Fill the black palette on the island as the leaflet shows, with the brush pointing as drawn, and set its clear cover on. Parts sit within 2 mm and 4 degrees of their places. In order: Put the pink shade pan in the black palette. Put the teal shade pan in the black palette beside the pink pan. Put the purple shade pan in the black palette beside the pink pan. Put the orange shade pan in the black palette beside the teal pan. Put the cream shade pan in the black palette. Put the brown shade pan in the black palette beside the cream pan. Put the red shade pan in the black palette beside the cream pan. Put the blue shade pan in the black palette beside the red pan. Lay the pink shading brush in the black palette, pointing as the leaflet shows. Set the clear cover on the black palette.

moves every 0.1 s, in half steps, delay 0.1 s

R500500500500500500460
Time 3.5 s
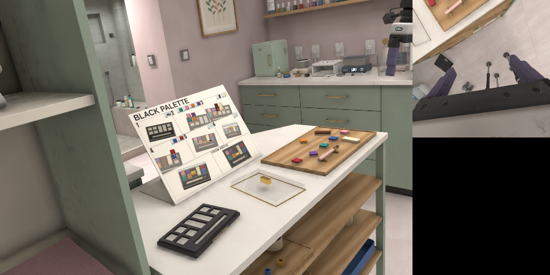C517 R629547480486599504587511548110e717530479

R495514526510498498500
R485536568526498495500
R480552595532496499500
R479554602533496507500
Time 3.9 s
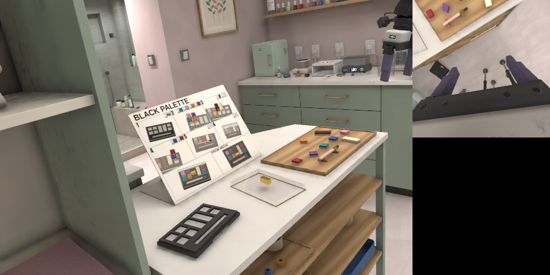C517 R627554492487598517586502551083e716533481

R480554601530496512500
R480554601527494515500
R479554602528494517500
R479554602528494517500
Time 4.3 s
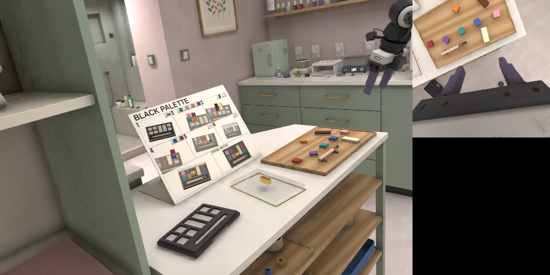C517 R622566515477590536584500554070e719544484

R480554599526494518500
R480554599526494518500
R480554599526496518500
R480554599526496518500
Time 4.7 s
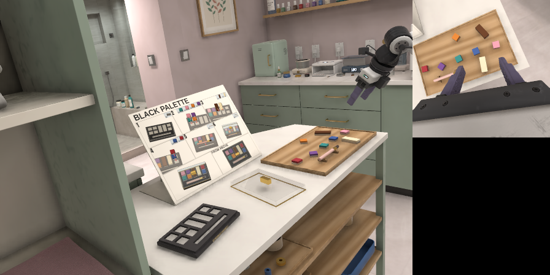C517 R618578536464578551582500557070e722558486

R482554588523496517500
R486556570518496513500
R493542543512496508500
R498518518
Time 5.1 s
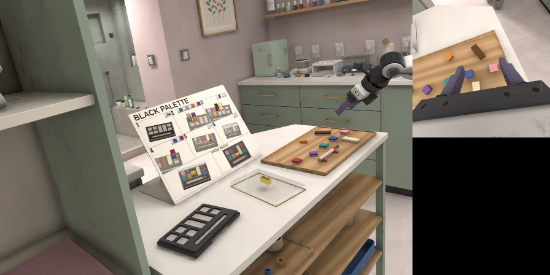C517 R614589552456568559580500560070e722571486

hold
R500500500
hold
hold
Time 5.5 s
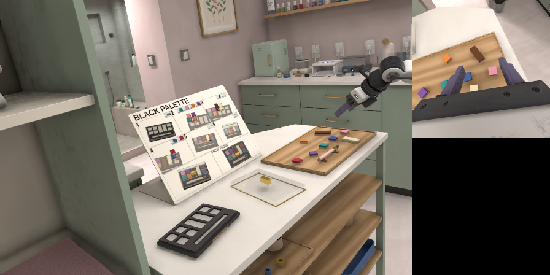C517 R615589552456567560580500560070e722572486

R506530517500502500471
R512560532500504500500
R511570530500504500500
R508560521500504500500
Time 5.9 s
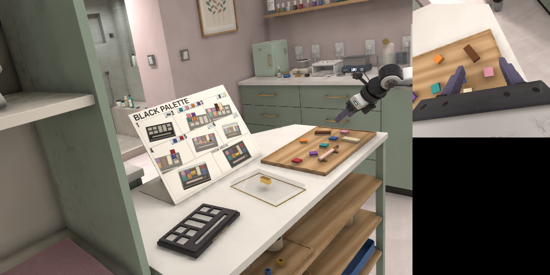C517 R616600557457567560581500558059e722578486

R504534509
hold
hold
R500500500
hold
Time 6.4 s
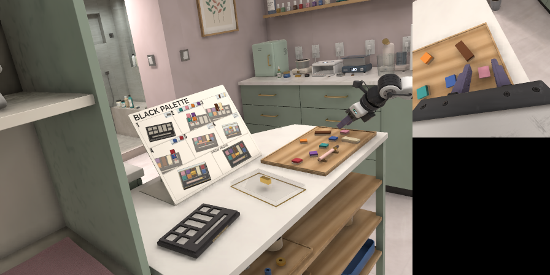C517 R617604558458567561582500557041e722580485

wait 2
R502510499
R503522501
R501522502
R500518500
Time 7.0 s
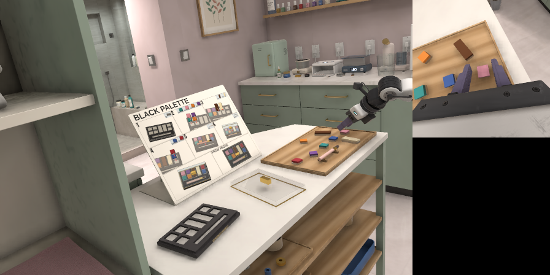C517 R617607558458567561582500557041e722583485

R500512500
R500506500
hold
R500500500499500498480
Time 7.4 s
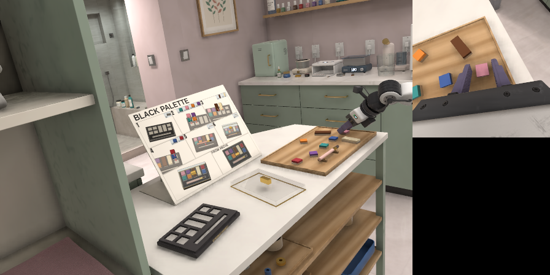C517 R617609558458567561582500557041e722584485

hold
R500500500
hold
hold
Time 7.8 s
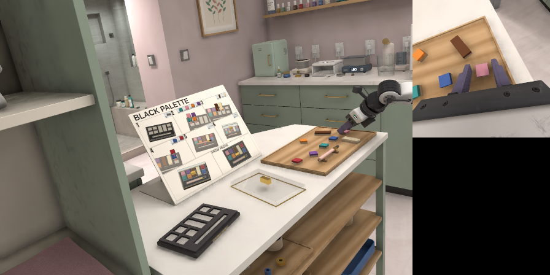C517 R617609558458568561582499557038e722583485

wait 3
R500500500500500500495
hold
hold
R500484500
R499466498
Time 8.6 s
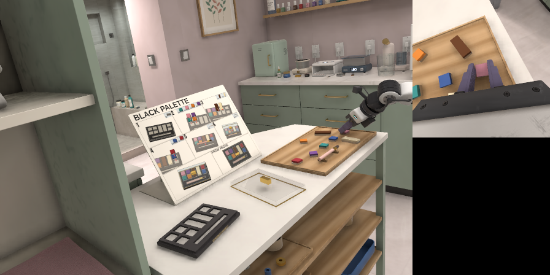C517 R617609558458568561582499557025e722582485

R490454491
R477454479500498500500
R453468460
R429486441498496501500
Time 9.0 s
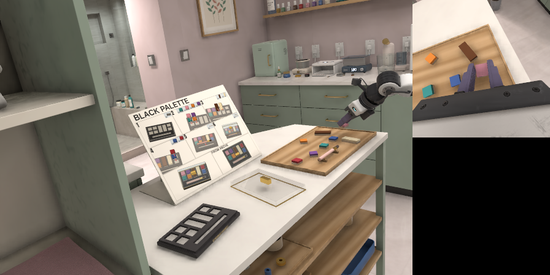C517 R614599555458568560582500558025e719577488

R419496432498494501500
R418500430500494500500e450486532
R418500430500494500500
R418500430
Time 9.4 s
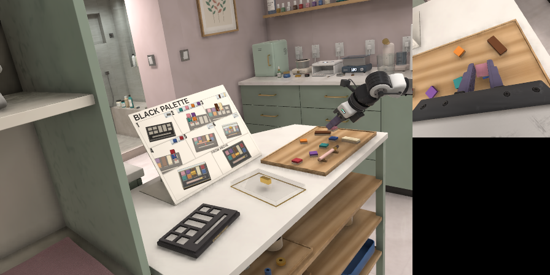C517 R596599540455568558579500561025e708575495

R418500428497496499500
R418502428497494499500
R416500431500494500500
R418500430500494500500
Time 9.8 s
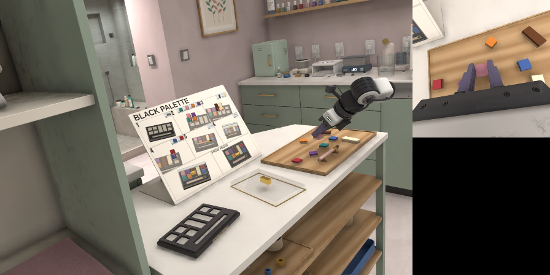C517 R578599525454569556577500564025e691573501

R418500430
R418500430499496498500
R418500430499494498500
R418500430498494501500e402486501
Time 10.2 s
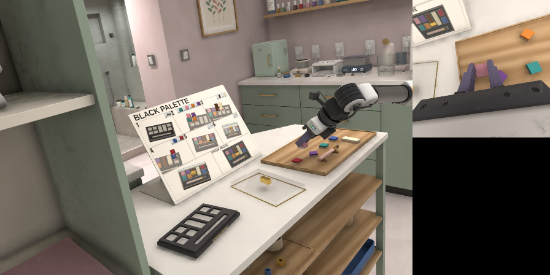C517 R560599510453569554575499566025e670571504

R418500430498494501500
R418500430500494500500
R418500430500494500500
R418498428
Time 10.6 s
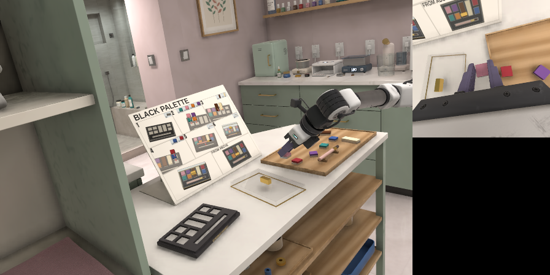C517 R542599494451570552572500569025e648569502

R418498430500496500500
R418500430500494500500
R418500430498494501500
R418500430498494501500
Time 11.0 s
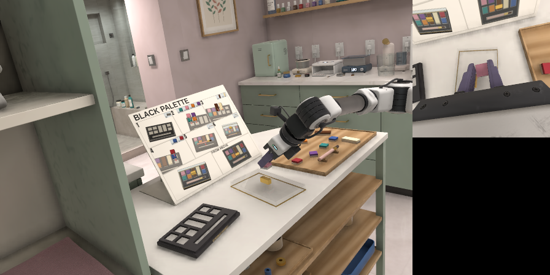C517 R524599479449570550570500572025e627568494

R418500430500494500500
R418498430500494500500
R418498428500494500500
R418498428
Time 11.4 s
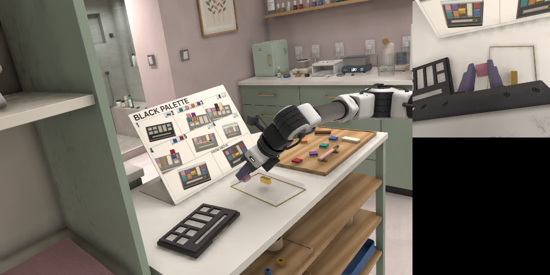C517 R506599464448571547567500574025e609567482

R418498430500496500500
R416498431500494500500
R416498431500494500500
R418498430502494499500
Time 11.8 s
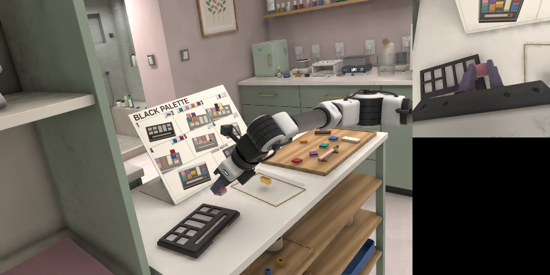C517 R487599448447572545564499577025e594566464

R418498430504494499500
R419498432505494496500
R425500436505494496500
R430500443506496498500
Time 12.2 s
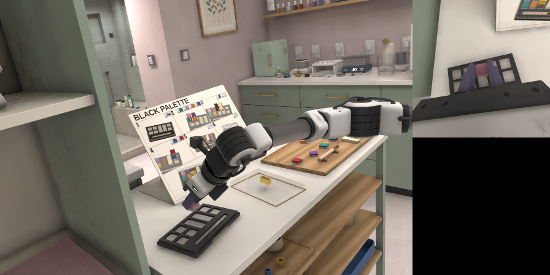C517 R470599433448573545561495579025e582564439

R445512456504496499500
R465528470
R480528486
R492514496
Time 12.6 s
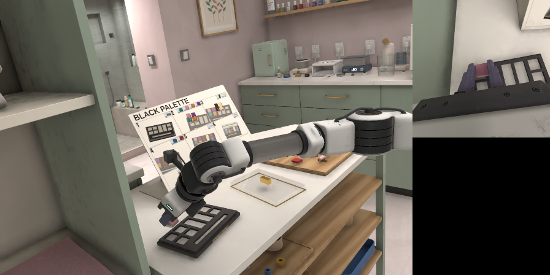C517 R460603424448572545559493580025e578566418

hold
R501500504502500499500
hold
hold
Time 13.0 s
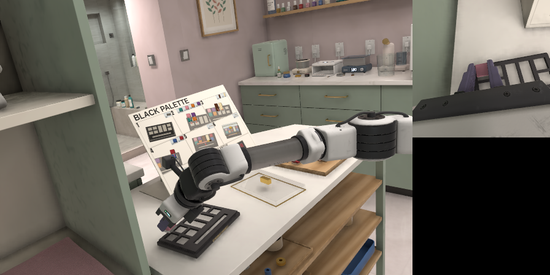C517 R460604424448572546559492580025e578566418

R501504497
R504508494499500498500
R505514496499500496500
R503518497
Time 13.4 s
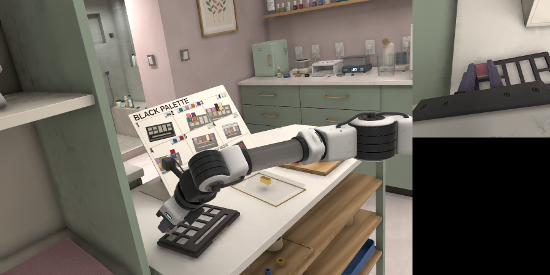C517 R460605423448573545559492580025e578567418

R501518497
R500512500
R498504501
R496500500
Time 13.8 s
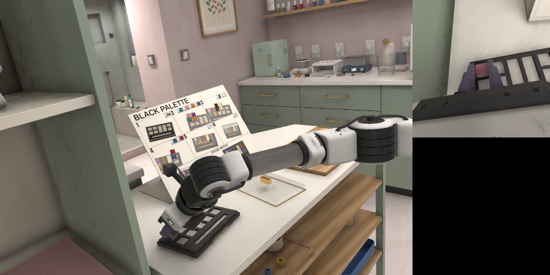C517 R460608423449573545559492580025e578568418

R496500500500500504500
R500502500499500513500
R503504501497500516500
R502508499498500511500
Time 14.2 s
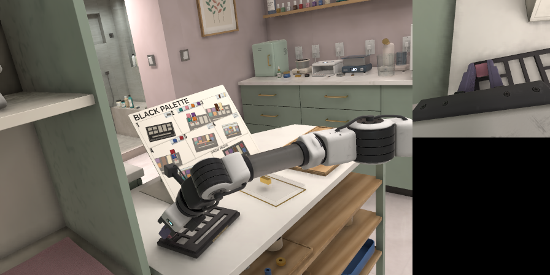C517 R460608423444570545560496580025e579569426

R501508497498500507500
hold
R500502500
hold
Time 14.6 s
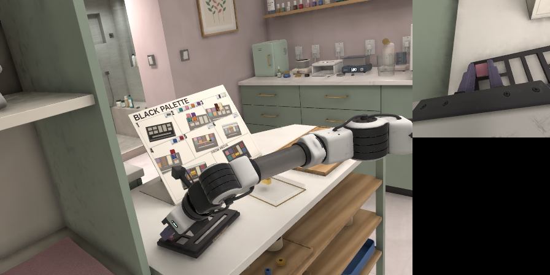C517 R460609423441568544560499580025e579570428

R500502500500500500510
R500502500500500500504
hold
hold
hold
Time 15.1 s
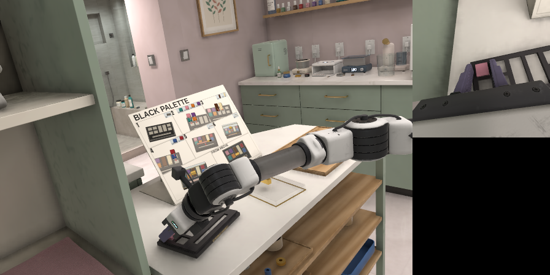C517 R460610423441568544560499580035e579570428

hold
hold
R500492500
R500480500
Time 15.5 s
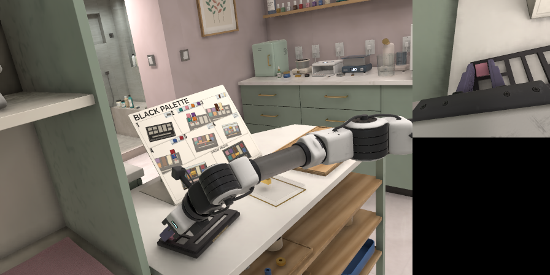C517 R460609423441568544560499580029e579570428

R512468508
R528460524
R548466544
R569484559499500498512
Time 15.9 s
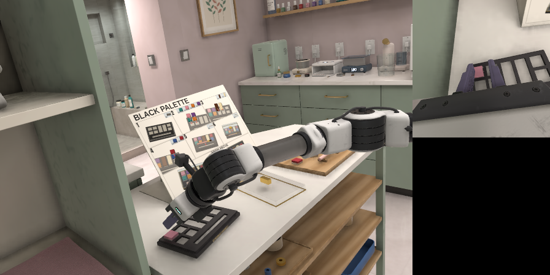C517 R466601428441567544560499580029e582566440

R581500568497502499500
R582502572
R582502572
R584502571499502498500
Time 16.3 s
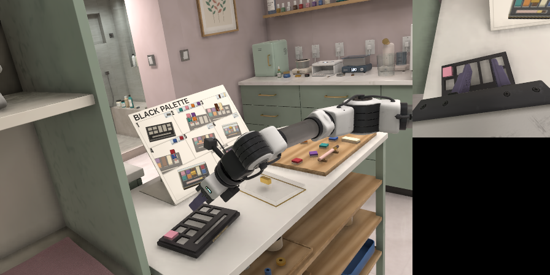C517 R483601443441568544560500580041e594566465

R584504571
R584504569
R584504571500502500500
R582502572
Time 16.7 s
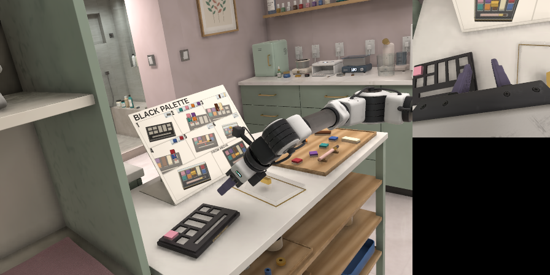C517 R502601458441567545561500579041e610567483

R582502572499502498500
R582502570
R584502569499502498500
R584502571
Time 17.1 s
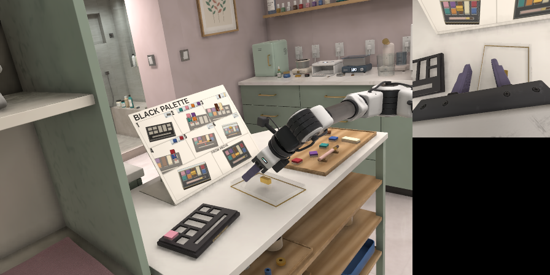C517 R520601473442568545562500579041e629568495

R582500572500502500500
R582500570
R582502570499502498500e598498523
R582502570
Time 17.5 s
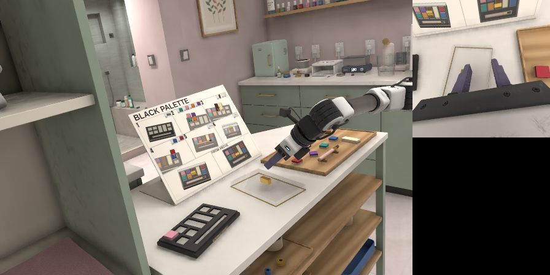C517 R538601489443568546563500578041e651569502

R582502570500502500500
R582502570
R582500570502502499500
R582498570
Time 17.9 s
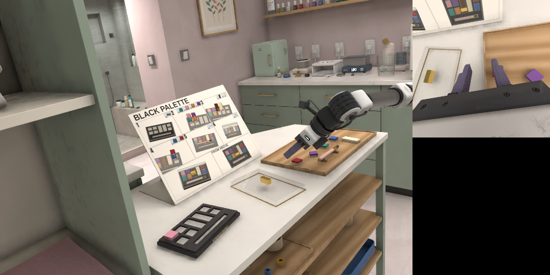C517 R556601504443567547564500577041e674570504

R582500570499502498500
R582500570
R582500570500502500500e591500474
R582500570
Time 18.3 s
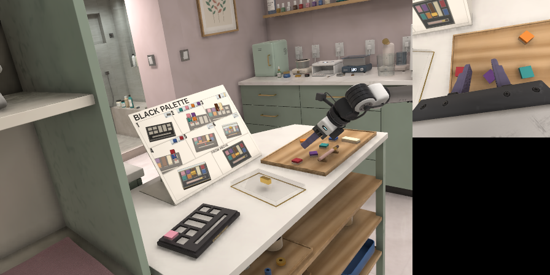C517 R574601520444568548565500576041e696572500

R573508562500502500500
R561518554
R541518536
R518510515
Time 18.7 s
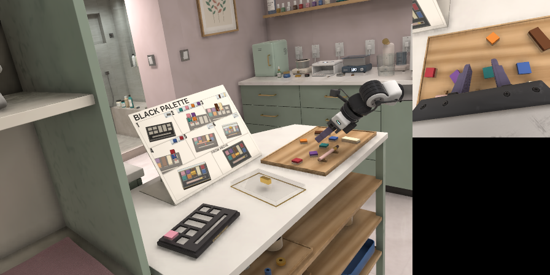C517 R587604531444568548565500576041e709574494

hold
hold
R500502500
R500512500
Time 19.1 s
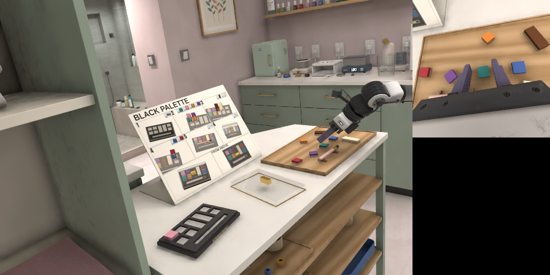C517 R588604531444568548565500576041e709575494

R498520501
R498520501
R500516500
R499512498
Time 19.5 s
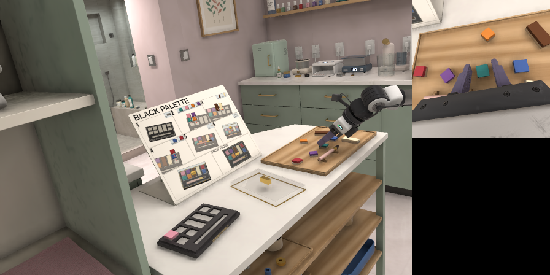C517 R587608531444568548565500576041e709577494

R500506500
R500502500
hold
R500500500500500500480
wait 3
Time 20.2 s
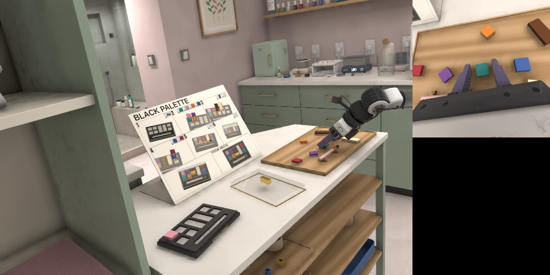C517 R587609531444568548565500576041e709578494

hold
hold
hold
hold
R500484500500500500495
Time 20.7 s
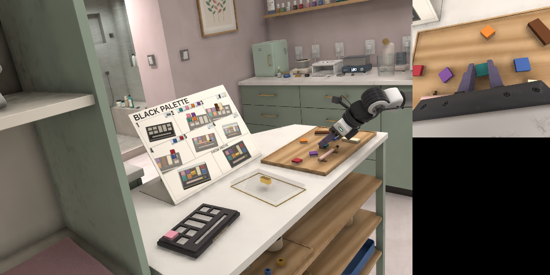C517 R587609531444568548565500576025e709578494

R497464497
R486454486
R473454474e471464515
R450470453e450468527
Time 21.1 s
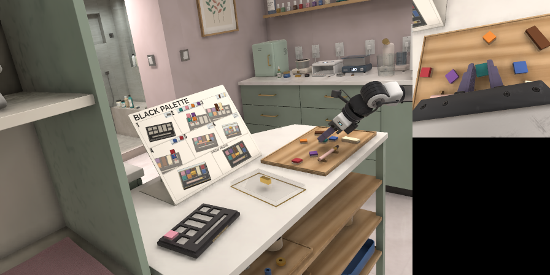C517 R585601529444568548565500576025e706572496

R428488433499498498500
R418498424
R418500424
R420500423498498501500
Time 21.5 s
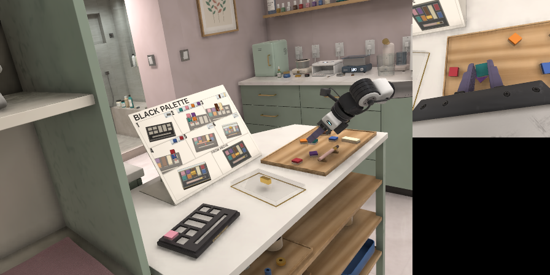C517 R570598515445568547565499576025e688569502

R420500423
R418500424499498498500e397482511
R418502424499498498500
R418500424
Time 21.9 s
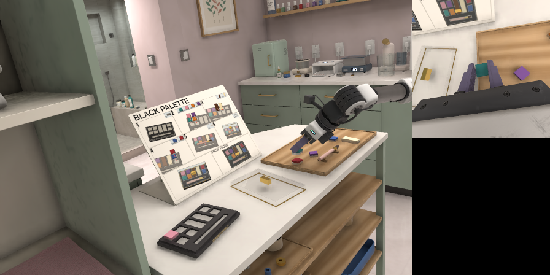C517 R552599498445569546564500577025e665566504

R420500423500498500500
R420500423499498498500
R418500424
R418498424498498501500
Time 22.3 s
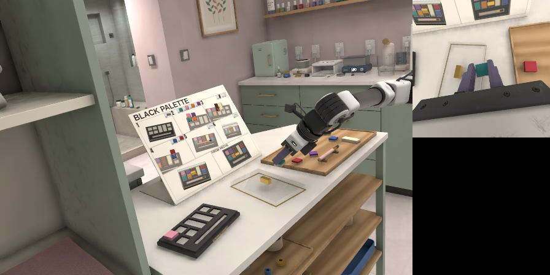C517 R534599481445570545563499578025e640565499

R420498423
R420500423500498500500
R418500424499498498500
R418498424
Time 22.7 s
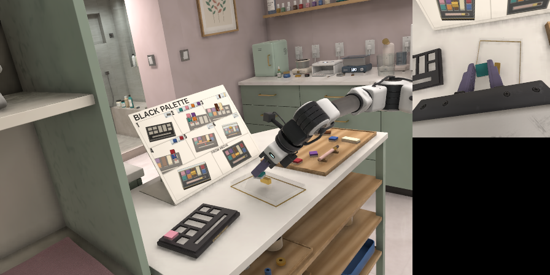C517 R516599464445571544562500578025e619564489

R420498423500498500500
R420500423
R418500424498498501500
R418498424
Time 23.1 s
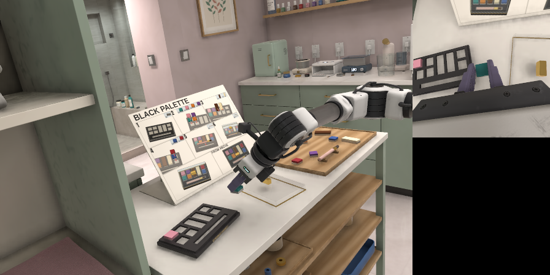C517 R498599448445572543561499579025e601563473

R418498424502496499500
R418498424503496497500
R419500426505498496500
R422504429507498495500
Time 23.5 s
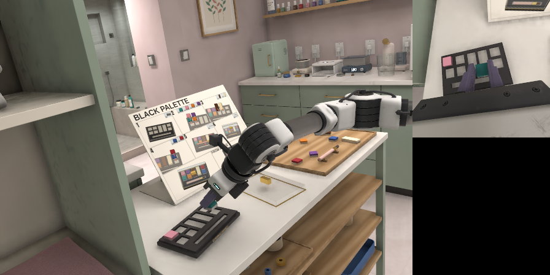C517 R481599431446573543560497580025e586563450

R428508433507498495500
R451522454
R474536478
R490528495502500499500
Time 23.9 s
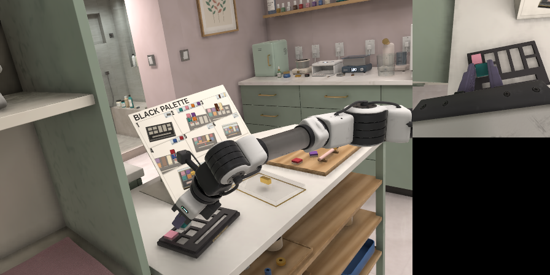C517 R468603418449573545559492580025e579565430

hold
R500500500
hold
hold
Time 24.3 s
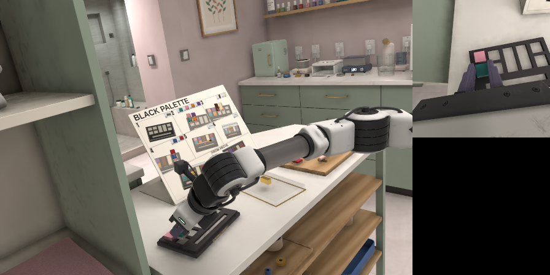C517 R467605418449573546559492580025e579565429

hold
R500508500
R500516500
R498516501
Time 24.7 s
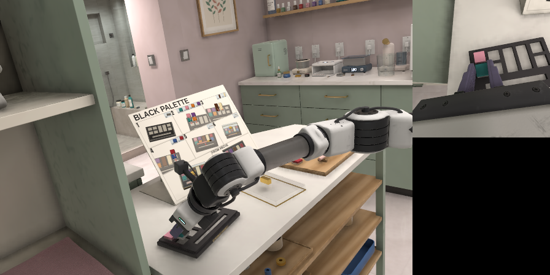C517 R467606418449573546559492580025e579566429

R498510501
R498504501498498501500
R496502500
R498502501498500507500
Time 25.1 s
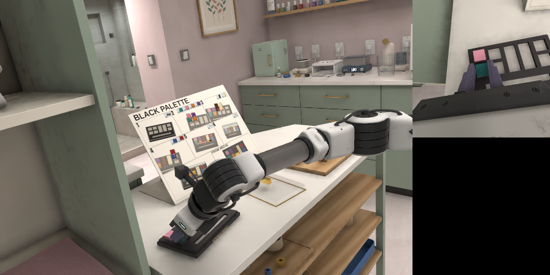C517 R467608418448573545559492580025e579567429

R500502500499500513500
R503506501497500514500
R502508499498500511500
R501506497
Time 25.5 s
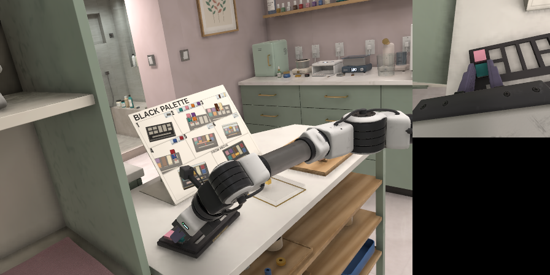C517 R467609418442569544559499580025e580568435

hold
hold
R500502500500500500510
R500502500500500500504
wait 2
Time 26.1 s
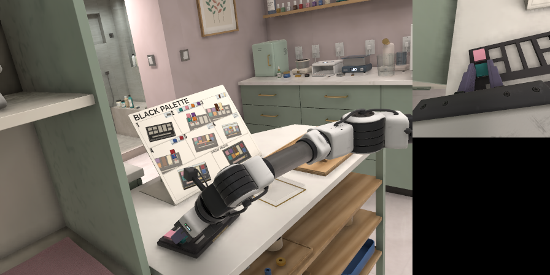C517 R467609418441568544559499580025e581569436

R500498500
R500486500
R503474503
R516464515500498500500
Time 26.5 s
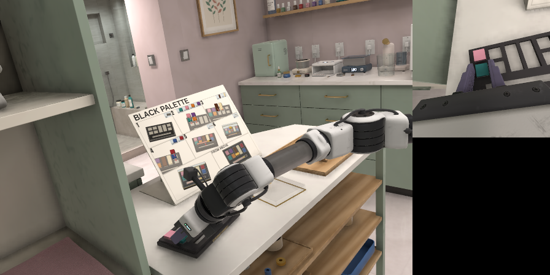C517 R467607418441568544559499580029e581567436

R535460532499496498500
R557474555499494498500
R572492567498490501512
R579502575497490499500
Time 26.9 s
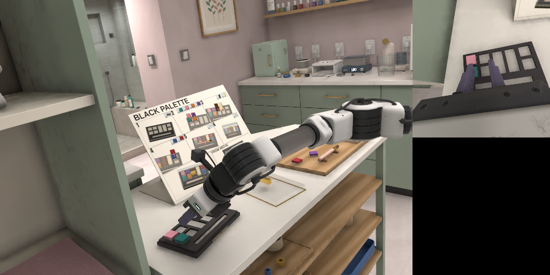C517 R476601427440568542556499583029e588564456

R581504574499490498500
R581504574499490498500
R581504574499490496500e583494591
R581502574499490496500
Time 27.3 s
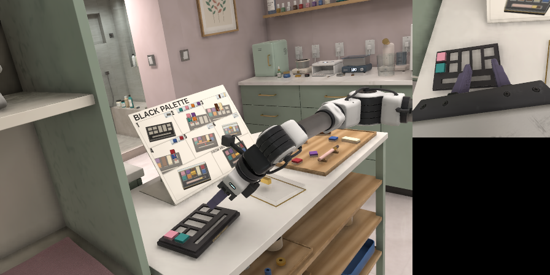C517 R494601443437568536550500587041e605564478

R581502572499490498500
R581502574499490498500
R579502575499490498500
R579502575499490498500
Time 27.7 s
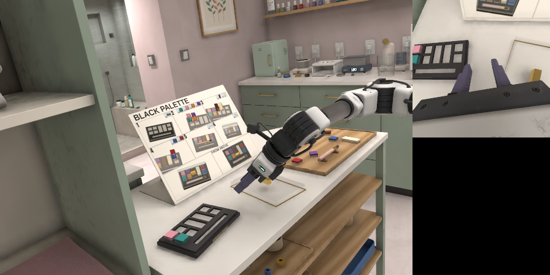C517 R511601459435569531543500590041e626564493

R581502572499490498500
R581500572499490498500
R579500573499490498500
R579502573499490498500e612500520
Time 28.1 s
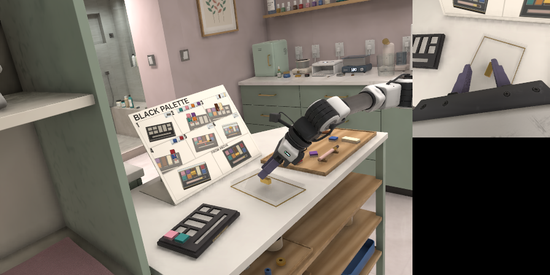C517 R529601475433570525536500593041e651566502

R579502573499490498500
R579500575501490497500
R579502573499490498500
R579502573499490498500
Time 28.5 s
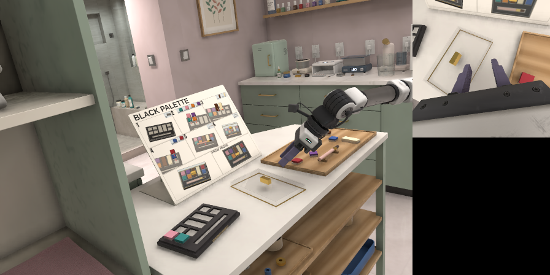C517 R546601491432570520528500596041e675567504

R579500573499490498500
R579500573499490498500
R579502573499490498500
R569512564499492498500
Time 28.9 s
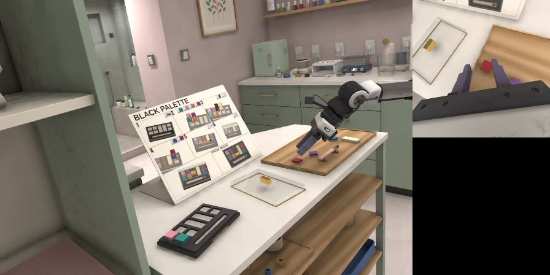C517 R564601507431571514521500598041e696569500

R552520549500494500500
R528516528500496500500
R510508509
hold
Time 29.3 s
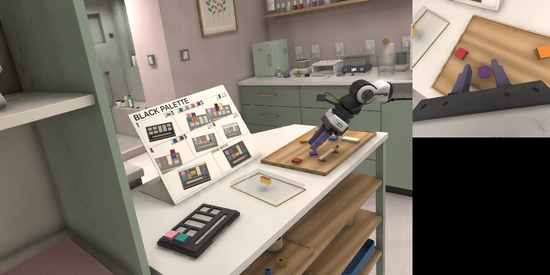C517 R573604516430571511516501599041e702573497

R500500500
R500500500
R500510500
R500518500
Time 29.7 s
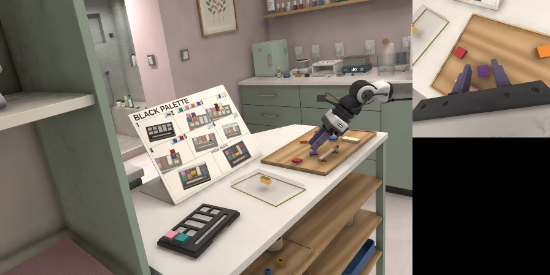C517 R573605516431571511516500599041e702573497

R498518501
R500512500
R500508500
R500504500
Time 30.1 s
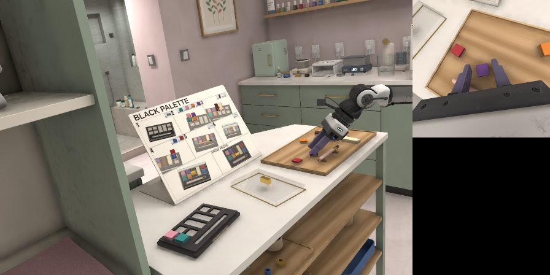C517 R573608516431571511517500599041e702575497

hold
R500500500500500500480
hold
hold
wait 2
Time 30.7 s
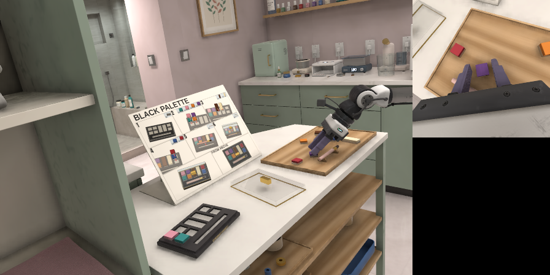C517 R573608516431571511517500599027e702575497

hold
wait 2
R499482498500500500495
R497464497
R482456485500502500500
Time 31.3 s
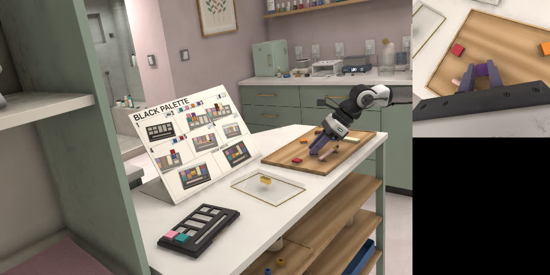C517 R573605515431571511517500599025e702573497

R462460472500506500500
R439476452501508497500
R424492439501510497500
R417498433499510498500
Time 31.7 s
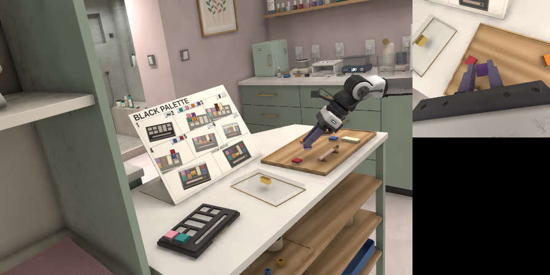C517 R563599508432572515521500598025e689566501

R415500432500510500500
R415500434500510500500
R415500434499510498500
R417500433499510498500
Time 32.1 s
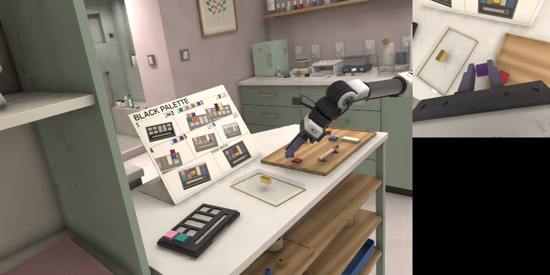C517 R544599493434573520529500596025e666562504

R417498433500510500500
R415498434500510500500
R415500434499510498500e387484472
R415500434499510498500e388484463
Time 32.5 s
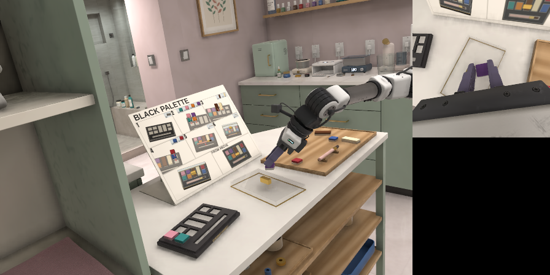C517 R526599478437574524536500593025e642559499

R417498433500512500500
R417500433500512500500
R415500434500510500500
R415498434500510500500
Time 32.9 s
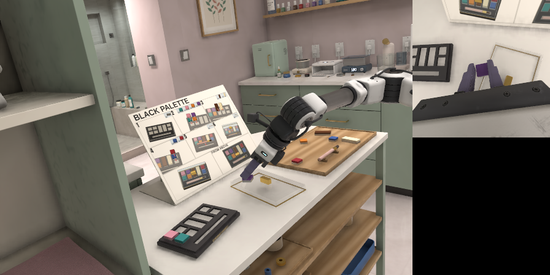C517 R507599464440575529544500590025e618558488

R417498433499510498500
R417500433499510498500
R415500434500510500500
R416498435502510499500
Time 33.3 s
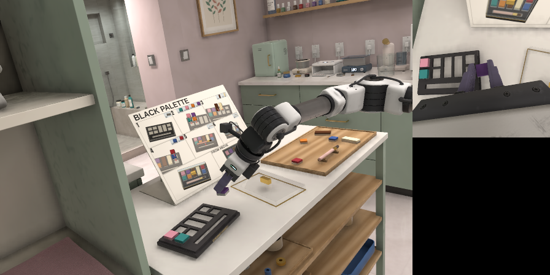C517 R489599449444576534551500586025e598558470

R417498437505510496500
R419502438507508495500
R427504442507508495500
R448518458505506496500
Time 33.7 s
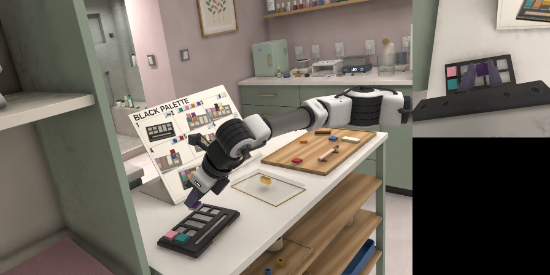C517 R471599435450577540557495582025e583559441

R469534475504504499500
R485530493
hold
hold
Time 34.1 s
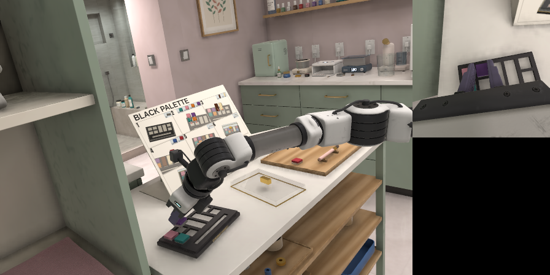C517 R465605430452576543559492580025e580562431

hold
R500508500
R500516500
R500514500
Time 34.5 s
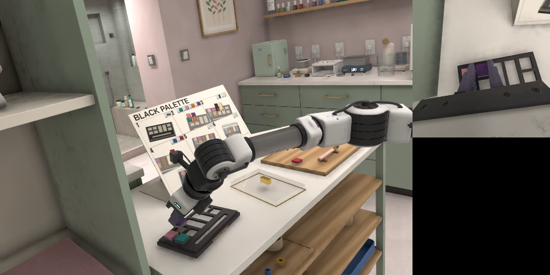C517 R465606430452576543559492580025e580563431

R498508501
R497504499
R496502500
R497502499500500506500
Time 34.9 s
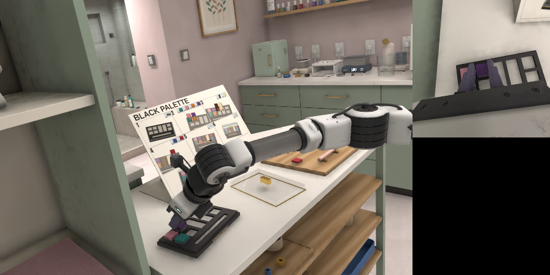C517 R465607430452576543559492580025e580564430

R502502499499500513500
R503504501497500514500
R502504499498500511500
R502504499
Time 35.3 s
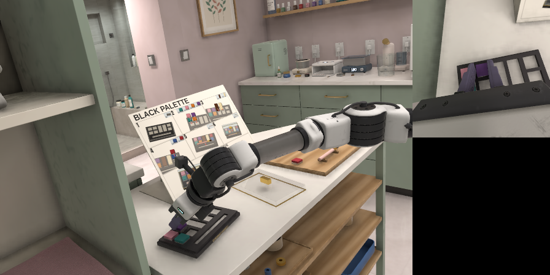C517 R465608430445572542560498580025e581564438

hold
hold
hold
hold
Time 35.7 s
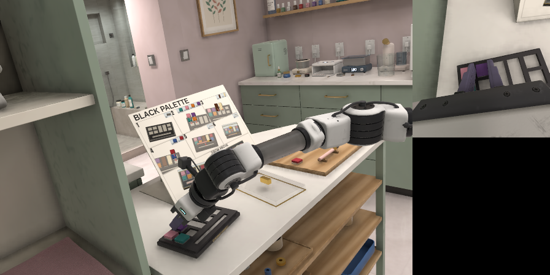C517 R465608430444571542560499580025e581564439

R500502500500500500510
R500502500500500500504
hold
hold
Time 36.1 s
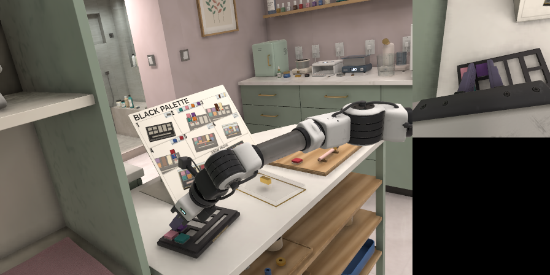C517 R465608430444571542560499580025e581564439

hold
hold
hold
R500502500
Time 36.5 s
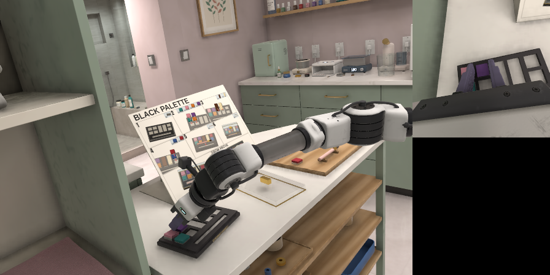C517 R465608430444571542560500580029e581564439

R500496500
R500488500
R508474510500498500500
R525464527500496500500
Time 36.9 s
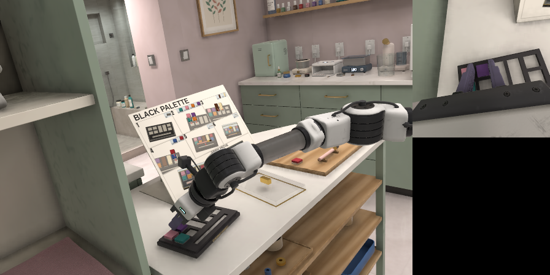C517 R465606430444571542560499580029e582563440

R544468548500496500500
R559486566500494500500
R567498575500492500512
R571500580500492500500
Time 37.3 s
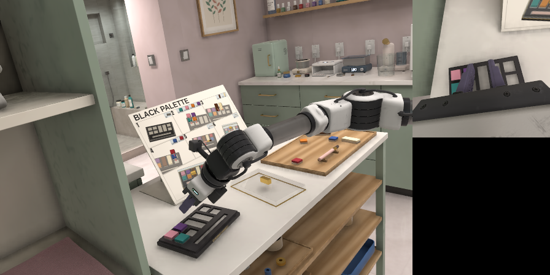C517 R476601441442571540556499583029e592559461

R572500578500492500500
R572502578500490500500
R572502578500490500500
R570502578500492500500
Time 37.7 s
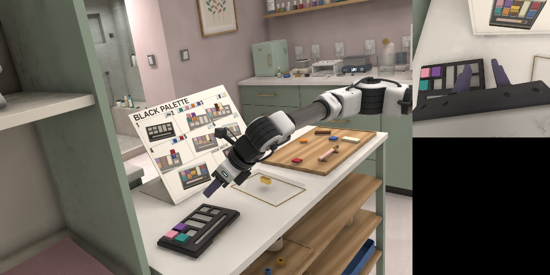C517 R491601458439570536550500586041e609558481

R570502578500492500500e589496565
R570502578500492500500e593496559
R572500578500492500500e592500551
R571502576500492500500e593502544
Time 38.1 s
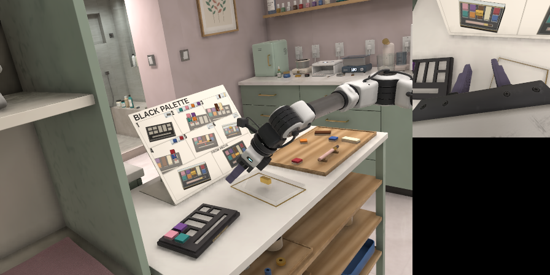C517 R507601475436570532545500589041e629558494

R570502578500492500500e595500537
R570500578500492500500
R569500577500492500500
R569500577500492500500
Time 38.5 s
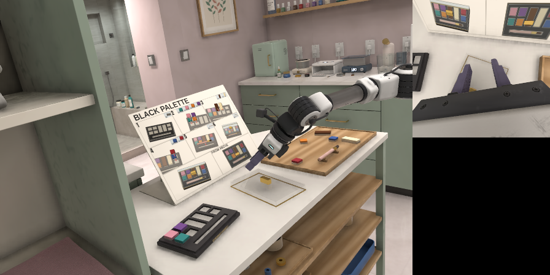C517 R522601492434569528539500592041e650558501

R569502577500492500500
R570500578500492500500
R570500578501492502500
R571500576501492502500
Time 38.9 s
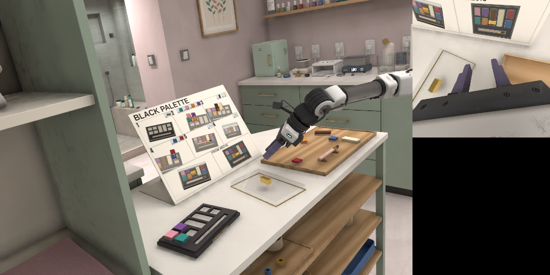C517 R537601509432569524533500594041e669561504

R571502576500492500500
R570500578500492500500
R568500579500492500500
R569500577500492500500
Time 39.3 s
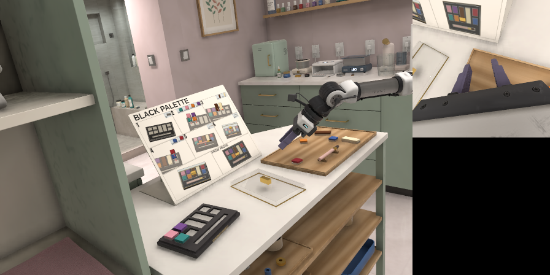C517 R553601526430568520527500596041e685564502

R569500577501492502500
R570500578501492502500
R563508572500492500500
R554518559500494500500
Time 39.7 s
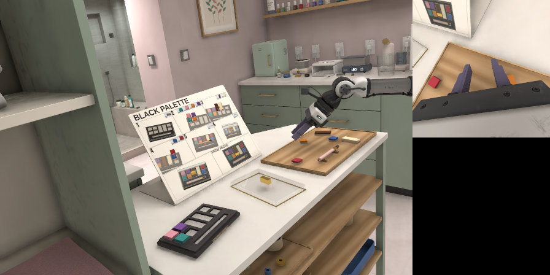C517 R568601543428567516521500598041e694570500

R536520538500496500500
R515512518
hold
hold
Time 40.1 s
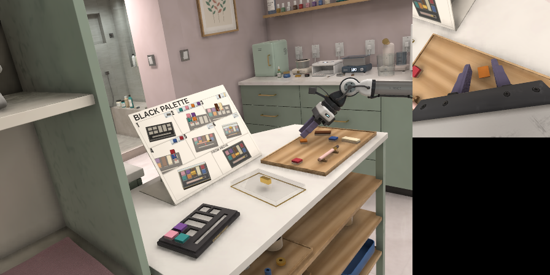C517 R575604550427567513519501598041e696574500

hold
R500510500
R500520500
R500518500
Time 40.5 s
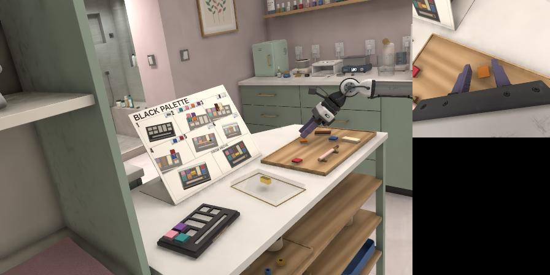C517 R574605549427567514519500598041e696575499

R500512500
R500508500
hold
R500502500
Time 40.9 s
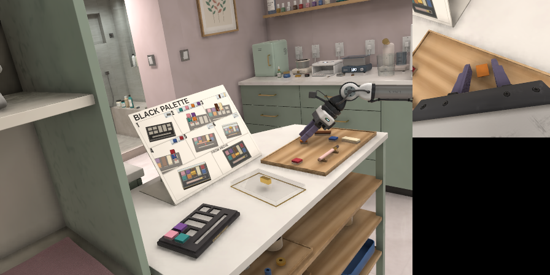C517 R574608550427567514519500598041e696576499

R500502500500500500480
hold
hold
hold
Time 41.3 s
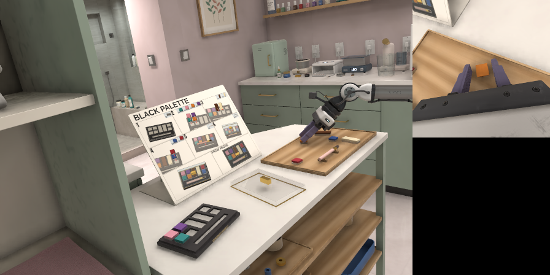C517 R574608550427567514519500598030e696576499

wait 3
R500500500500500500495
hold
hold
R499482498
R499464496
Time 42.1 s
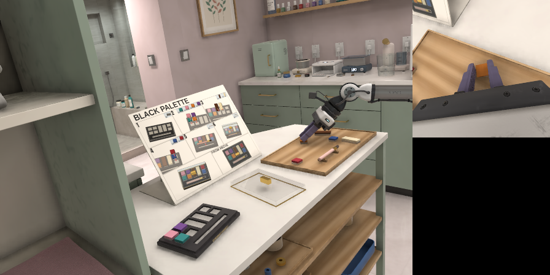C517 R574607549427567514519500598025e696575499

R488454485500502500500
R474454471500504500500
R456468446499506498500
R440488426499506498500
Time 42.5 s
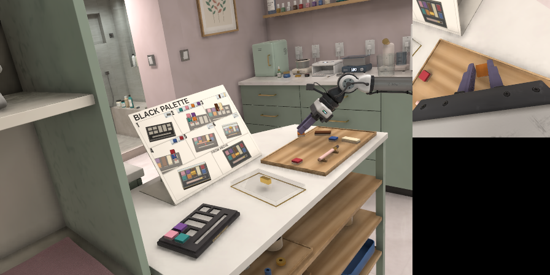C517 R569598543428568515522500598025e694567500

R432500416500508500500
R430502415500508500500
R432500415499508498500
R432500415499508498500
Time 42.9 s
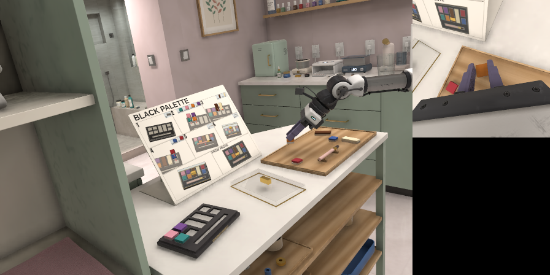C517 R554598525430569520528500596025e684560502

R432500415499508498500
R432500416499508498500
R430500417500508500500
R430500417500510500500
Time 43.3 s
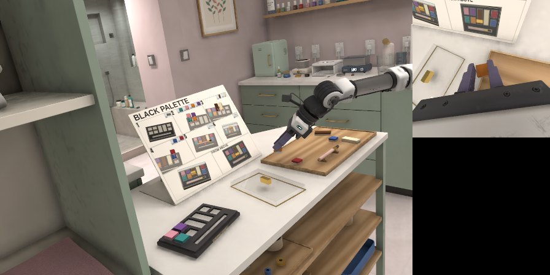C517 R539598506432569524533500594025e668555503

R432500416499510498500
R432500415499508498500e403484485
R430498415499508498500
R430498417500508500500
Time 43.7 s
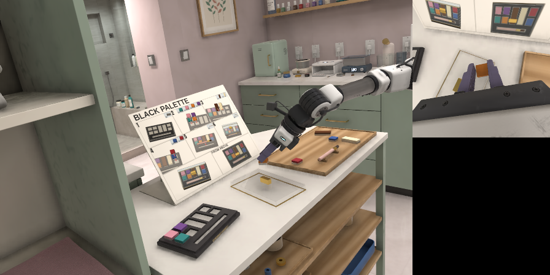C517 R523598488435571528540500592025e646553500

R430500417500508500500
R432500416499508498500
R432500415499510498500
R432500415500510500500
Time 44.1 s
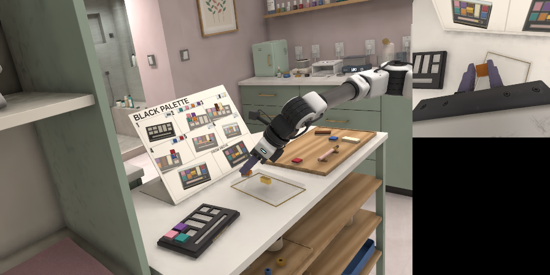C517 R508598469438571532546500589025e625552491

R430500417500508500500e406496437
R430500417500508500500
R432498415500508500500
R432498415499508498500
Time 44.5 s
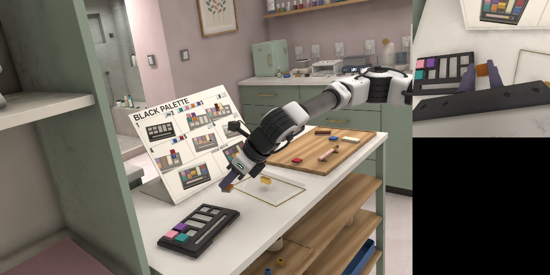C517 R493598451441572536552500586025e605553476

R430498417503508497500
R431500419507508495500
R434502420507508495500
R440508424505508496500
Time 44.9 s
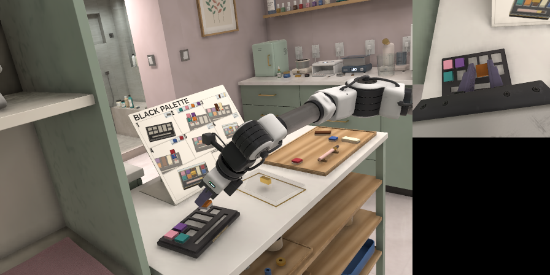C517 R478598433446573542557495582025e588554452

R457524448506506498500
R477534472
R491526493
hold
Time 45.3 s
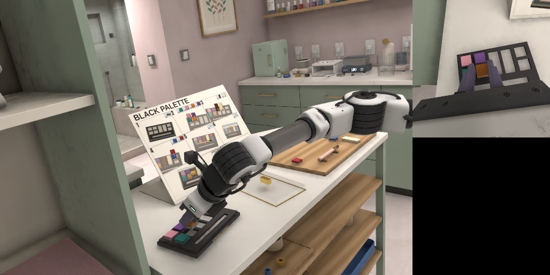C517 R472604425448572545559492580025e582559440

hold
hold
R500510500499500498500
R500516500
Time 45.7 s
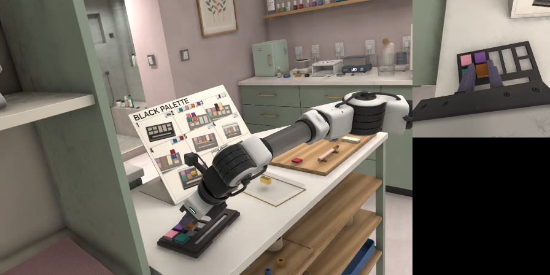C517 R472605425448573545559492580025e582559440

R500514500
R498508501
R498504501
R496502500499500503500
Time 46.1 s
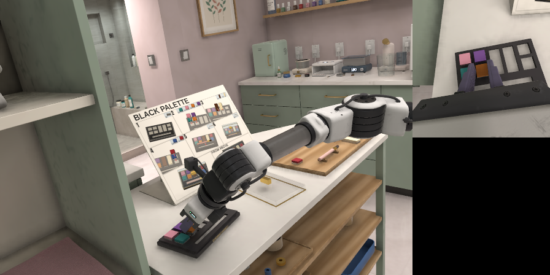C517 R472607425449573545559492580025e582560439

R497502499499500509500
R502502499499500513500
R503502501499500513500
R502504499497500510500
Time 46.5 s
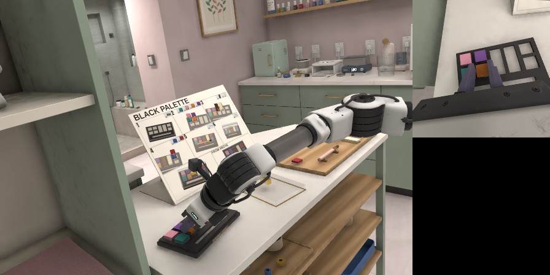C517 R472607425443569545560498580025e583560443

hold
hold
R500500500500500500510
R500500500500500500504
hold
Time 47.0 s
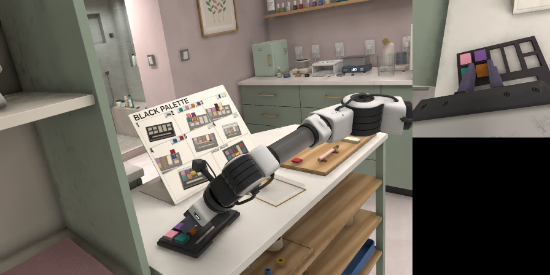C517 R472608425441568544560500580025e584561444

hold
R500498500
R500490500
R503480503
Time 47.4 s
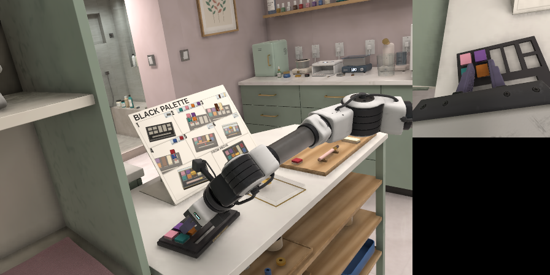C517 R472607425442568544560500580029e584560444

R521470516
R542468533500502500500
R562478551500506500500
R577492563500506500510
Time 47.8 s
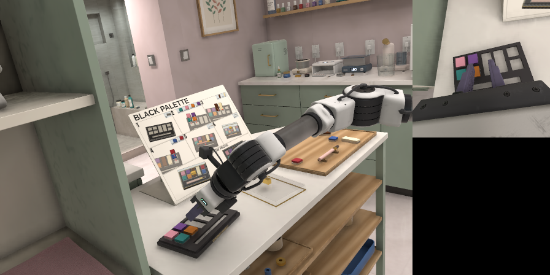C517 R480601432442568545561500579029e589555455

R585502568499506498500
R587502568497506499500e563478581
R585502568497506499500
R585502568499506498500
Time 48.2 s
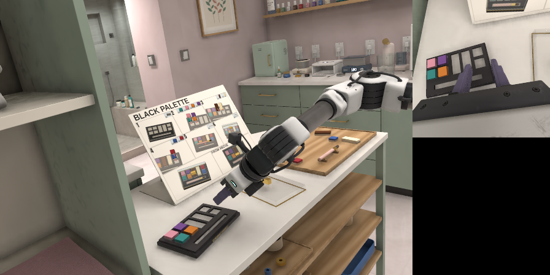C517 R499600446444568547564500577039e603551473

R585502568499508498500
R585502566499508498500
R587502568499506498500
R587502568499506498500
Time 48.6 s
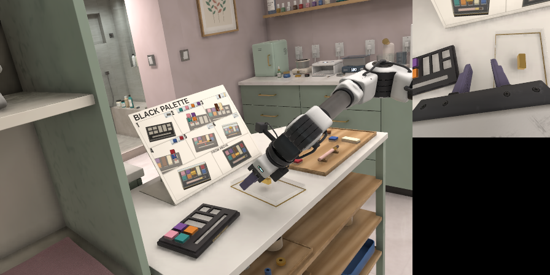C517 R517601461446568549568500574039e619549487

R585502568499506498500e587484544
R585502568499506498500
R585502568499508498500
R585500566499508498500
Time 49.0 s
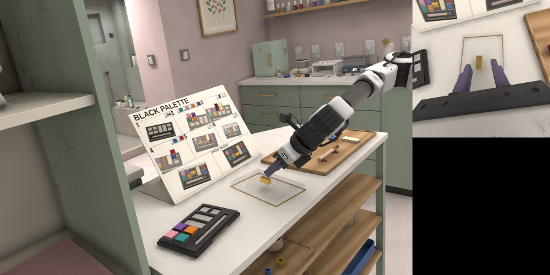C517 R536601475449569551571500570039e639546496

R585500566499506498500
R585500566499506498500
R583500567499506498500
R583502567499506498500e605494506
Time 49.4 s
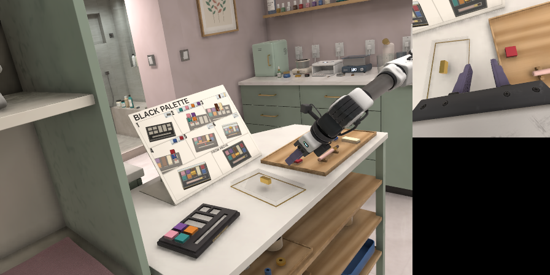C517 R554601490452570553574500567039e661546501

R585500566499506498500e606494499
R585500566499506498500e606498492
R585500566498506501500e603502485
R585502566498506501500e603502478
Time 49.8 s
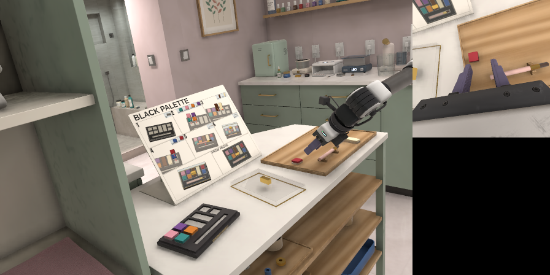C517 R573601505454570555577500564039e685545499

R585500566499506498500
R583500567499506498500
R583500567500506500500
R585500566500508500500e581502461
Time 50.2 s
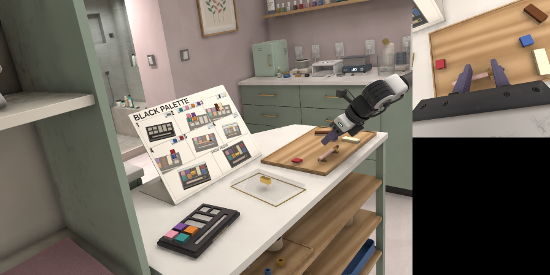C517 R592601519457571556580500560039e706547493

R585500566499508498500e574500459
R582502565499506498500e566502458
R570512557500504500500e555510464
R557520545500504500500
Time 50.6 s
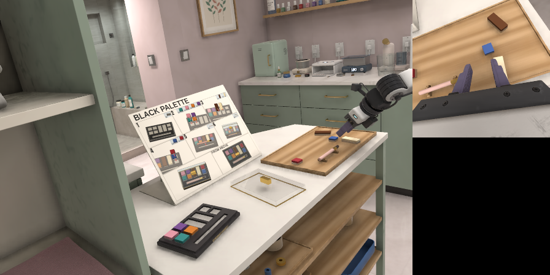C517 R609602533460571558582500557039e720548484

R533516524
R510506509
hold
hold
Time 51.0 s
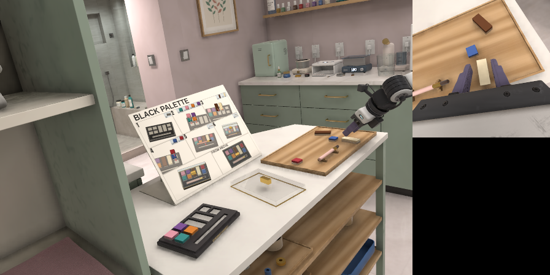C517 R613604536461571558583500556039e723549483

R499512498
R499522498
R498524501
R500518500
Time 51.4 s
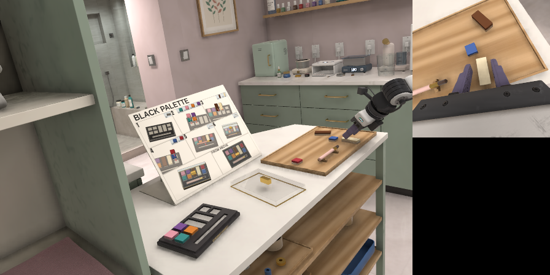C517 R613607536461571558583500556039e723552483

R500510500
R500506500
hold
hold
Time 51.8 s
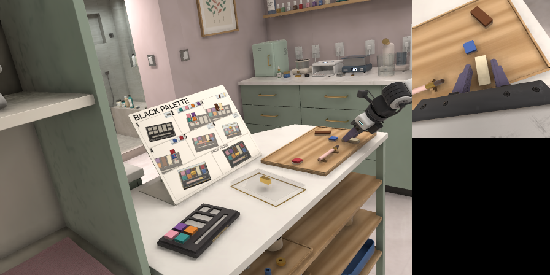C517 R613609536461571558583500556039e723553484

R500500500500500500480
hold
hold
hold
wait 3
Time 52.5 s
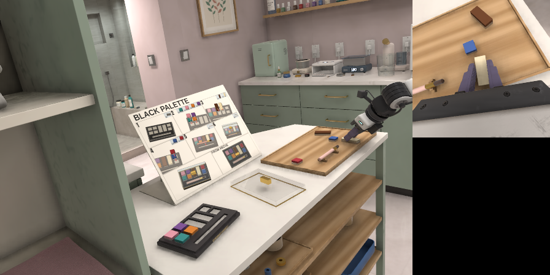C517 R613609536461571558583500556023e723553484

hold
R500500500500500500494
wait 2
R500484500
R497464499
R488452490
R473454478500498500500e482466504
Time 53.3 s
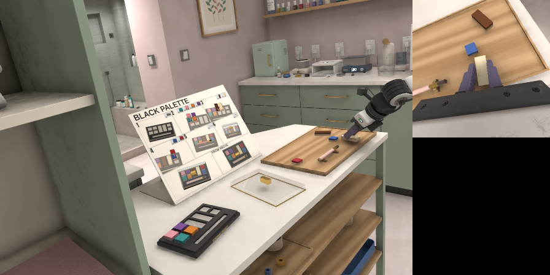C517 R613604536461571558583500556023e722549483

R445470461500496500500e461470521
R422486446500494500500e439482536
R410498438500492500500e426490543
R407500434500492500500
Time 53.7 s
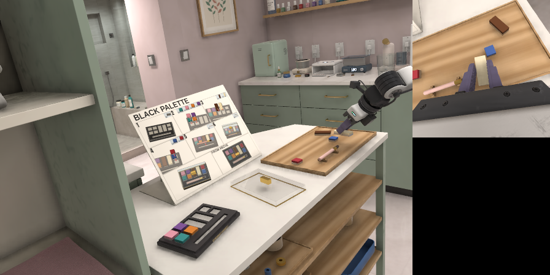C517 R599598527459571557581500559023e710545490

R409500434500494500500
R410500436498494501500
R408500436497492499500e400490529
R410500436499492498500e395488522
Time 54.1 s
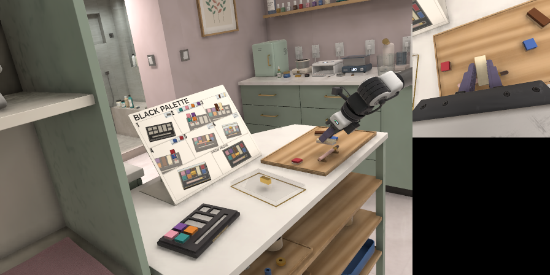C517 R579598512456572554578500563023e689543498

R409500434500494500500e393494517
R409500434500494500500e393498510
R410498436500492500500e392498502
R410498436500492500500
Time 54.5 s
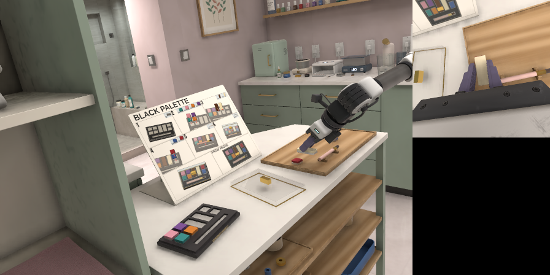C517 R559599498454572552574499567023e666542500

R410500436498494501500
R408500436498494501500
R407500434500492500500
R410498436500492500500
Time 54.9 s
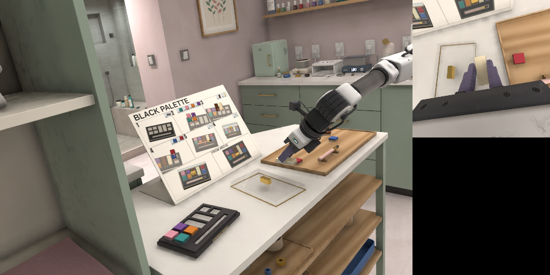C517 R539599484452573549571500570023e643544496

R410498436500494500500
R409500434500494500500e405504459
R409500434501492502500
R410498436501492502500
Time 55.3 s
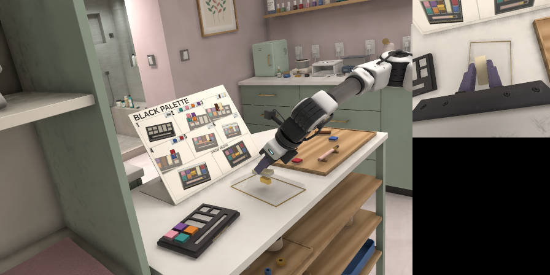C517 R519599469450573546568499574023e622545487

R408498436500492500500
R408498436500492500500
R410498436504494499500
R410500438507494495500
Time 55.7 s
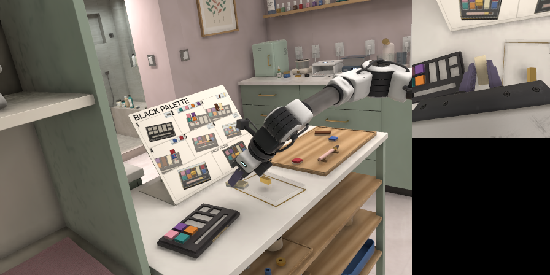C517 R499599455448574544563499577023e604549473

R413502439507494495500
R419508443507494495500
R445524461
R471536481502496499500
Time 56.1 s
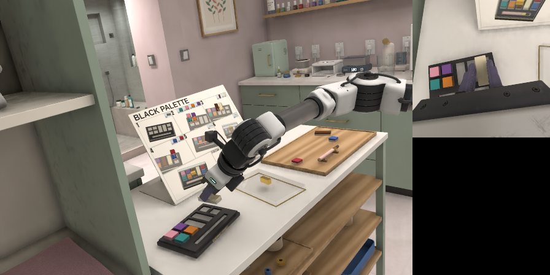C517 R481600442450574545560492580023e590553455

R488526496
hold
hold
hold
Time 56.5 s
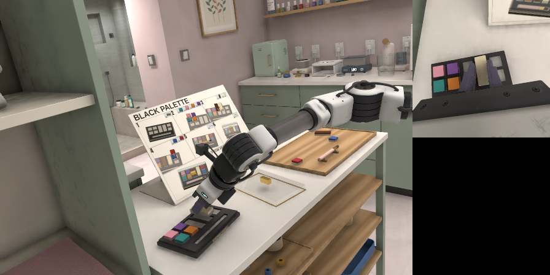C517 R478605441449574545559492580023e589555454

R501508502
R501516502
R498516501
R498508501
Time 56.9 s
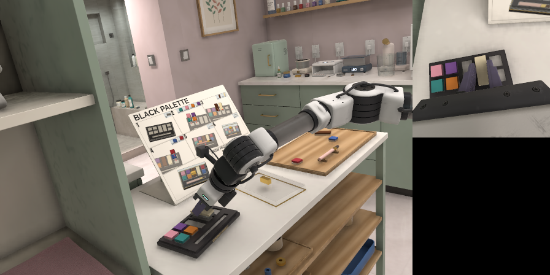C517 R478607441449574545559492580023e589557454

R497504499
R497502499
R497502499498500505500
R500502500495500510500
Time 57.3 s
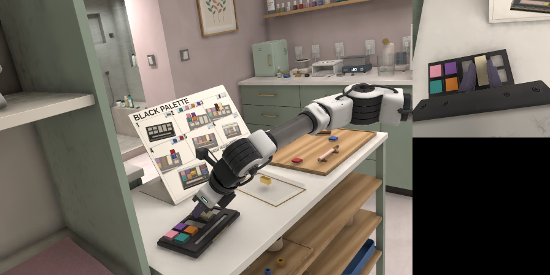C517 R478608441448573544559493580023e589557455

R503506501493500509500
R503506501494500507500
R500504500
hold
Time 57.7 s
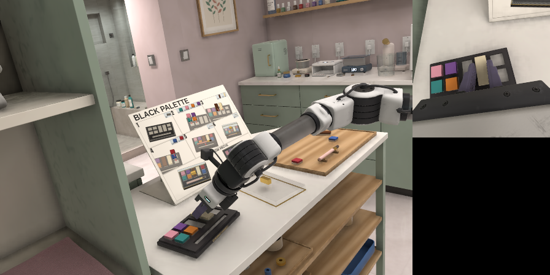C517 R478609441444572542560499580023e590558458

hold
hold
R500500500501500502510
R500500500501500502504
R500500500500500500500
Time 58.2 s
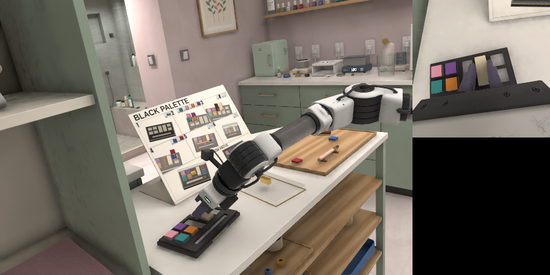C517 R478609441444571542559500580023e590558458

hold
hold
hold
R500494500
R500482500
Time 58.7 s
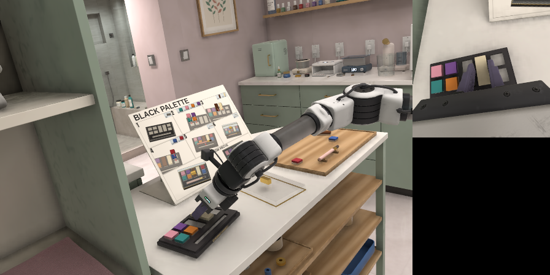C517 R478609441444572542559500580027e590558458

R511468511
R528460528
R546466549500498500500
R563484566
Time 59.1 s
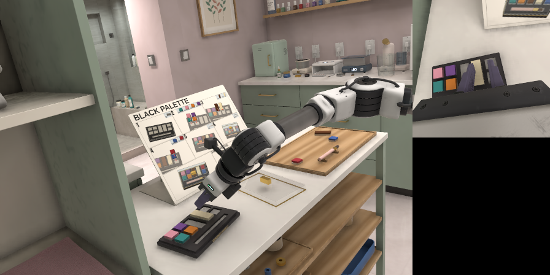C517 R484601447444571542559500581027e596553465

R574498577500496500512e576480583
R577502580e583480578
R580502581500498500500e587484572
R579502579500496500500
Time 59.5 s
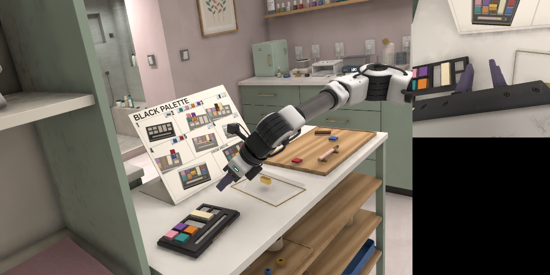C517 R500601464442571540557500582039e613549482

R577502580500496500500
R578502582500496500500
R577500580
R577500580500498500500
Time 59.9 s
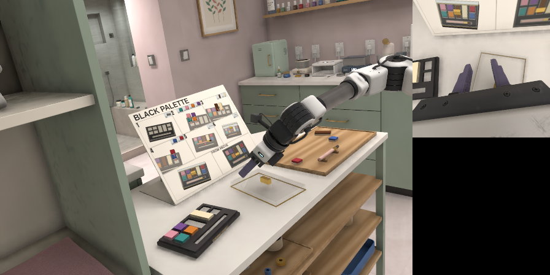C517 R517600481440570539555500584039e634548494

R577502580500496500500e599492531
R577502580501496502500
R577500580
R577500580500498500500
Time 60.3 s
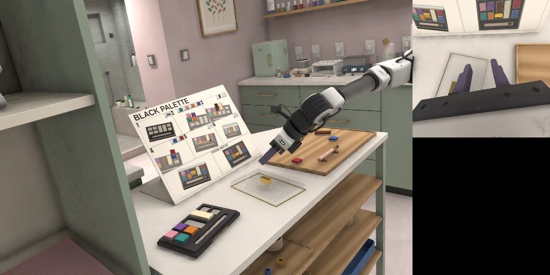C517 R534601499439569538553500585039e656548500

R577500580500496500500
R577502580e592498500
R577502580500496500500e592494493
R577500580
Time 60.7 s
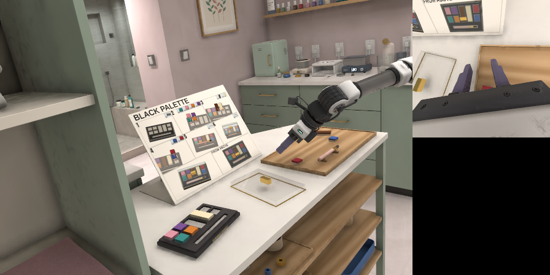C517 R551601516437569536550500587039e677547501

R577500580503498501500
R577500580503498501500
R577500580500496500500
R577500580500496500500
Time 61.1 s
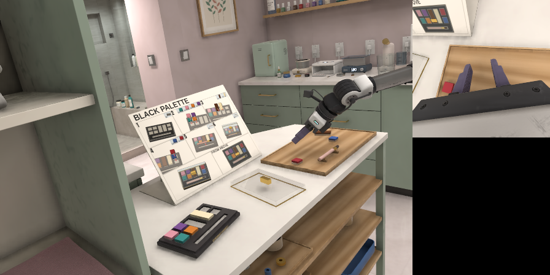C517 R568600534436568535548500588039e693549498

R577500580
R577500580501498502500
R577500580501496502500
R578500582
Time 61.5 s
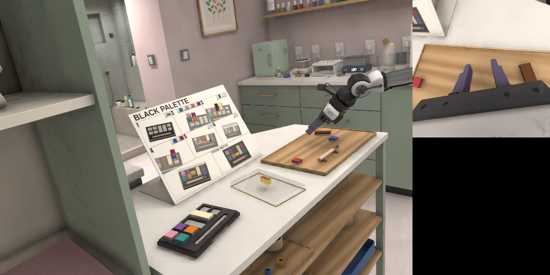C517 R585600551434568534546500589039e705554495

R569506575500498500500
R557518562500496500500
R539522541
R517512517
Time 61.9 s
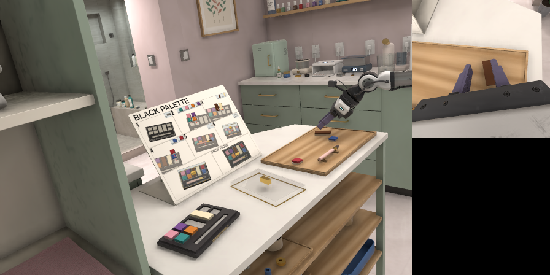C517 R598604565433567532544501590039e710562494

hold
hold
R500500500
R500506500
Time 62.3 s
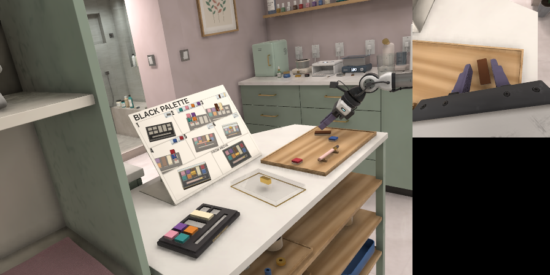C517 R598604565434568532544500590039e710563493

R498516501
R496520501
R498516501
R500510500
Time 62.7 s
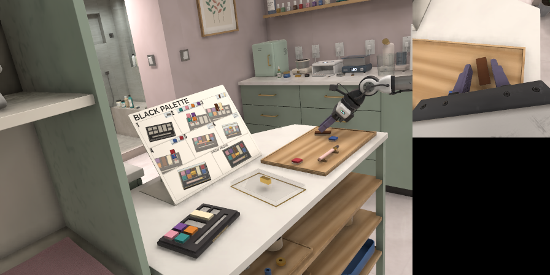C517 R598607565434568532544500590039e710564494

hold
R500502500
R500502500501500502480
hold
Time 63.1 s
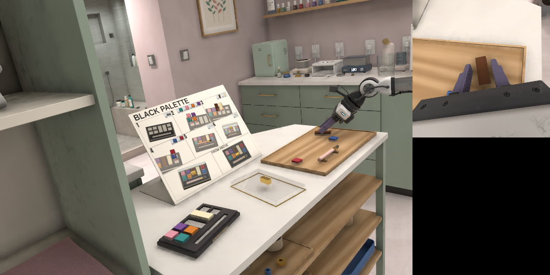C517 R598608565433567532544500590039e710565494

hold
R500500500
hold
hold
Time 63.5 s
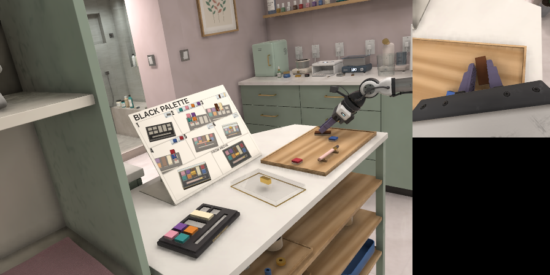C517 R598608565433567532544500590023e710565494

hold
R500500500499500498494
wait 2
R500484500
R497466499
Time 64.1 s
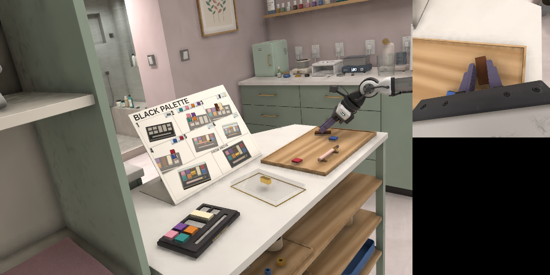C517 R598608565434568532544500590023e710564494

R489454489500502500500
R478454474
R456468452
R436486432500502500500
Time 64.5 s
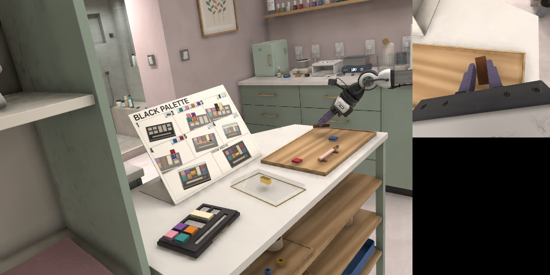C517 R594598561434567533545500589023e708557494

R426498423
R426500423500502500500
R428502422500502500500
R427500420499504498500
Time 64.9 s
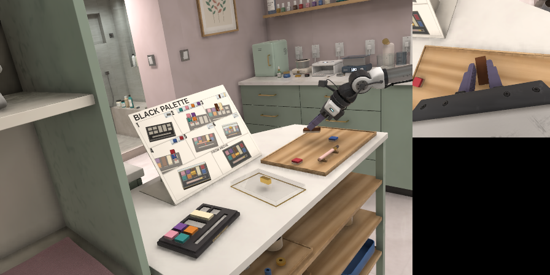C517 R578598545435567534547500589023e700548496

R428500422
R426500423500502500500
R426500423500502500500e435488514
R426500423500504500500e428488512
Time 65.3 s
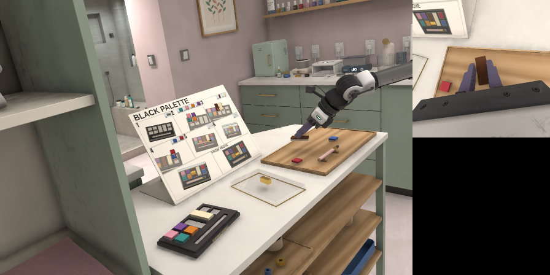C517 R562598528436568536549500587023e686544498

R428500422e425494511
R428500422498502501500e420498509
R426500423498502501500e414498504
R426500423500504500500
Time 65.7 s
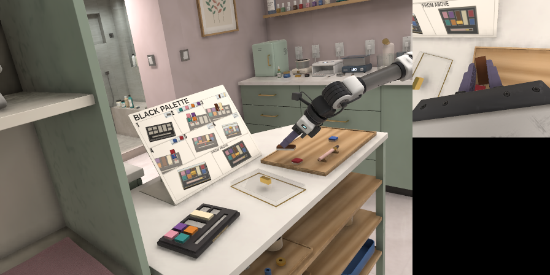C517 R546598511437568537551500586023e669543500

R426498423
R426498423500502500500
R428500422500502500500e403494481
R428500422499504498500e403492475
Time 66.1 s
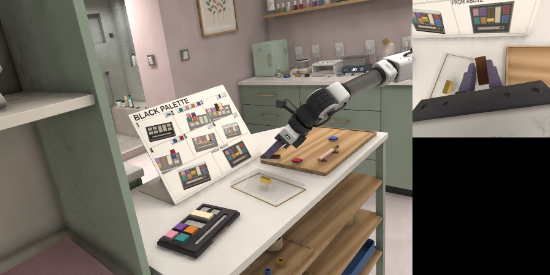C517 R530598494438569538552500585023e648543498

R426498423
R426500423500504500500
R428500422
R428500422500502500500
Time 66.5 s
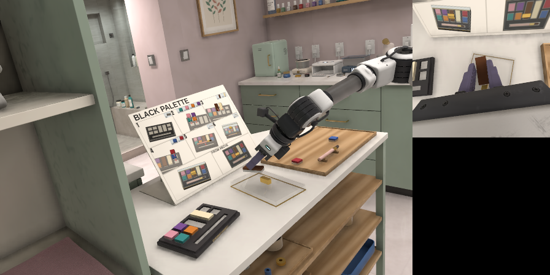C517 R514598477440569540555500584023e627544490

R426498423500502500500
R426500423500504500500
R428500422e415506434
R429498424504502499500
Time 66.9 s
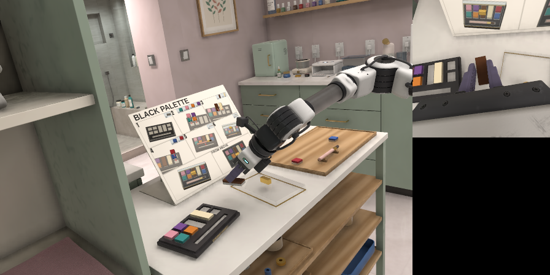C517 R498598460441570541557500582023e608547477

R427496425506502498500
R427500425505502496500
R430502426507504495500
R436508432507502495500
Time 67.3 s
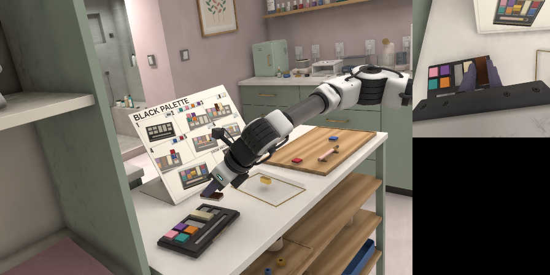C517 R482598443444570544558495581023e592550457

R456522452
R476534477503500501500
R491526493
R497510499500500500500
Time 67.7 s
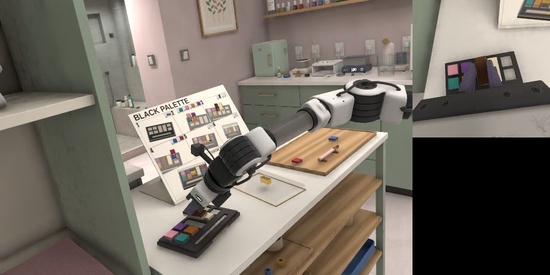C517 R474604434446570547559492580023e586555447

hold
hold
R500508500
R500516500
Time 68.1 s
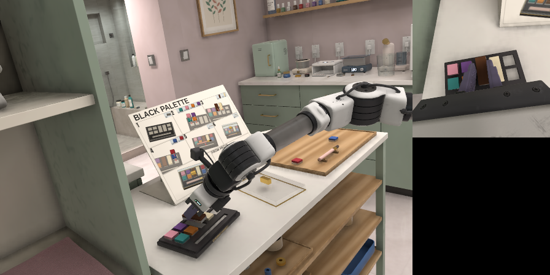C517 R474604434446570547559492580023e586555447

R500516500
R500508500
R497502499
R496502500
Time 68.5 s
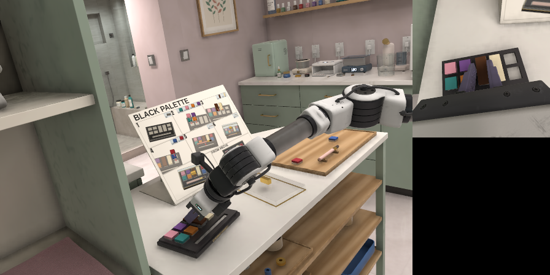C517 R474607434446570547559492580023e585556447

R496502501497500503500
R500502500493500509500
R503502501493500511500
R503502501495500508500
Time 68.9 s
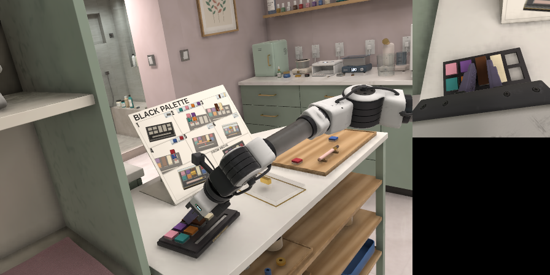C517 R473607435443569545560497580023e586557450

hold
hold
hold
R500500500500500500510
R500500500500500500504
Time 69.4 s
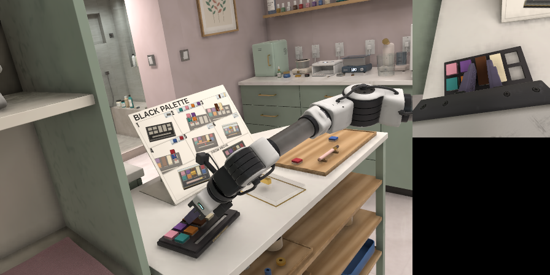C517 R473607435441568544560500580023e587557451

hold
hold
R500496500
R500486500
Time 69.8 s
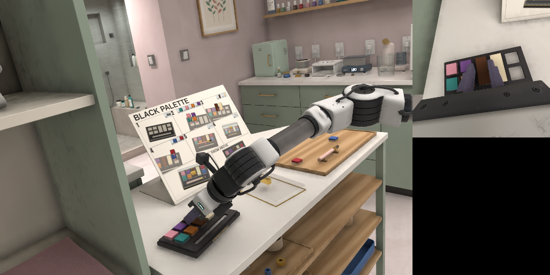C517 R473607435441568544559500580027e587557451

R512474508
R531466525500502500500
R551470545500504500500
R568486562500506500500
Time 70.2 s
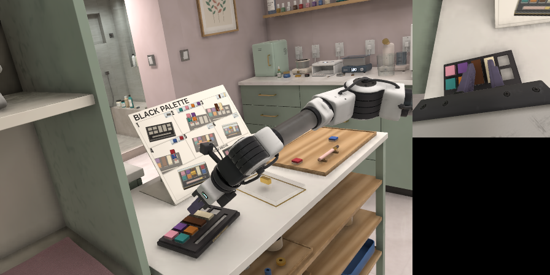C517 R480601440442568545561500580027e592552458

R580498570500508500514e560472576
R583502573500508500500e565470572
R583502573500508500500e568476568
R583502573499508498500
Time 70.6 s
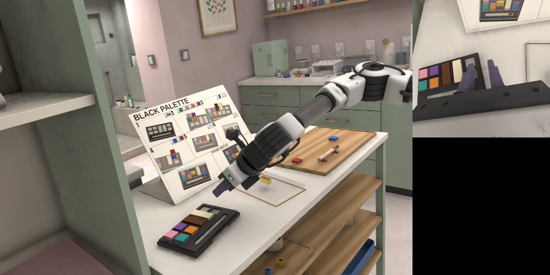C517 R497600455443567548565500576028e605546474

R583502573499508498500
R583502573500510500500
R583500573500508500500
R584502571499508498500
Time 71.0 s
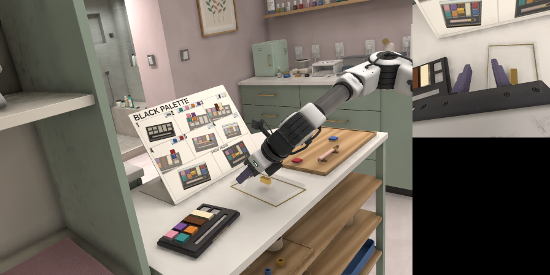C517 R515600471446567551569500572041e622543487

R584502571499508498500e582484537
R582502572500508500500e585502539
R581500572500508500500e588522540
R581500572502508499500e589516533
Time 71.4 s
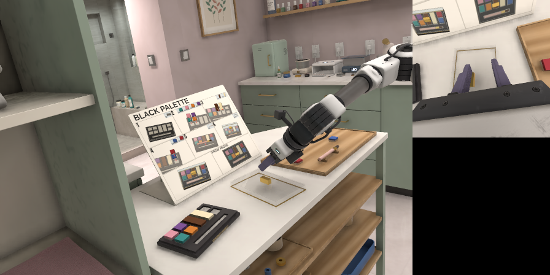C517 R534600487450567554573500568041e641544496

R582500572502508499500e592502523
R582500572499508498500e591496515
R576508566499508498500e585498511
R563520555500506500500e569504506
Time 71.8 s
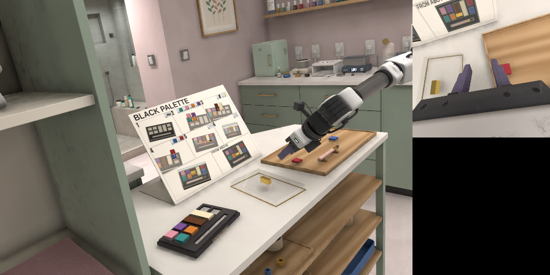C517 R551601502453567557577500564041e661544500

R542520538500504500500
R519510516
hold
hold
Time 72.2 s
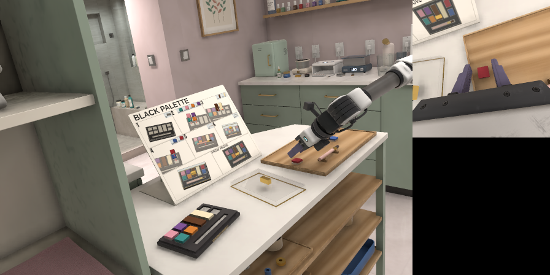C517 R557604507454567558578500562041e667545501

R500512500
R500522500
R499520498
R499512498
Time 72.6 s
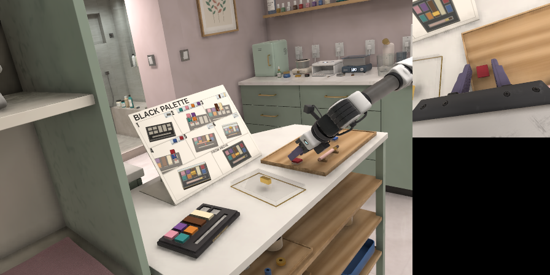C517 R557607507454567558578500562041e667547501

R500508500
hold
hold
R500500500500500500481
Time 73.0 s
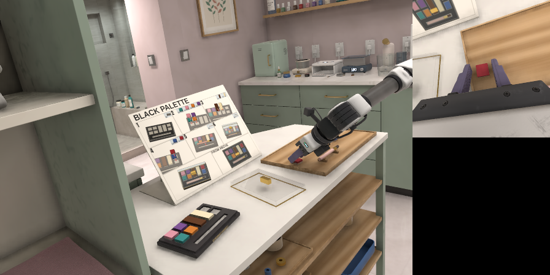C517 R557608507454567558578500562041e666547501

hold
R500502500
hold
R500500500
hold
R500500500500500500494
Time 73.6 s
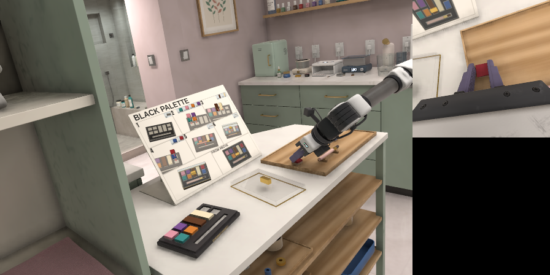C517 R557608507454567558578500562025e666547501

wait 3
R500480500
R497462497
R480454486500498500500
R459458471500496500500
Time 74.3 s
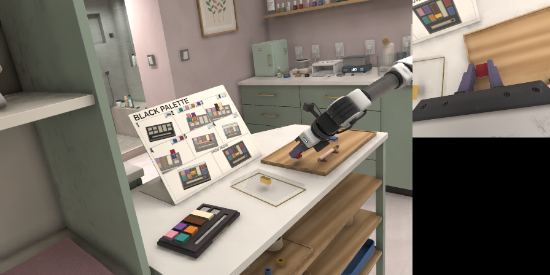C517 R555602505454567558578500563025e665544500

R436476454499494498500e432482489
R417492439499492498500
R409498434497492499500
R409500434497490499500
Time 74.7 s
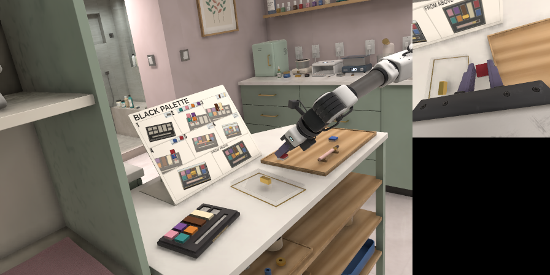C517 R538598493452569554575500567025e648543498

R409500434497490499500
R409500434497490499500
R409500434499490498500
R409498434500490500500e413506456
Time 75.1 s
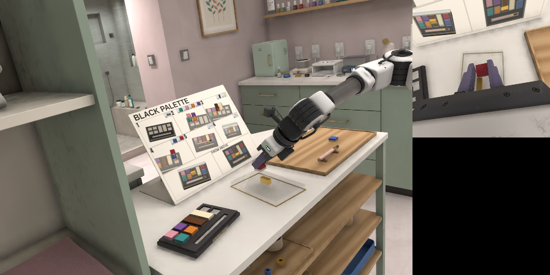C517 R518599479449571550570499572025e627546491

R411498433498490501500
R411498433497492499500
R409500434499492498500
R409500434501490497500
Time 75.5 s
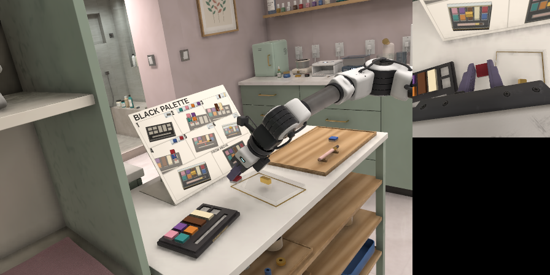C517 R499599464447572545565499576025e609548479

R411500435505490496500
R418504441508492493500
R441520458507494495500
R466532477504496499500
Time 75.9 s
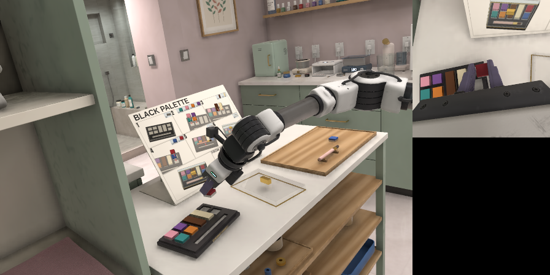C517 R482601451448573545560493580025e594553462

R486524492502498499500
R497508497
hold
R500500500
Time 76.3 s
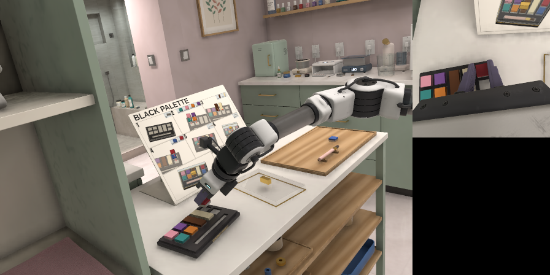C517 R480604450448573545559492580025e592554460

R499502503
R499510503
R500518500
R500516500
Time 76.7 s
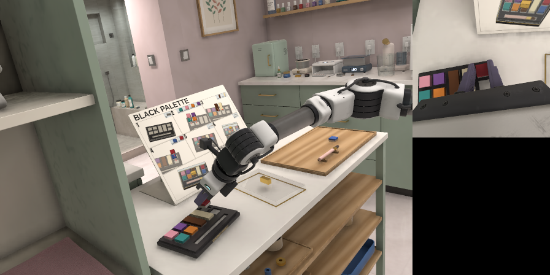C517 R480606451448573545559493580025e592556461

R498508501
R498504501
R496502500
R498502501498500507500
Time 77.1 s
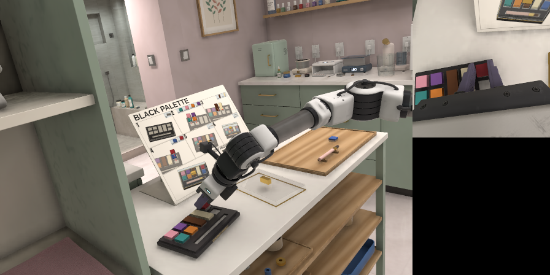C517 R479607451448573545559493580025e592556460

R502502499499500513500
R502502499499500513500
R502502499497500510500
R502502499
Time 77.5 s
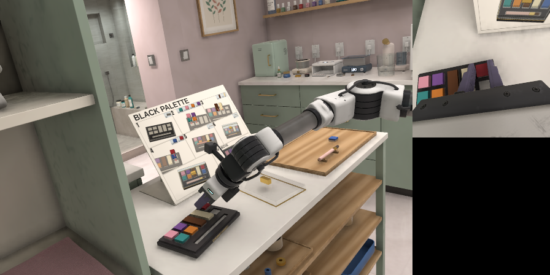C517 R480607451442568544560499580025e594557464

hold
hold
R500500500500500500510
R500500500501500502504
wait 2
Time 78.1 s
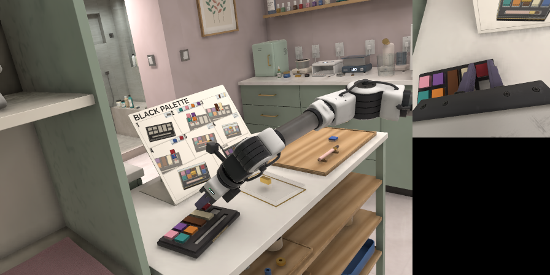C517 R480607451441568544560500580033e594557464

R500496500
R500486500
R510474509
R530466523
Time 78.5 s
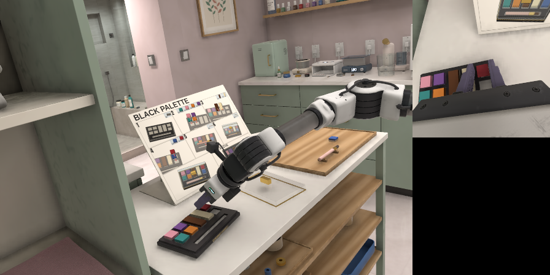C517 R480606451441568544560500580029e595555465

R552470542499502498500
R570486557e559472561
R580498564499504498512e571474565
R585502566
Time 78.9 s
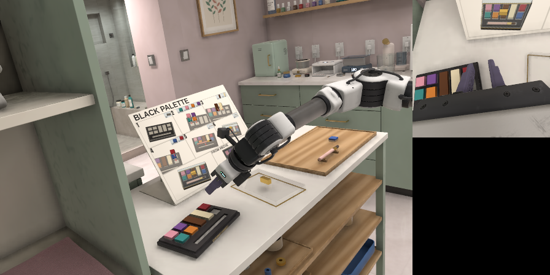C517 R492600460442568545561499580029e607549478

R585502566497504499500
R585500566497504499500
R585502566499504498500
R585502566499504498500
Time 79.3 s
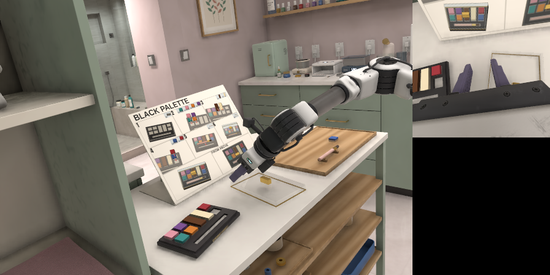C517 R511600475443568546563500578041e626547490

R585502566499504498500e589486537
R584500565e590484530
R584500565499504498500e591488526
R583502567e593492521
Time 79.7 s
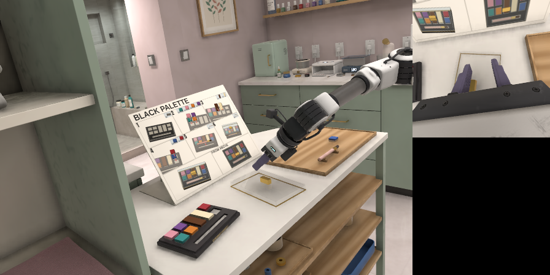C517 R529600489445569547564500576041e646544497

R583502567499504498500
R582500565
R582500565499504498500
R584500565
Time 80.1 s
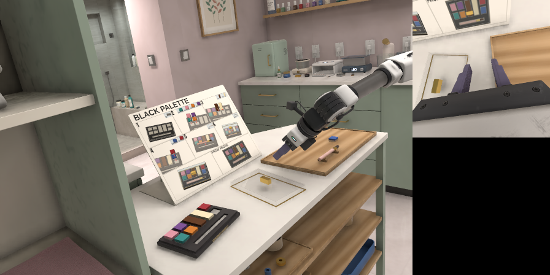C517 R548600504446569548566500575041e666544500

R584500565497504499500e596494494
R585502566e591492487
R583502567500504500500
R582502565
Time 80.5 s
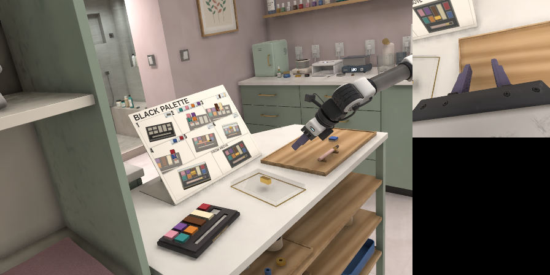C517 R566601518448570549568500573041e687543498

R582500565499504498500
R582500565e573494473
R582500565499504498500
R585500566
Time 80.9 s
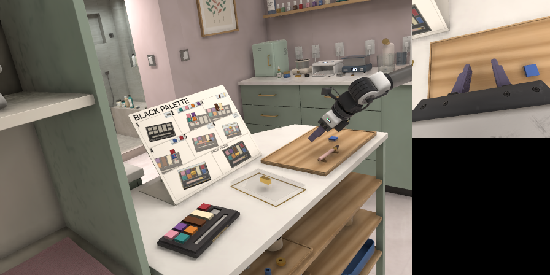C517 R584601532450571550570500571041e703543493

R576506561500502500500
R563518549500502500500
R542522531
R518512515500502500500
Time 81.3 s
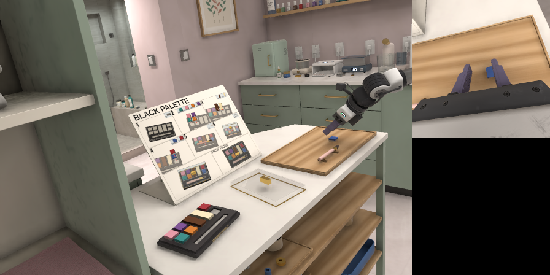C517 R600603544451571550571500570041e713546488

hold
hold
hold
hold
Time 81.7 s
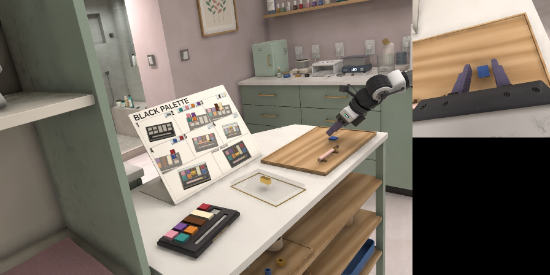C517 R601604545451571551572500570041e714546488

R500510500
R500520500e497506503
R500520500
R500512500
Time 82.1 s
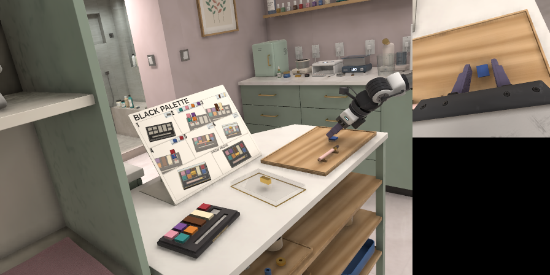C517 R601607545451571551572500570041e713547489

R500506500
R500504500
hold
R500502500
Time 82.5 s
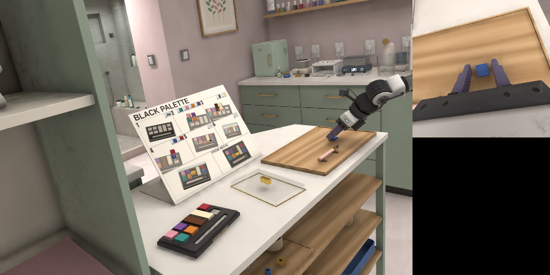C517 R601608545451571551572500570041e713548489

R500500500500500500480
R500500500
hold
hold
hold
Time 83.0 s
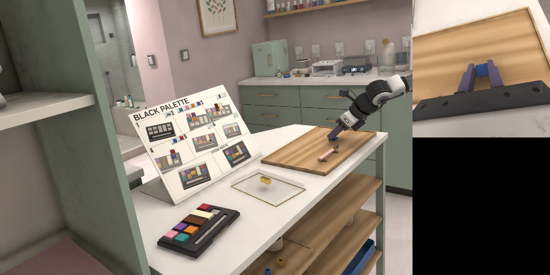C517 R601608545451571551572500570025e713548489

hold
R500500500500500500495
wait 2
R500484500
R497466497
R484454485
R465456470499498498500
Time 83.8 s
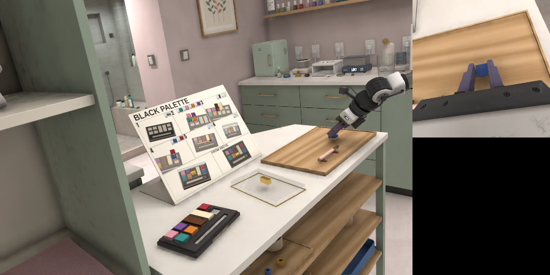C517 R600603545451571551572500570025e713544488

R443474451e460472513
R425492436497496499500e445482523
R418498428e437498530
R418498428500496500500e437528537
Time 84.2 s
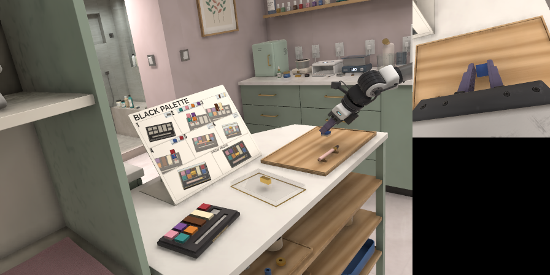C517 R587598533451572549570500571025e701541493

R418500428500496500500e430528535
R418502428
R418500428499496498500
R419500428
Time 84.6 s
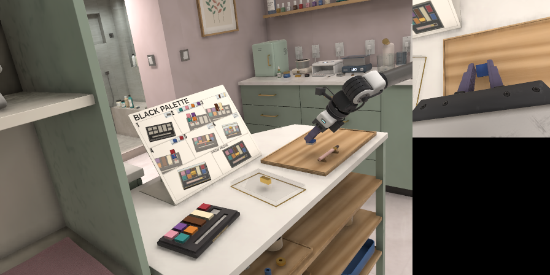C517 R569598517450572547569500573025e684544499

R419500428497496499500e407492509
R418500428e403492504
R418498430500496500500e401496499
R418500428500496500500e402500494
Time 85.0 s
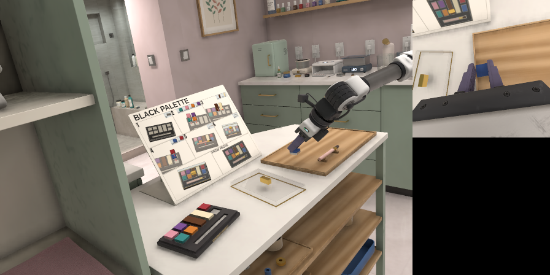C517 R551598501449574545567500575025e663543500

R418500428499496498500e401500488
R419500428499496498500e401500482
R420498430e404504476
R418498428498496501500e406506471
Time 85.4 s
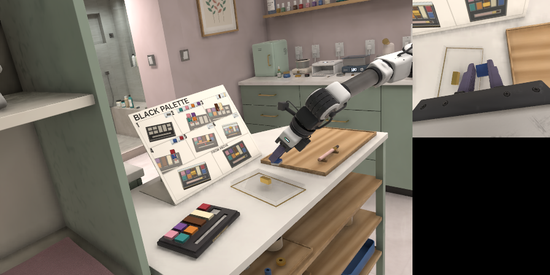C517 R533598486449574544564499576025e641543496

R418500428e408506464
R418500428499496498500
R419500428499496498500
R419498428500496500500
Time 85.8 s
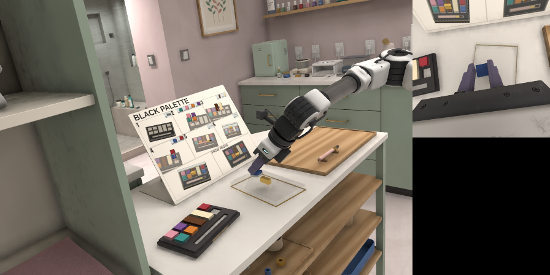C517 R515599470449575541563499578025e621545486

R418498430502496499500
R418500430505496496500
R421502431506496493500
R426504434507496495500
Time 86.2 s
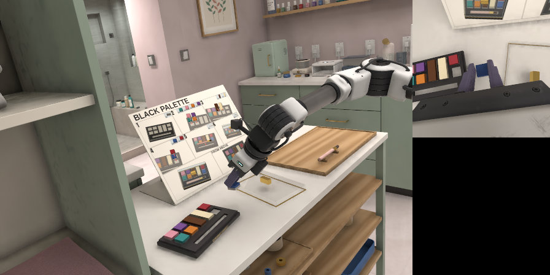C517 R497599454450576541560496580025e602548471

R448520453
R471532474502498499500
R486524492
R495508498
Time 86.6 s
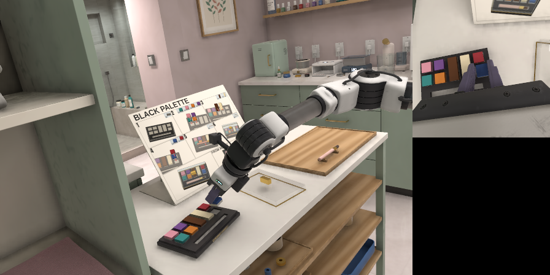C517 R487603446451576543559493580025e595551463

hold
hold
R501510502
R501516502
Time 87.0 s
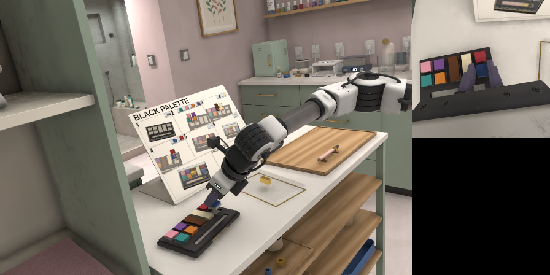C517 R487604445451576543559493581025e594552463

R501514502
R500508500499500498500
R497504499
R495502498500500500500
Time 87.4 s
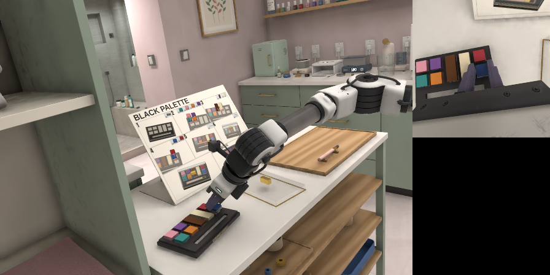C517 R487607446452577542559492581025e594553463

R498500501501502508500
R503502501499500513500
R503502501497500514500
R502504499498500511500
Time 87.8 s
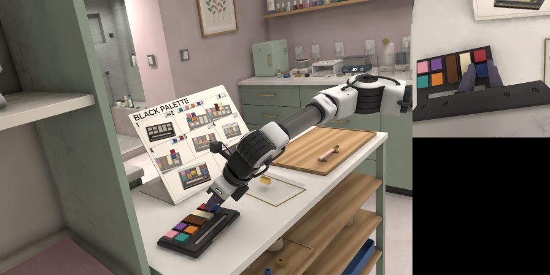C517 R487607446447573542559497580025e596554465

hold
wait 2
R500500500500500500510
R500500500500500500504
hold
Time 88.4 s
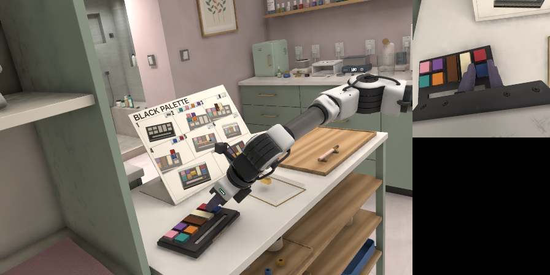C517 R487607446444571542560499580025e596554466

hold
hold
hold
R500496500
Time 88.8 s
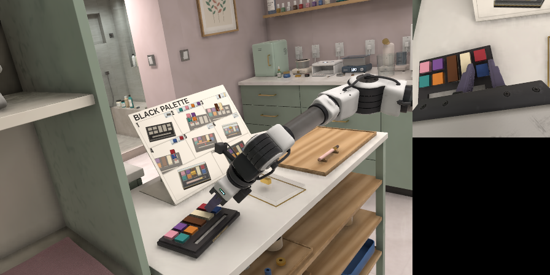C517 R487607445444572542560499580029e596554466

R500486500
R508470505500496500500
R523456515499492498500
R544458531497484497500
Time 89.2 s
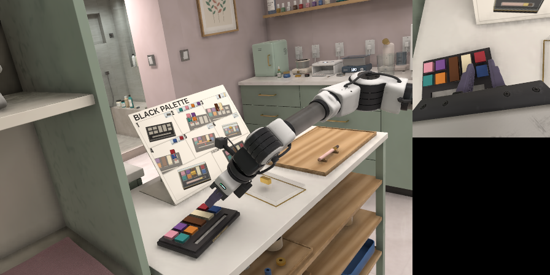C517 R489601447443572540557499582029e599550469

R568480545495472493500
R582496555495464491504e603482587
R588502557496462491500
R590502558496464491500
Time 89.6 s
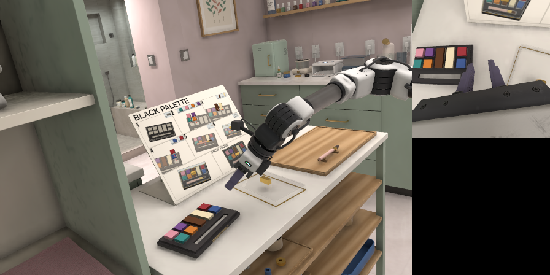C517 R505599458439576524536499593029e620546486

R590502558496464491500
R588502559496462491500
R588502557498462490500
R589502556500464489500
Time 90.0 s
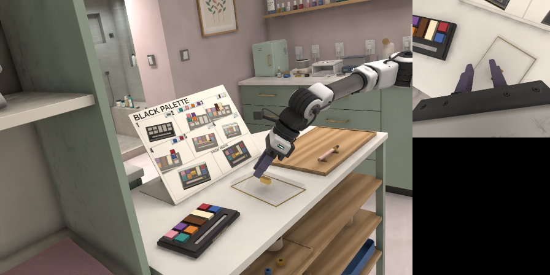C517 R525599470440580506509499600033e644548498

R590504558500464489500
R590502558500462489500
R590502558500462489500
R588502559500462489500
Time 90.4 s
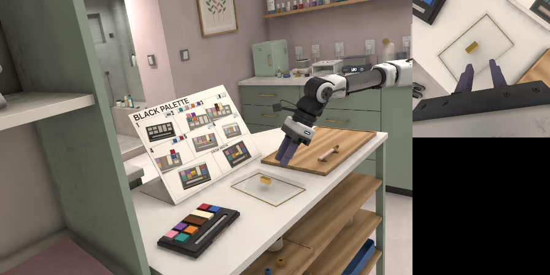C517 R544599483447584491481499598033e664554502

R588502559500464489500
R590504558502464489500
R592504557505462490500
R590502558505462490500
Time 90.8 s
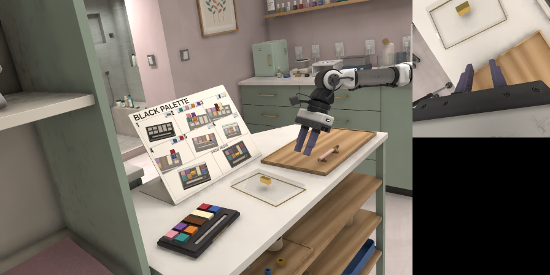C517 R564599495457588479455499589033e678559503

R590502558505462490500
R584508554504466492500
R573518547504470492500
R551520534502480495500
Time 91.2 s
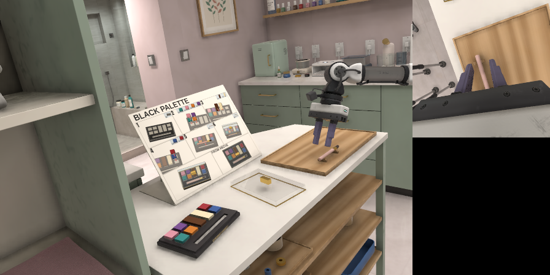C517 R582601507468591473434499575033e687562502

R523512515501490497500
R505504502
hold
hold
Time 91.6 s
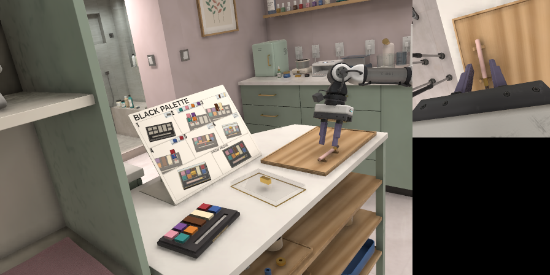C517 R585602508470591472430500572033e688563502

R500510500
R500520500
R500524500
R500522500
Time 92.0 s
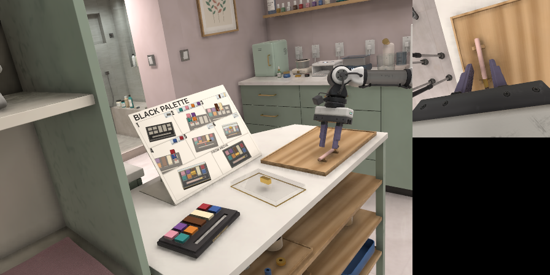C517 R585606508470591472431500572033e688565502

R500516500
R500510500
R502506499
R502504499
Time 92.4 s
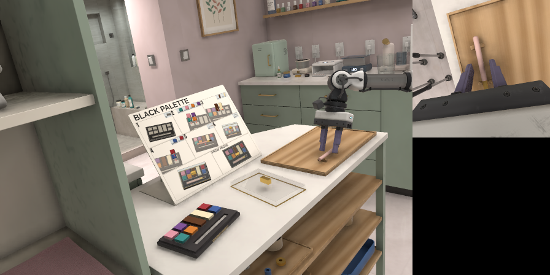C517 R585608508470591472431500572033e688566502

R500502500
hold
R500502500500500500474
hold
R500500500
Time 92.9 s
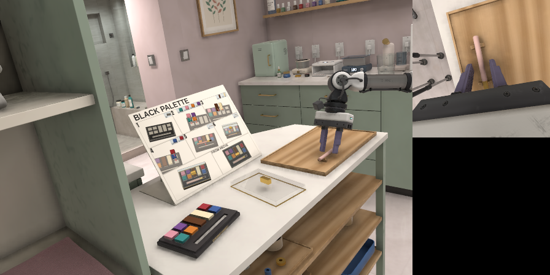C517 R585609508470591472431500572033e688566502

hold
hold
hold
hold
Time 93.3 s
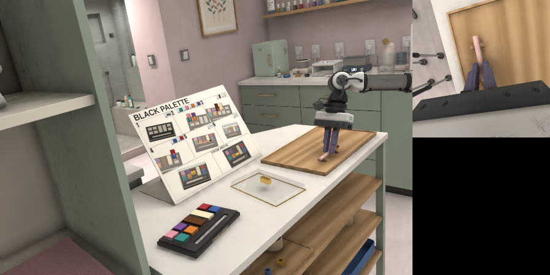C517 R585609508470591472431500572010e688566502

hold
R499482498
R494462496
R476456481
R456462461500498500500
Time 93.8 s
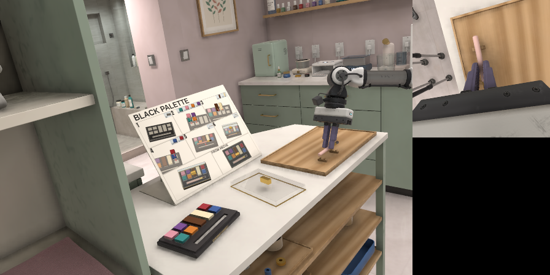C517 R583602507470591472431500572010e686563502

R434478444500496500500
R420492434500496500500
R416498429500496500500
R415500427500496500500
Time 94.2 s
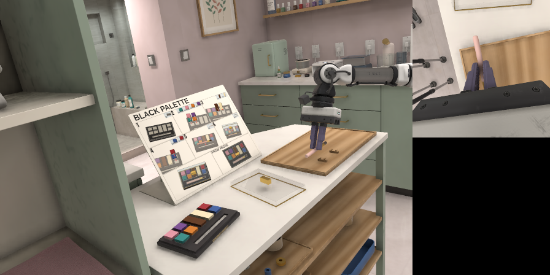C517 R567599493472591471428500570010e672560503

R415500427500496500500
R413500428501496502500
R414500430501496502500
R416500429500496500500
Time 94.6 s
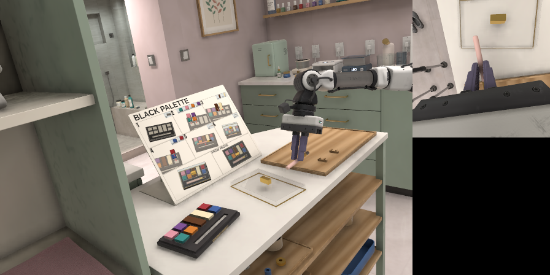C517 R548599477473591470426500568010e652558502

R415500427498496501500
R415500427501496502500
R416500429501496502500
R415498427501496502500
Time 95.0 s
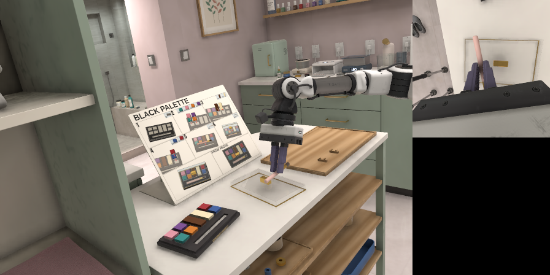C517 R529600461474591469424500565010e632557495

R413498428501496502500
R413498428501496502500
R416500429500496500500
R416500429500496500500
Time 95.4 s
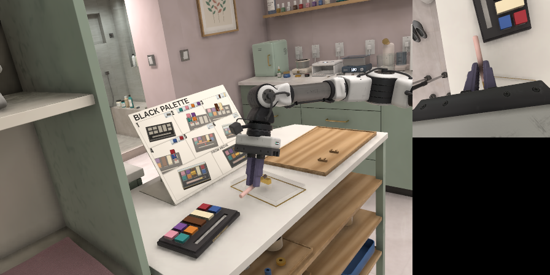C517 R510599445475592468422501562010e612556483

R414498430501496502500
R414500430501496502500
R416504431500496500500
R424510439500496500500
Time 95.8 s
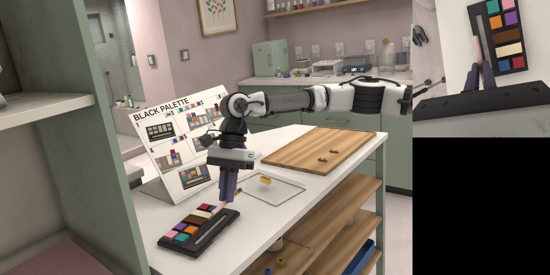C517 R492600430477592467420501560010e594557463

R448526460
R475538479
R490528497
hold
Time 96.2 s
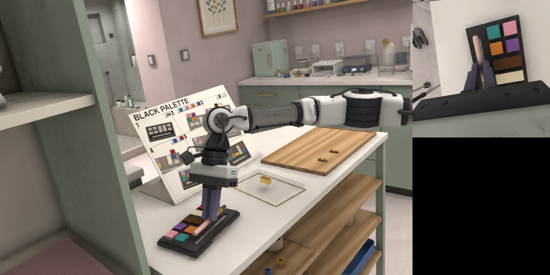C517 R485606424477592467419501559010e587560453

R501500502
hold
R500502500
R500510500
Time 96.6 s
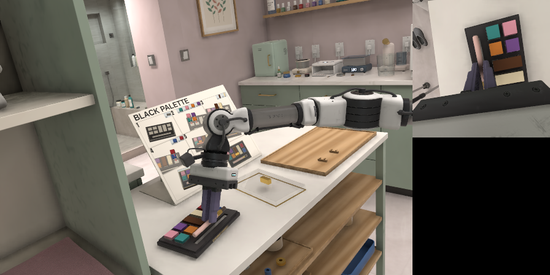C517 R485606424477591467419501559010e588561453

R501518502
R501518502
R500514500
R500508500
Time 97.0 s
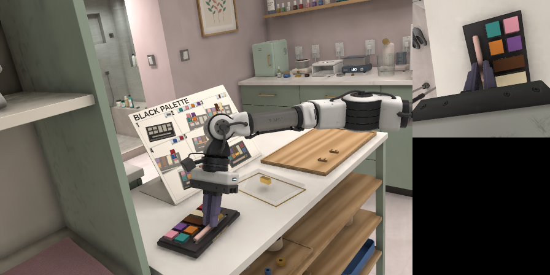C517 R485609424477591467419501559010e588562454

R500504500
R500502500
hold
hold
R500500500499500498506
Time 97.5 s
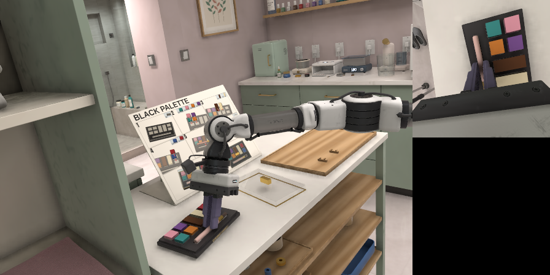C517 R485610424477591467419501559010e588563454

hold
R499500498500500500500
R500500500
hold
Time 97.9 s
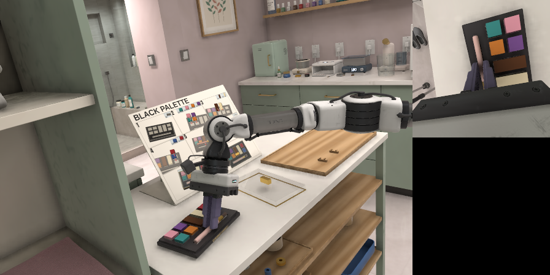C517 R485610424477592467419501559016e587563454

hold
R500494500
R500480500
R503464501
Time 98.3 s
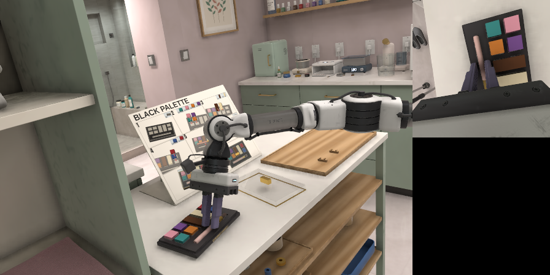C517 R485608424477592467419501559016e587562453

R507448508499502503500
R521452526495506504500
R542470550490510508500
R558488570487512511540
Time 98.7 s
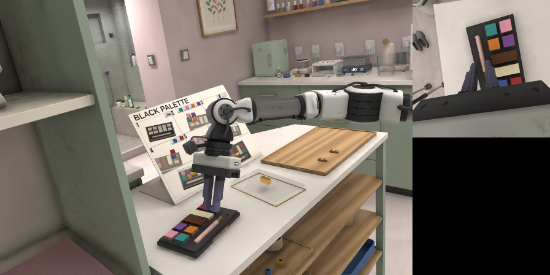C517 R489599430472590465422500563016e594558464

R565496576486514514500
R565498576486514514500
R566500578485514512500
R566500578485514512500
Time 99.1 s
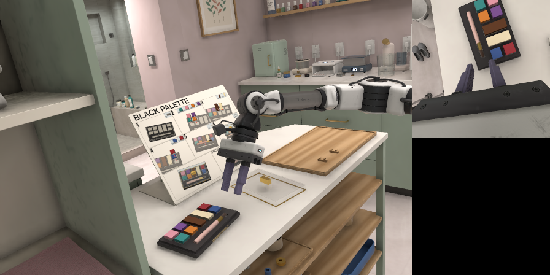C517 R504598447459582460429499571046e615562486

R566500578486516514500
R565500576486514514500
R565500576486514514500
R558506570488514513500
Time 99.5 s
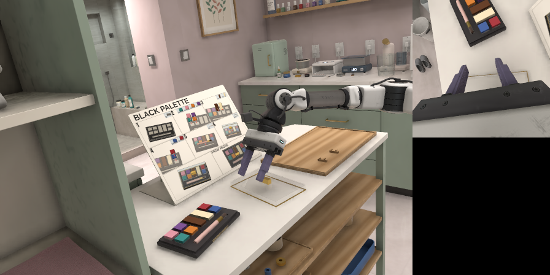C517 R518598464446573458438500579056e638569499

R550516558489512511500
R534518539492506507500
R515512518497502503500
hold
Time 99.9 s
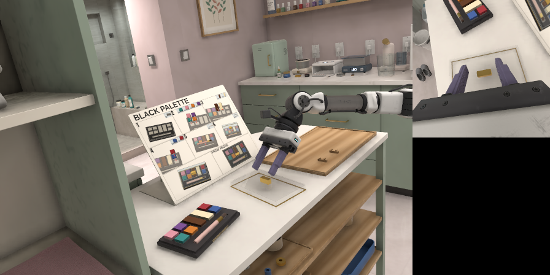C517 R525601473439567457443500582056e650576502

hold
hold
R500510500
R500522500
R500528500
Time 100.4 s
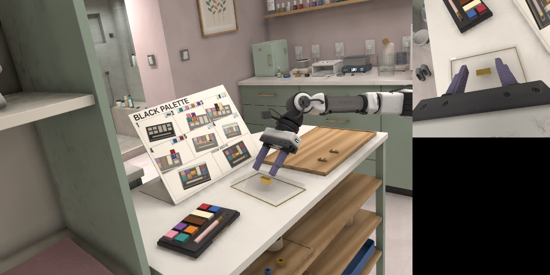C517 R525602472439567458443500582056e650577502

R498528501
R500520500
R500510500
hold
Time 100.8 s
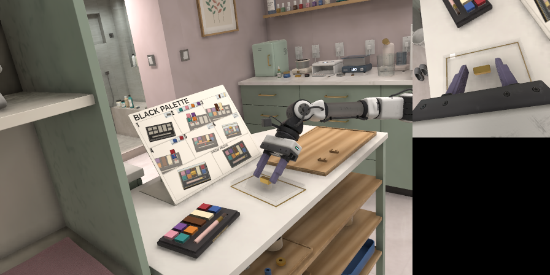C517 R525607472439567458443500582056e650579502

hold
R500500500500500500471
hold
hold
hold
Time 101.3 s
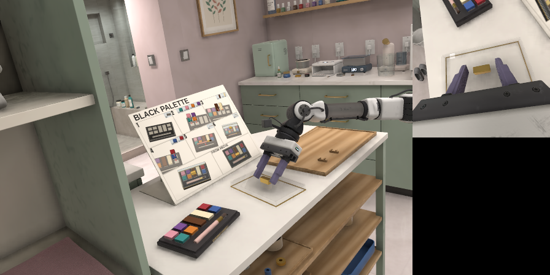C517 R525608473439567458443500582043e650580502

hold
hold
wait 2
R500482500500500500490
R500466500
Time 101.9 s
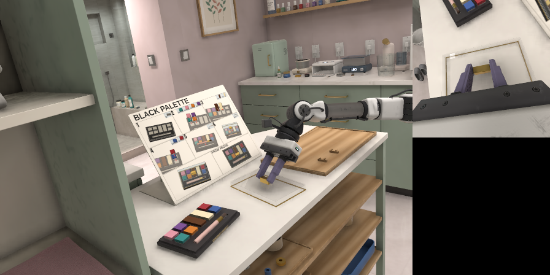C517 R525607473439567458443500582033e650579502

R500458500
R499456498500502500500
R490452491500508500500
R478450481501516502500
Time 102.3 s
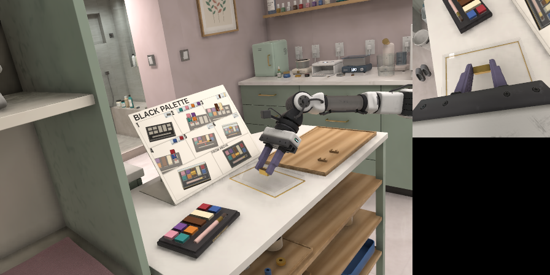C517 R525598472439567458444500583033e649573502

R463468469501526502500
R453488460500534500500
R449496455498536501500
R447498456500538500500
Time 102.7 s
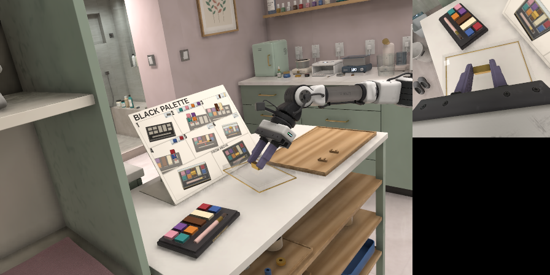C517 R516593465431567473463500593033e643561500

R448500458500538500500
R449500455501538502500
R448500458501538502500
R448498458500538500500
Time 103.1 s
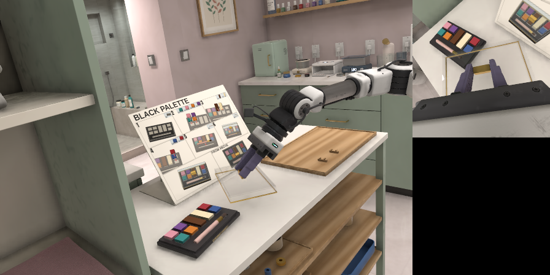C517 R505593456426567493491500600033e629550493

R448498458500538500500
R448498458500538500500
R448498458500538500500
R448498458500538500500
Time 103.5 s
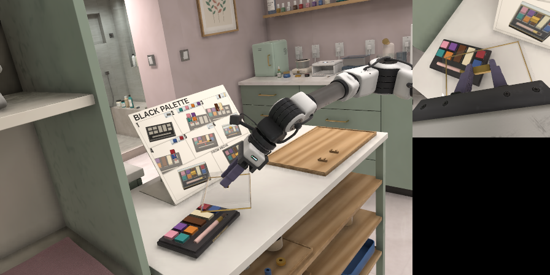C517 R493593446428568514519500598033e611547480

R448498458500540500500
R450498457501540502500
R450506457501538502500
R454516462500534500500
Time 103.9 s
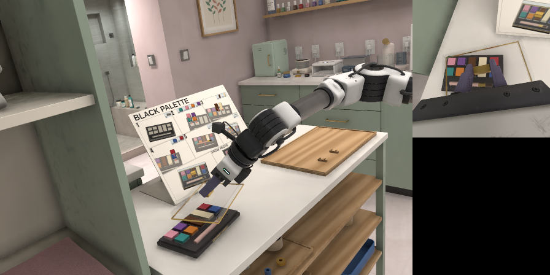C517 R482593437435567535547500588033e594548461

R470530473502522499500
R487538488502510499500
R497526499500504500500
R500510500
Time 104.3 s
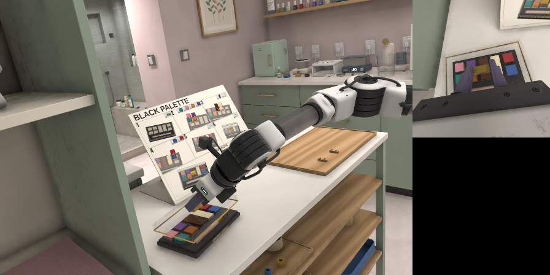C517 R476599432441568544559500580033e588553452

hold
hold
R500508500
R502518499
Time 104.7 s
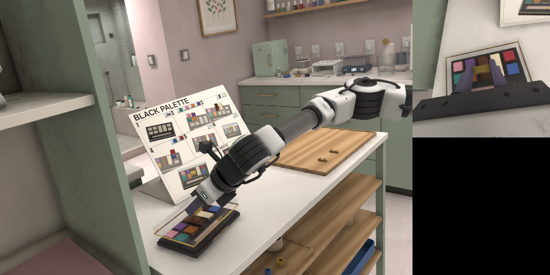C517 R476600432441568544560500580033e588553452

R502520499
R500514500
R500510500
R500510500
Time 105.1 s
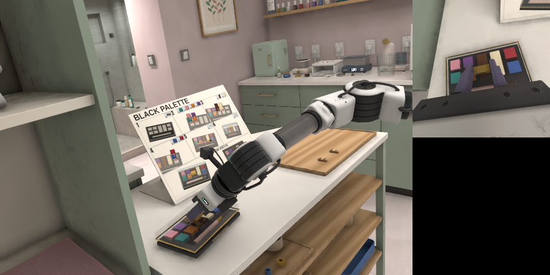C517 R476604432441568544560500580033e588555452

hold
R500504500
hold
hold
R500502500500500500510
R500502500500500500505
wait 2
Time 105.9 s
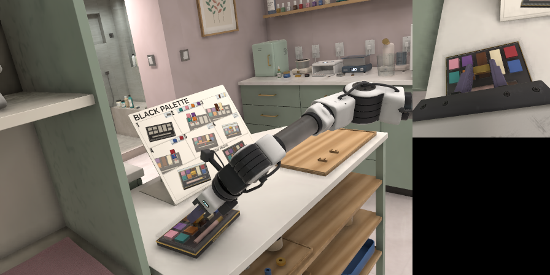C517 R476605432441568544560500580033e588555452

hold
hold
R500488500
R500472500
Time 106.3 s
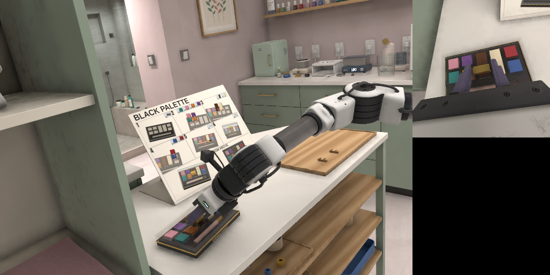C517 R477605432441568544560499580038e588555452

R510452492500500500540e506466500
R529436481500500500540
R541426472500500500540
R542424469500500500540
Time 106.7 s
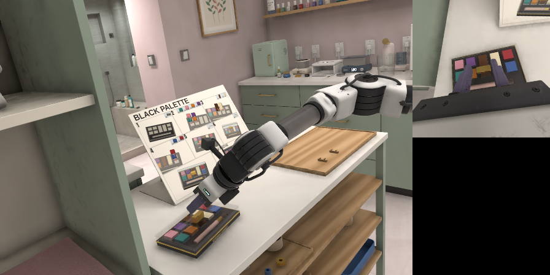C517 R481593429441567544559500580038e590547454

R541424467499500498540
R544424469499500498540
R533442475500500500527e509478501
R515474488
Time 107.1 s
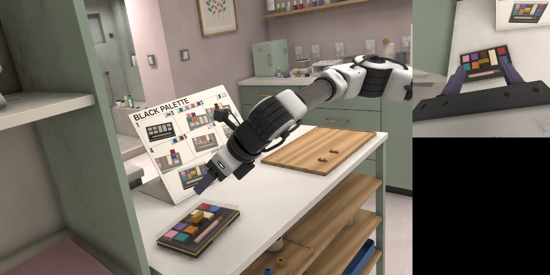C517 R490577422441568544559500581081e594538454

hold
hold
R500498500
hold
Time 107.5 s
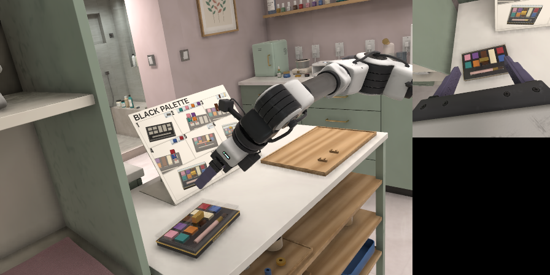C517 R491575422441568544559500581089e594539454

R500500500
hold
hold
hold
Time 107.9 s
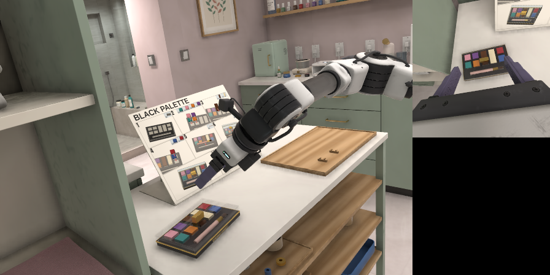C517 R491575422441568544559500581089e594539454

hold
hold
hold
hold
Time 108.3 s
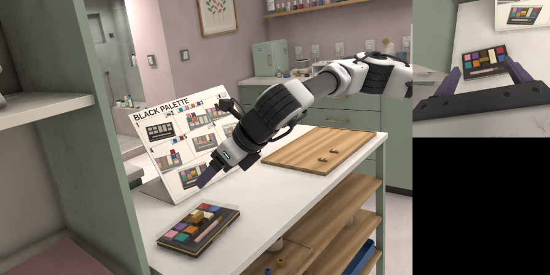C517 R491575422441568544559500581089e594539454

done
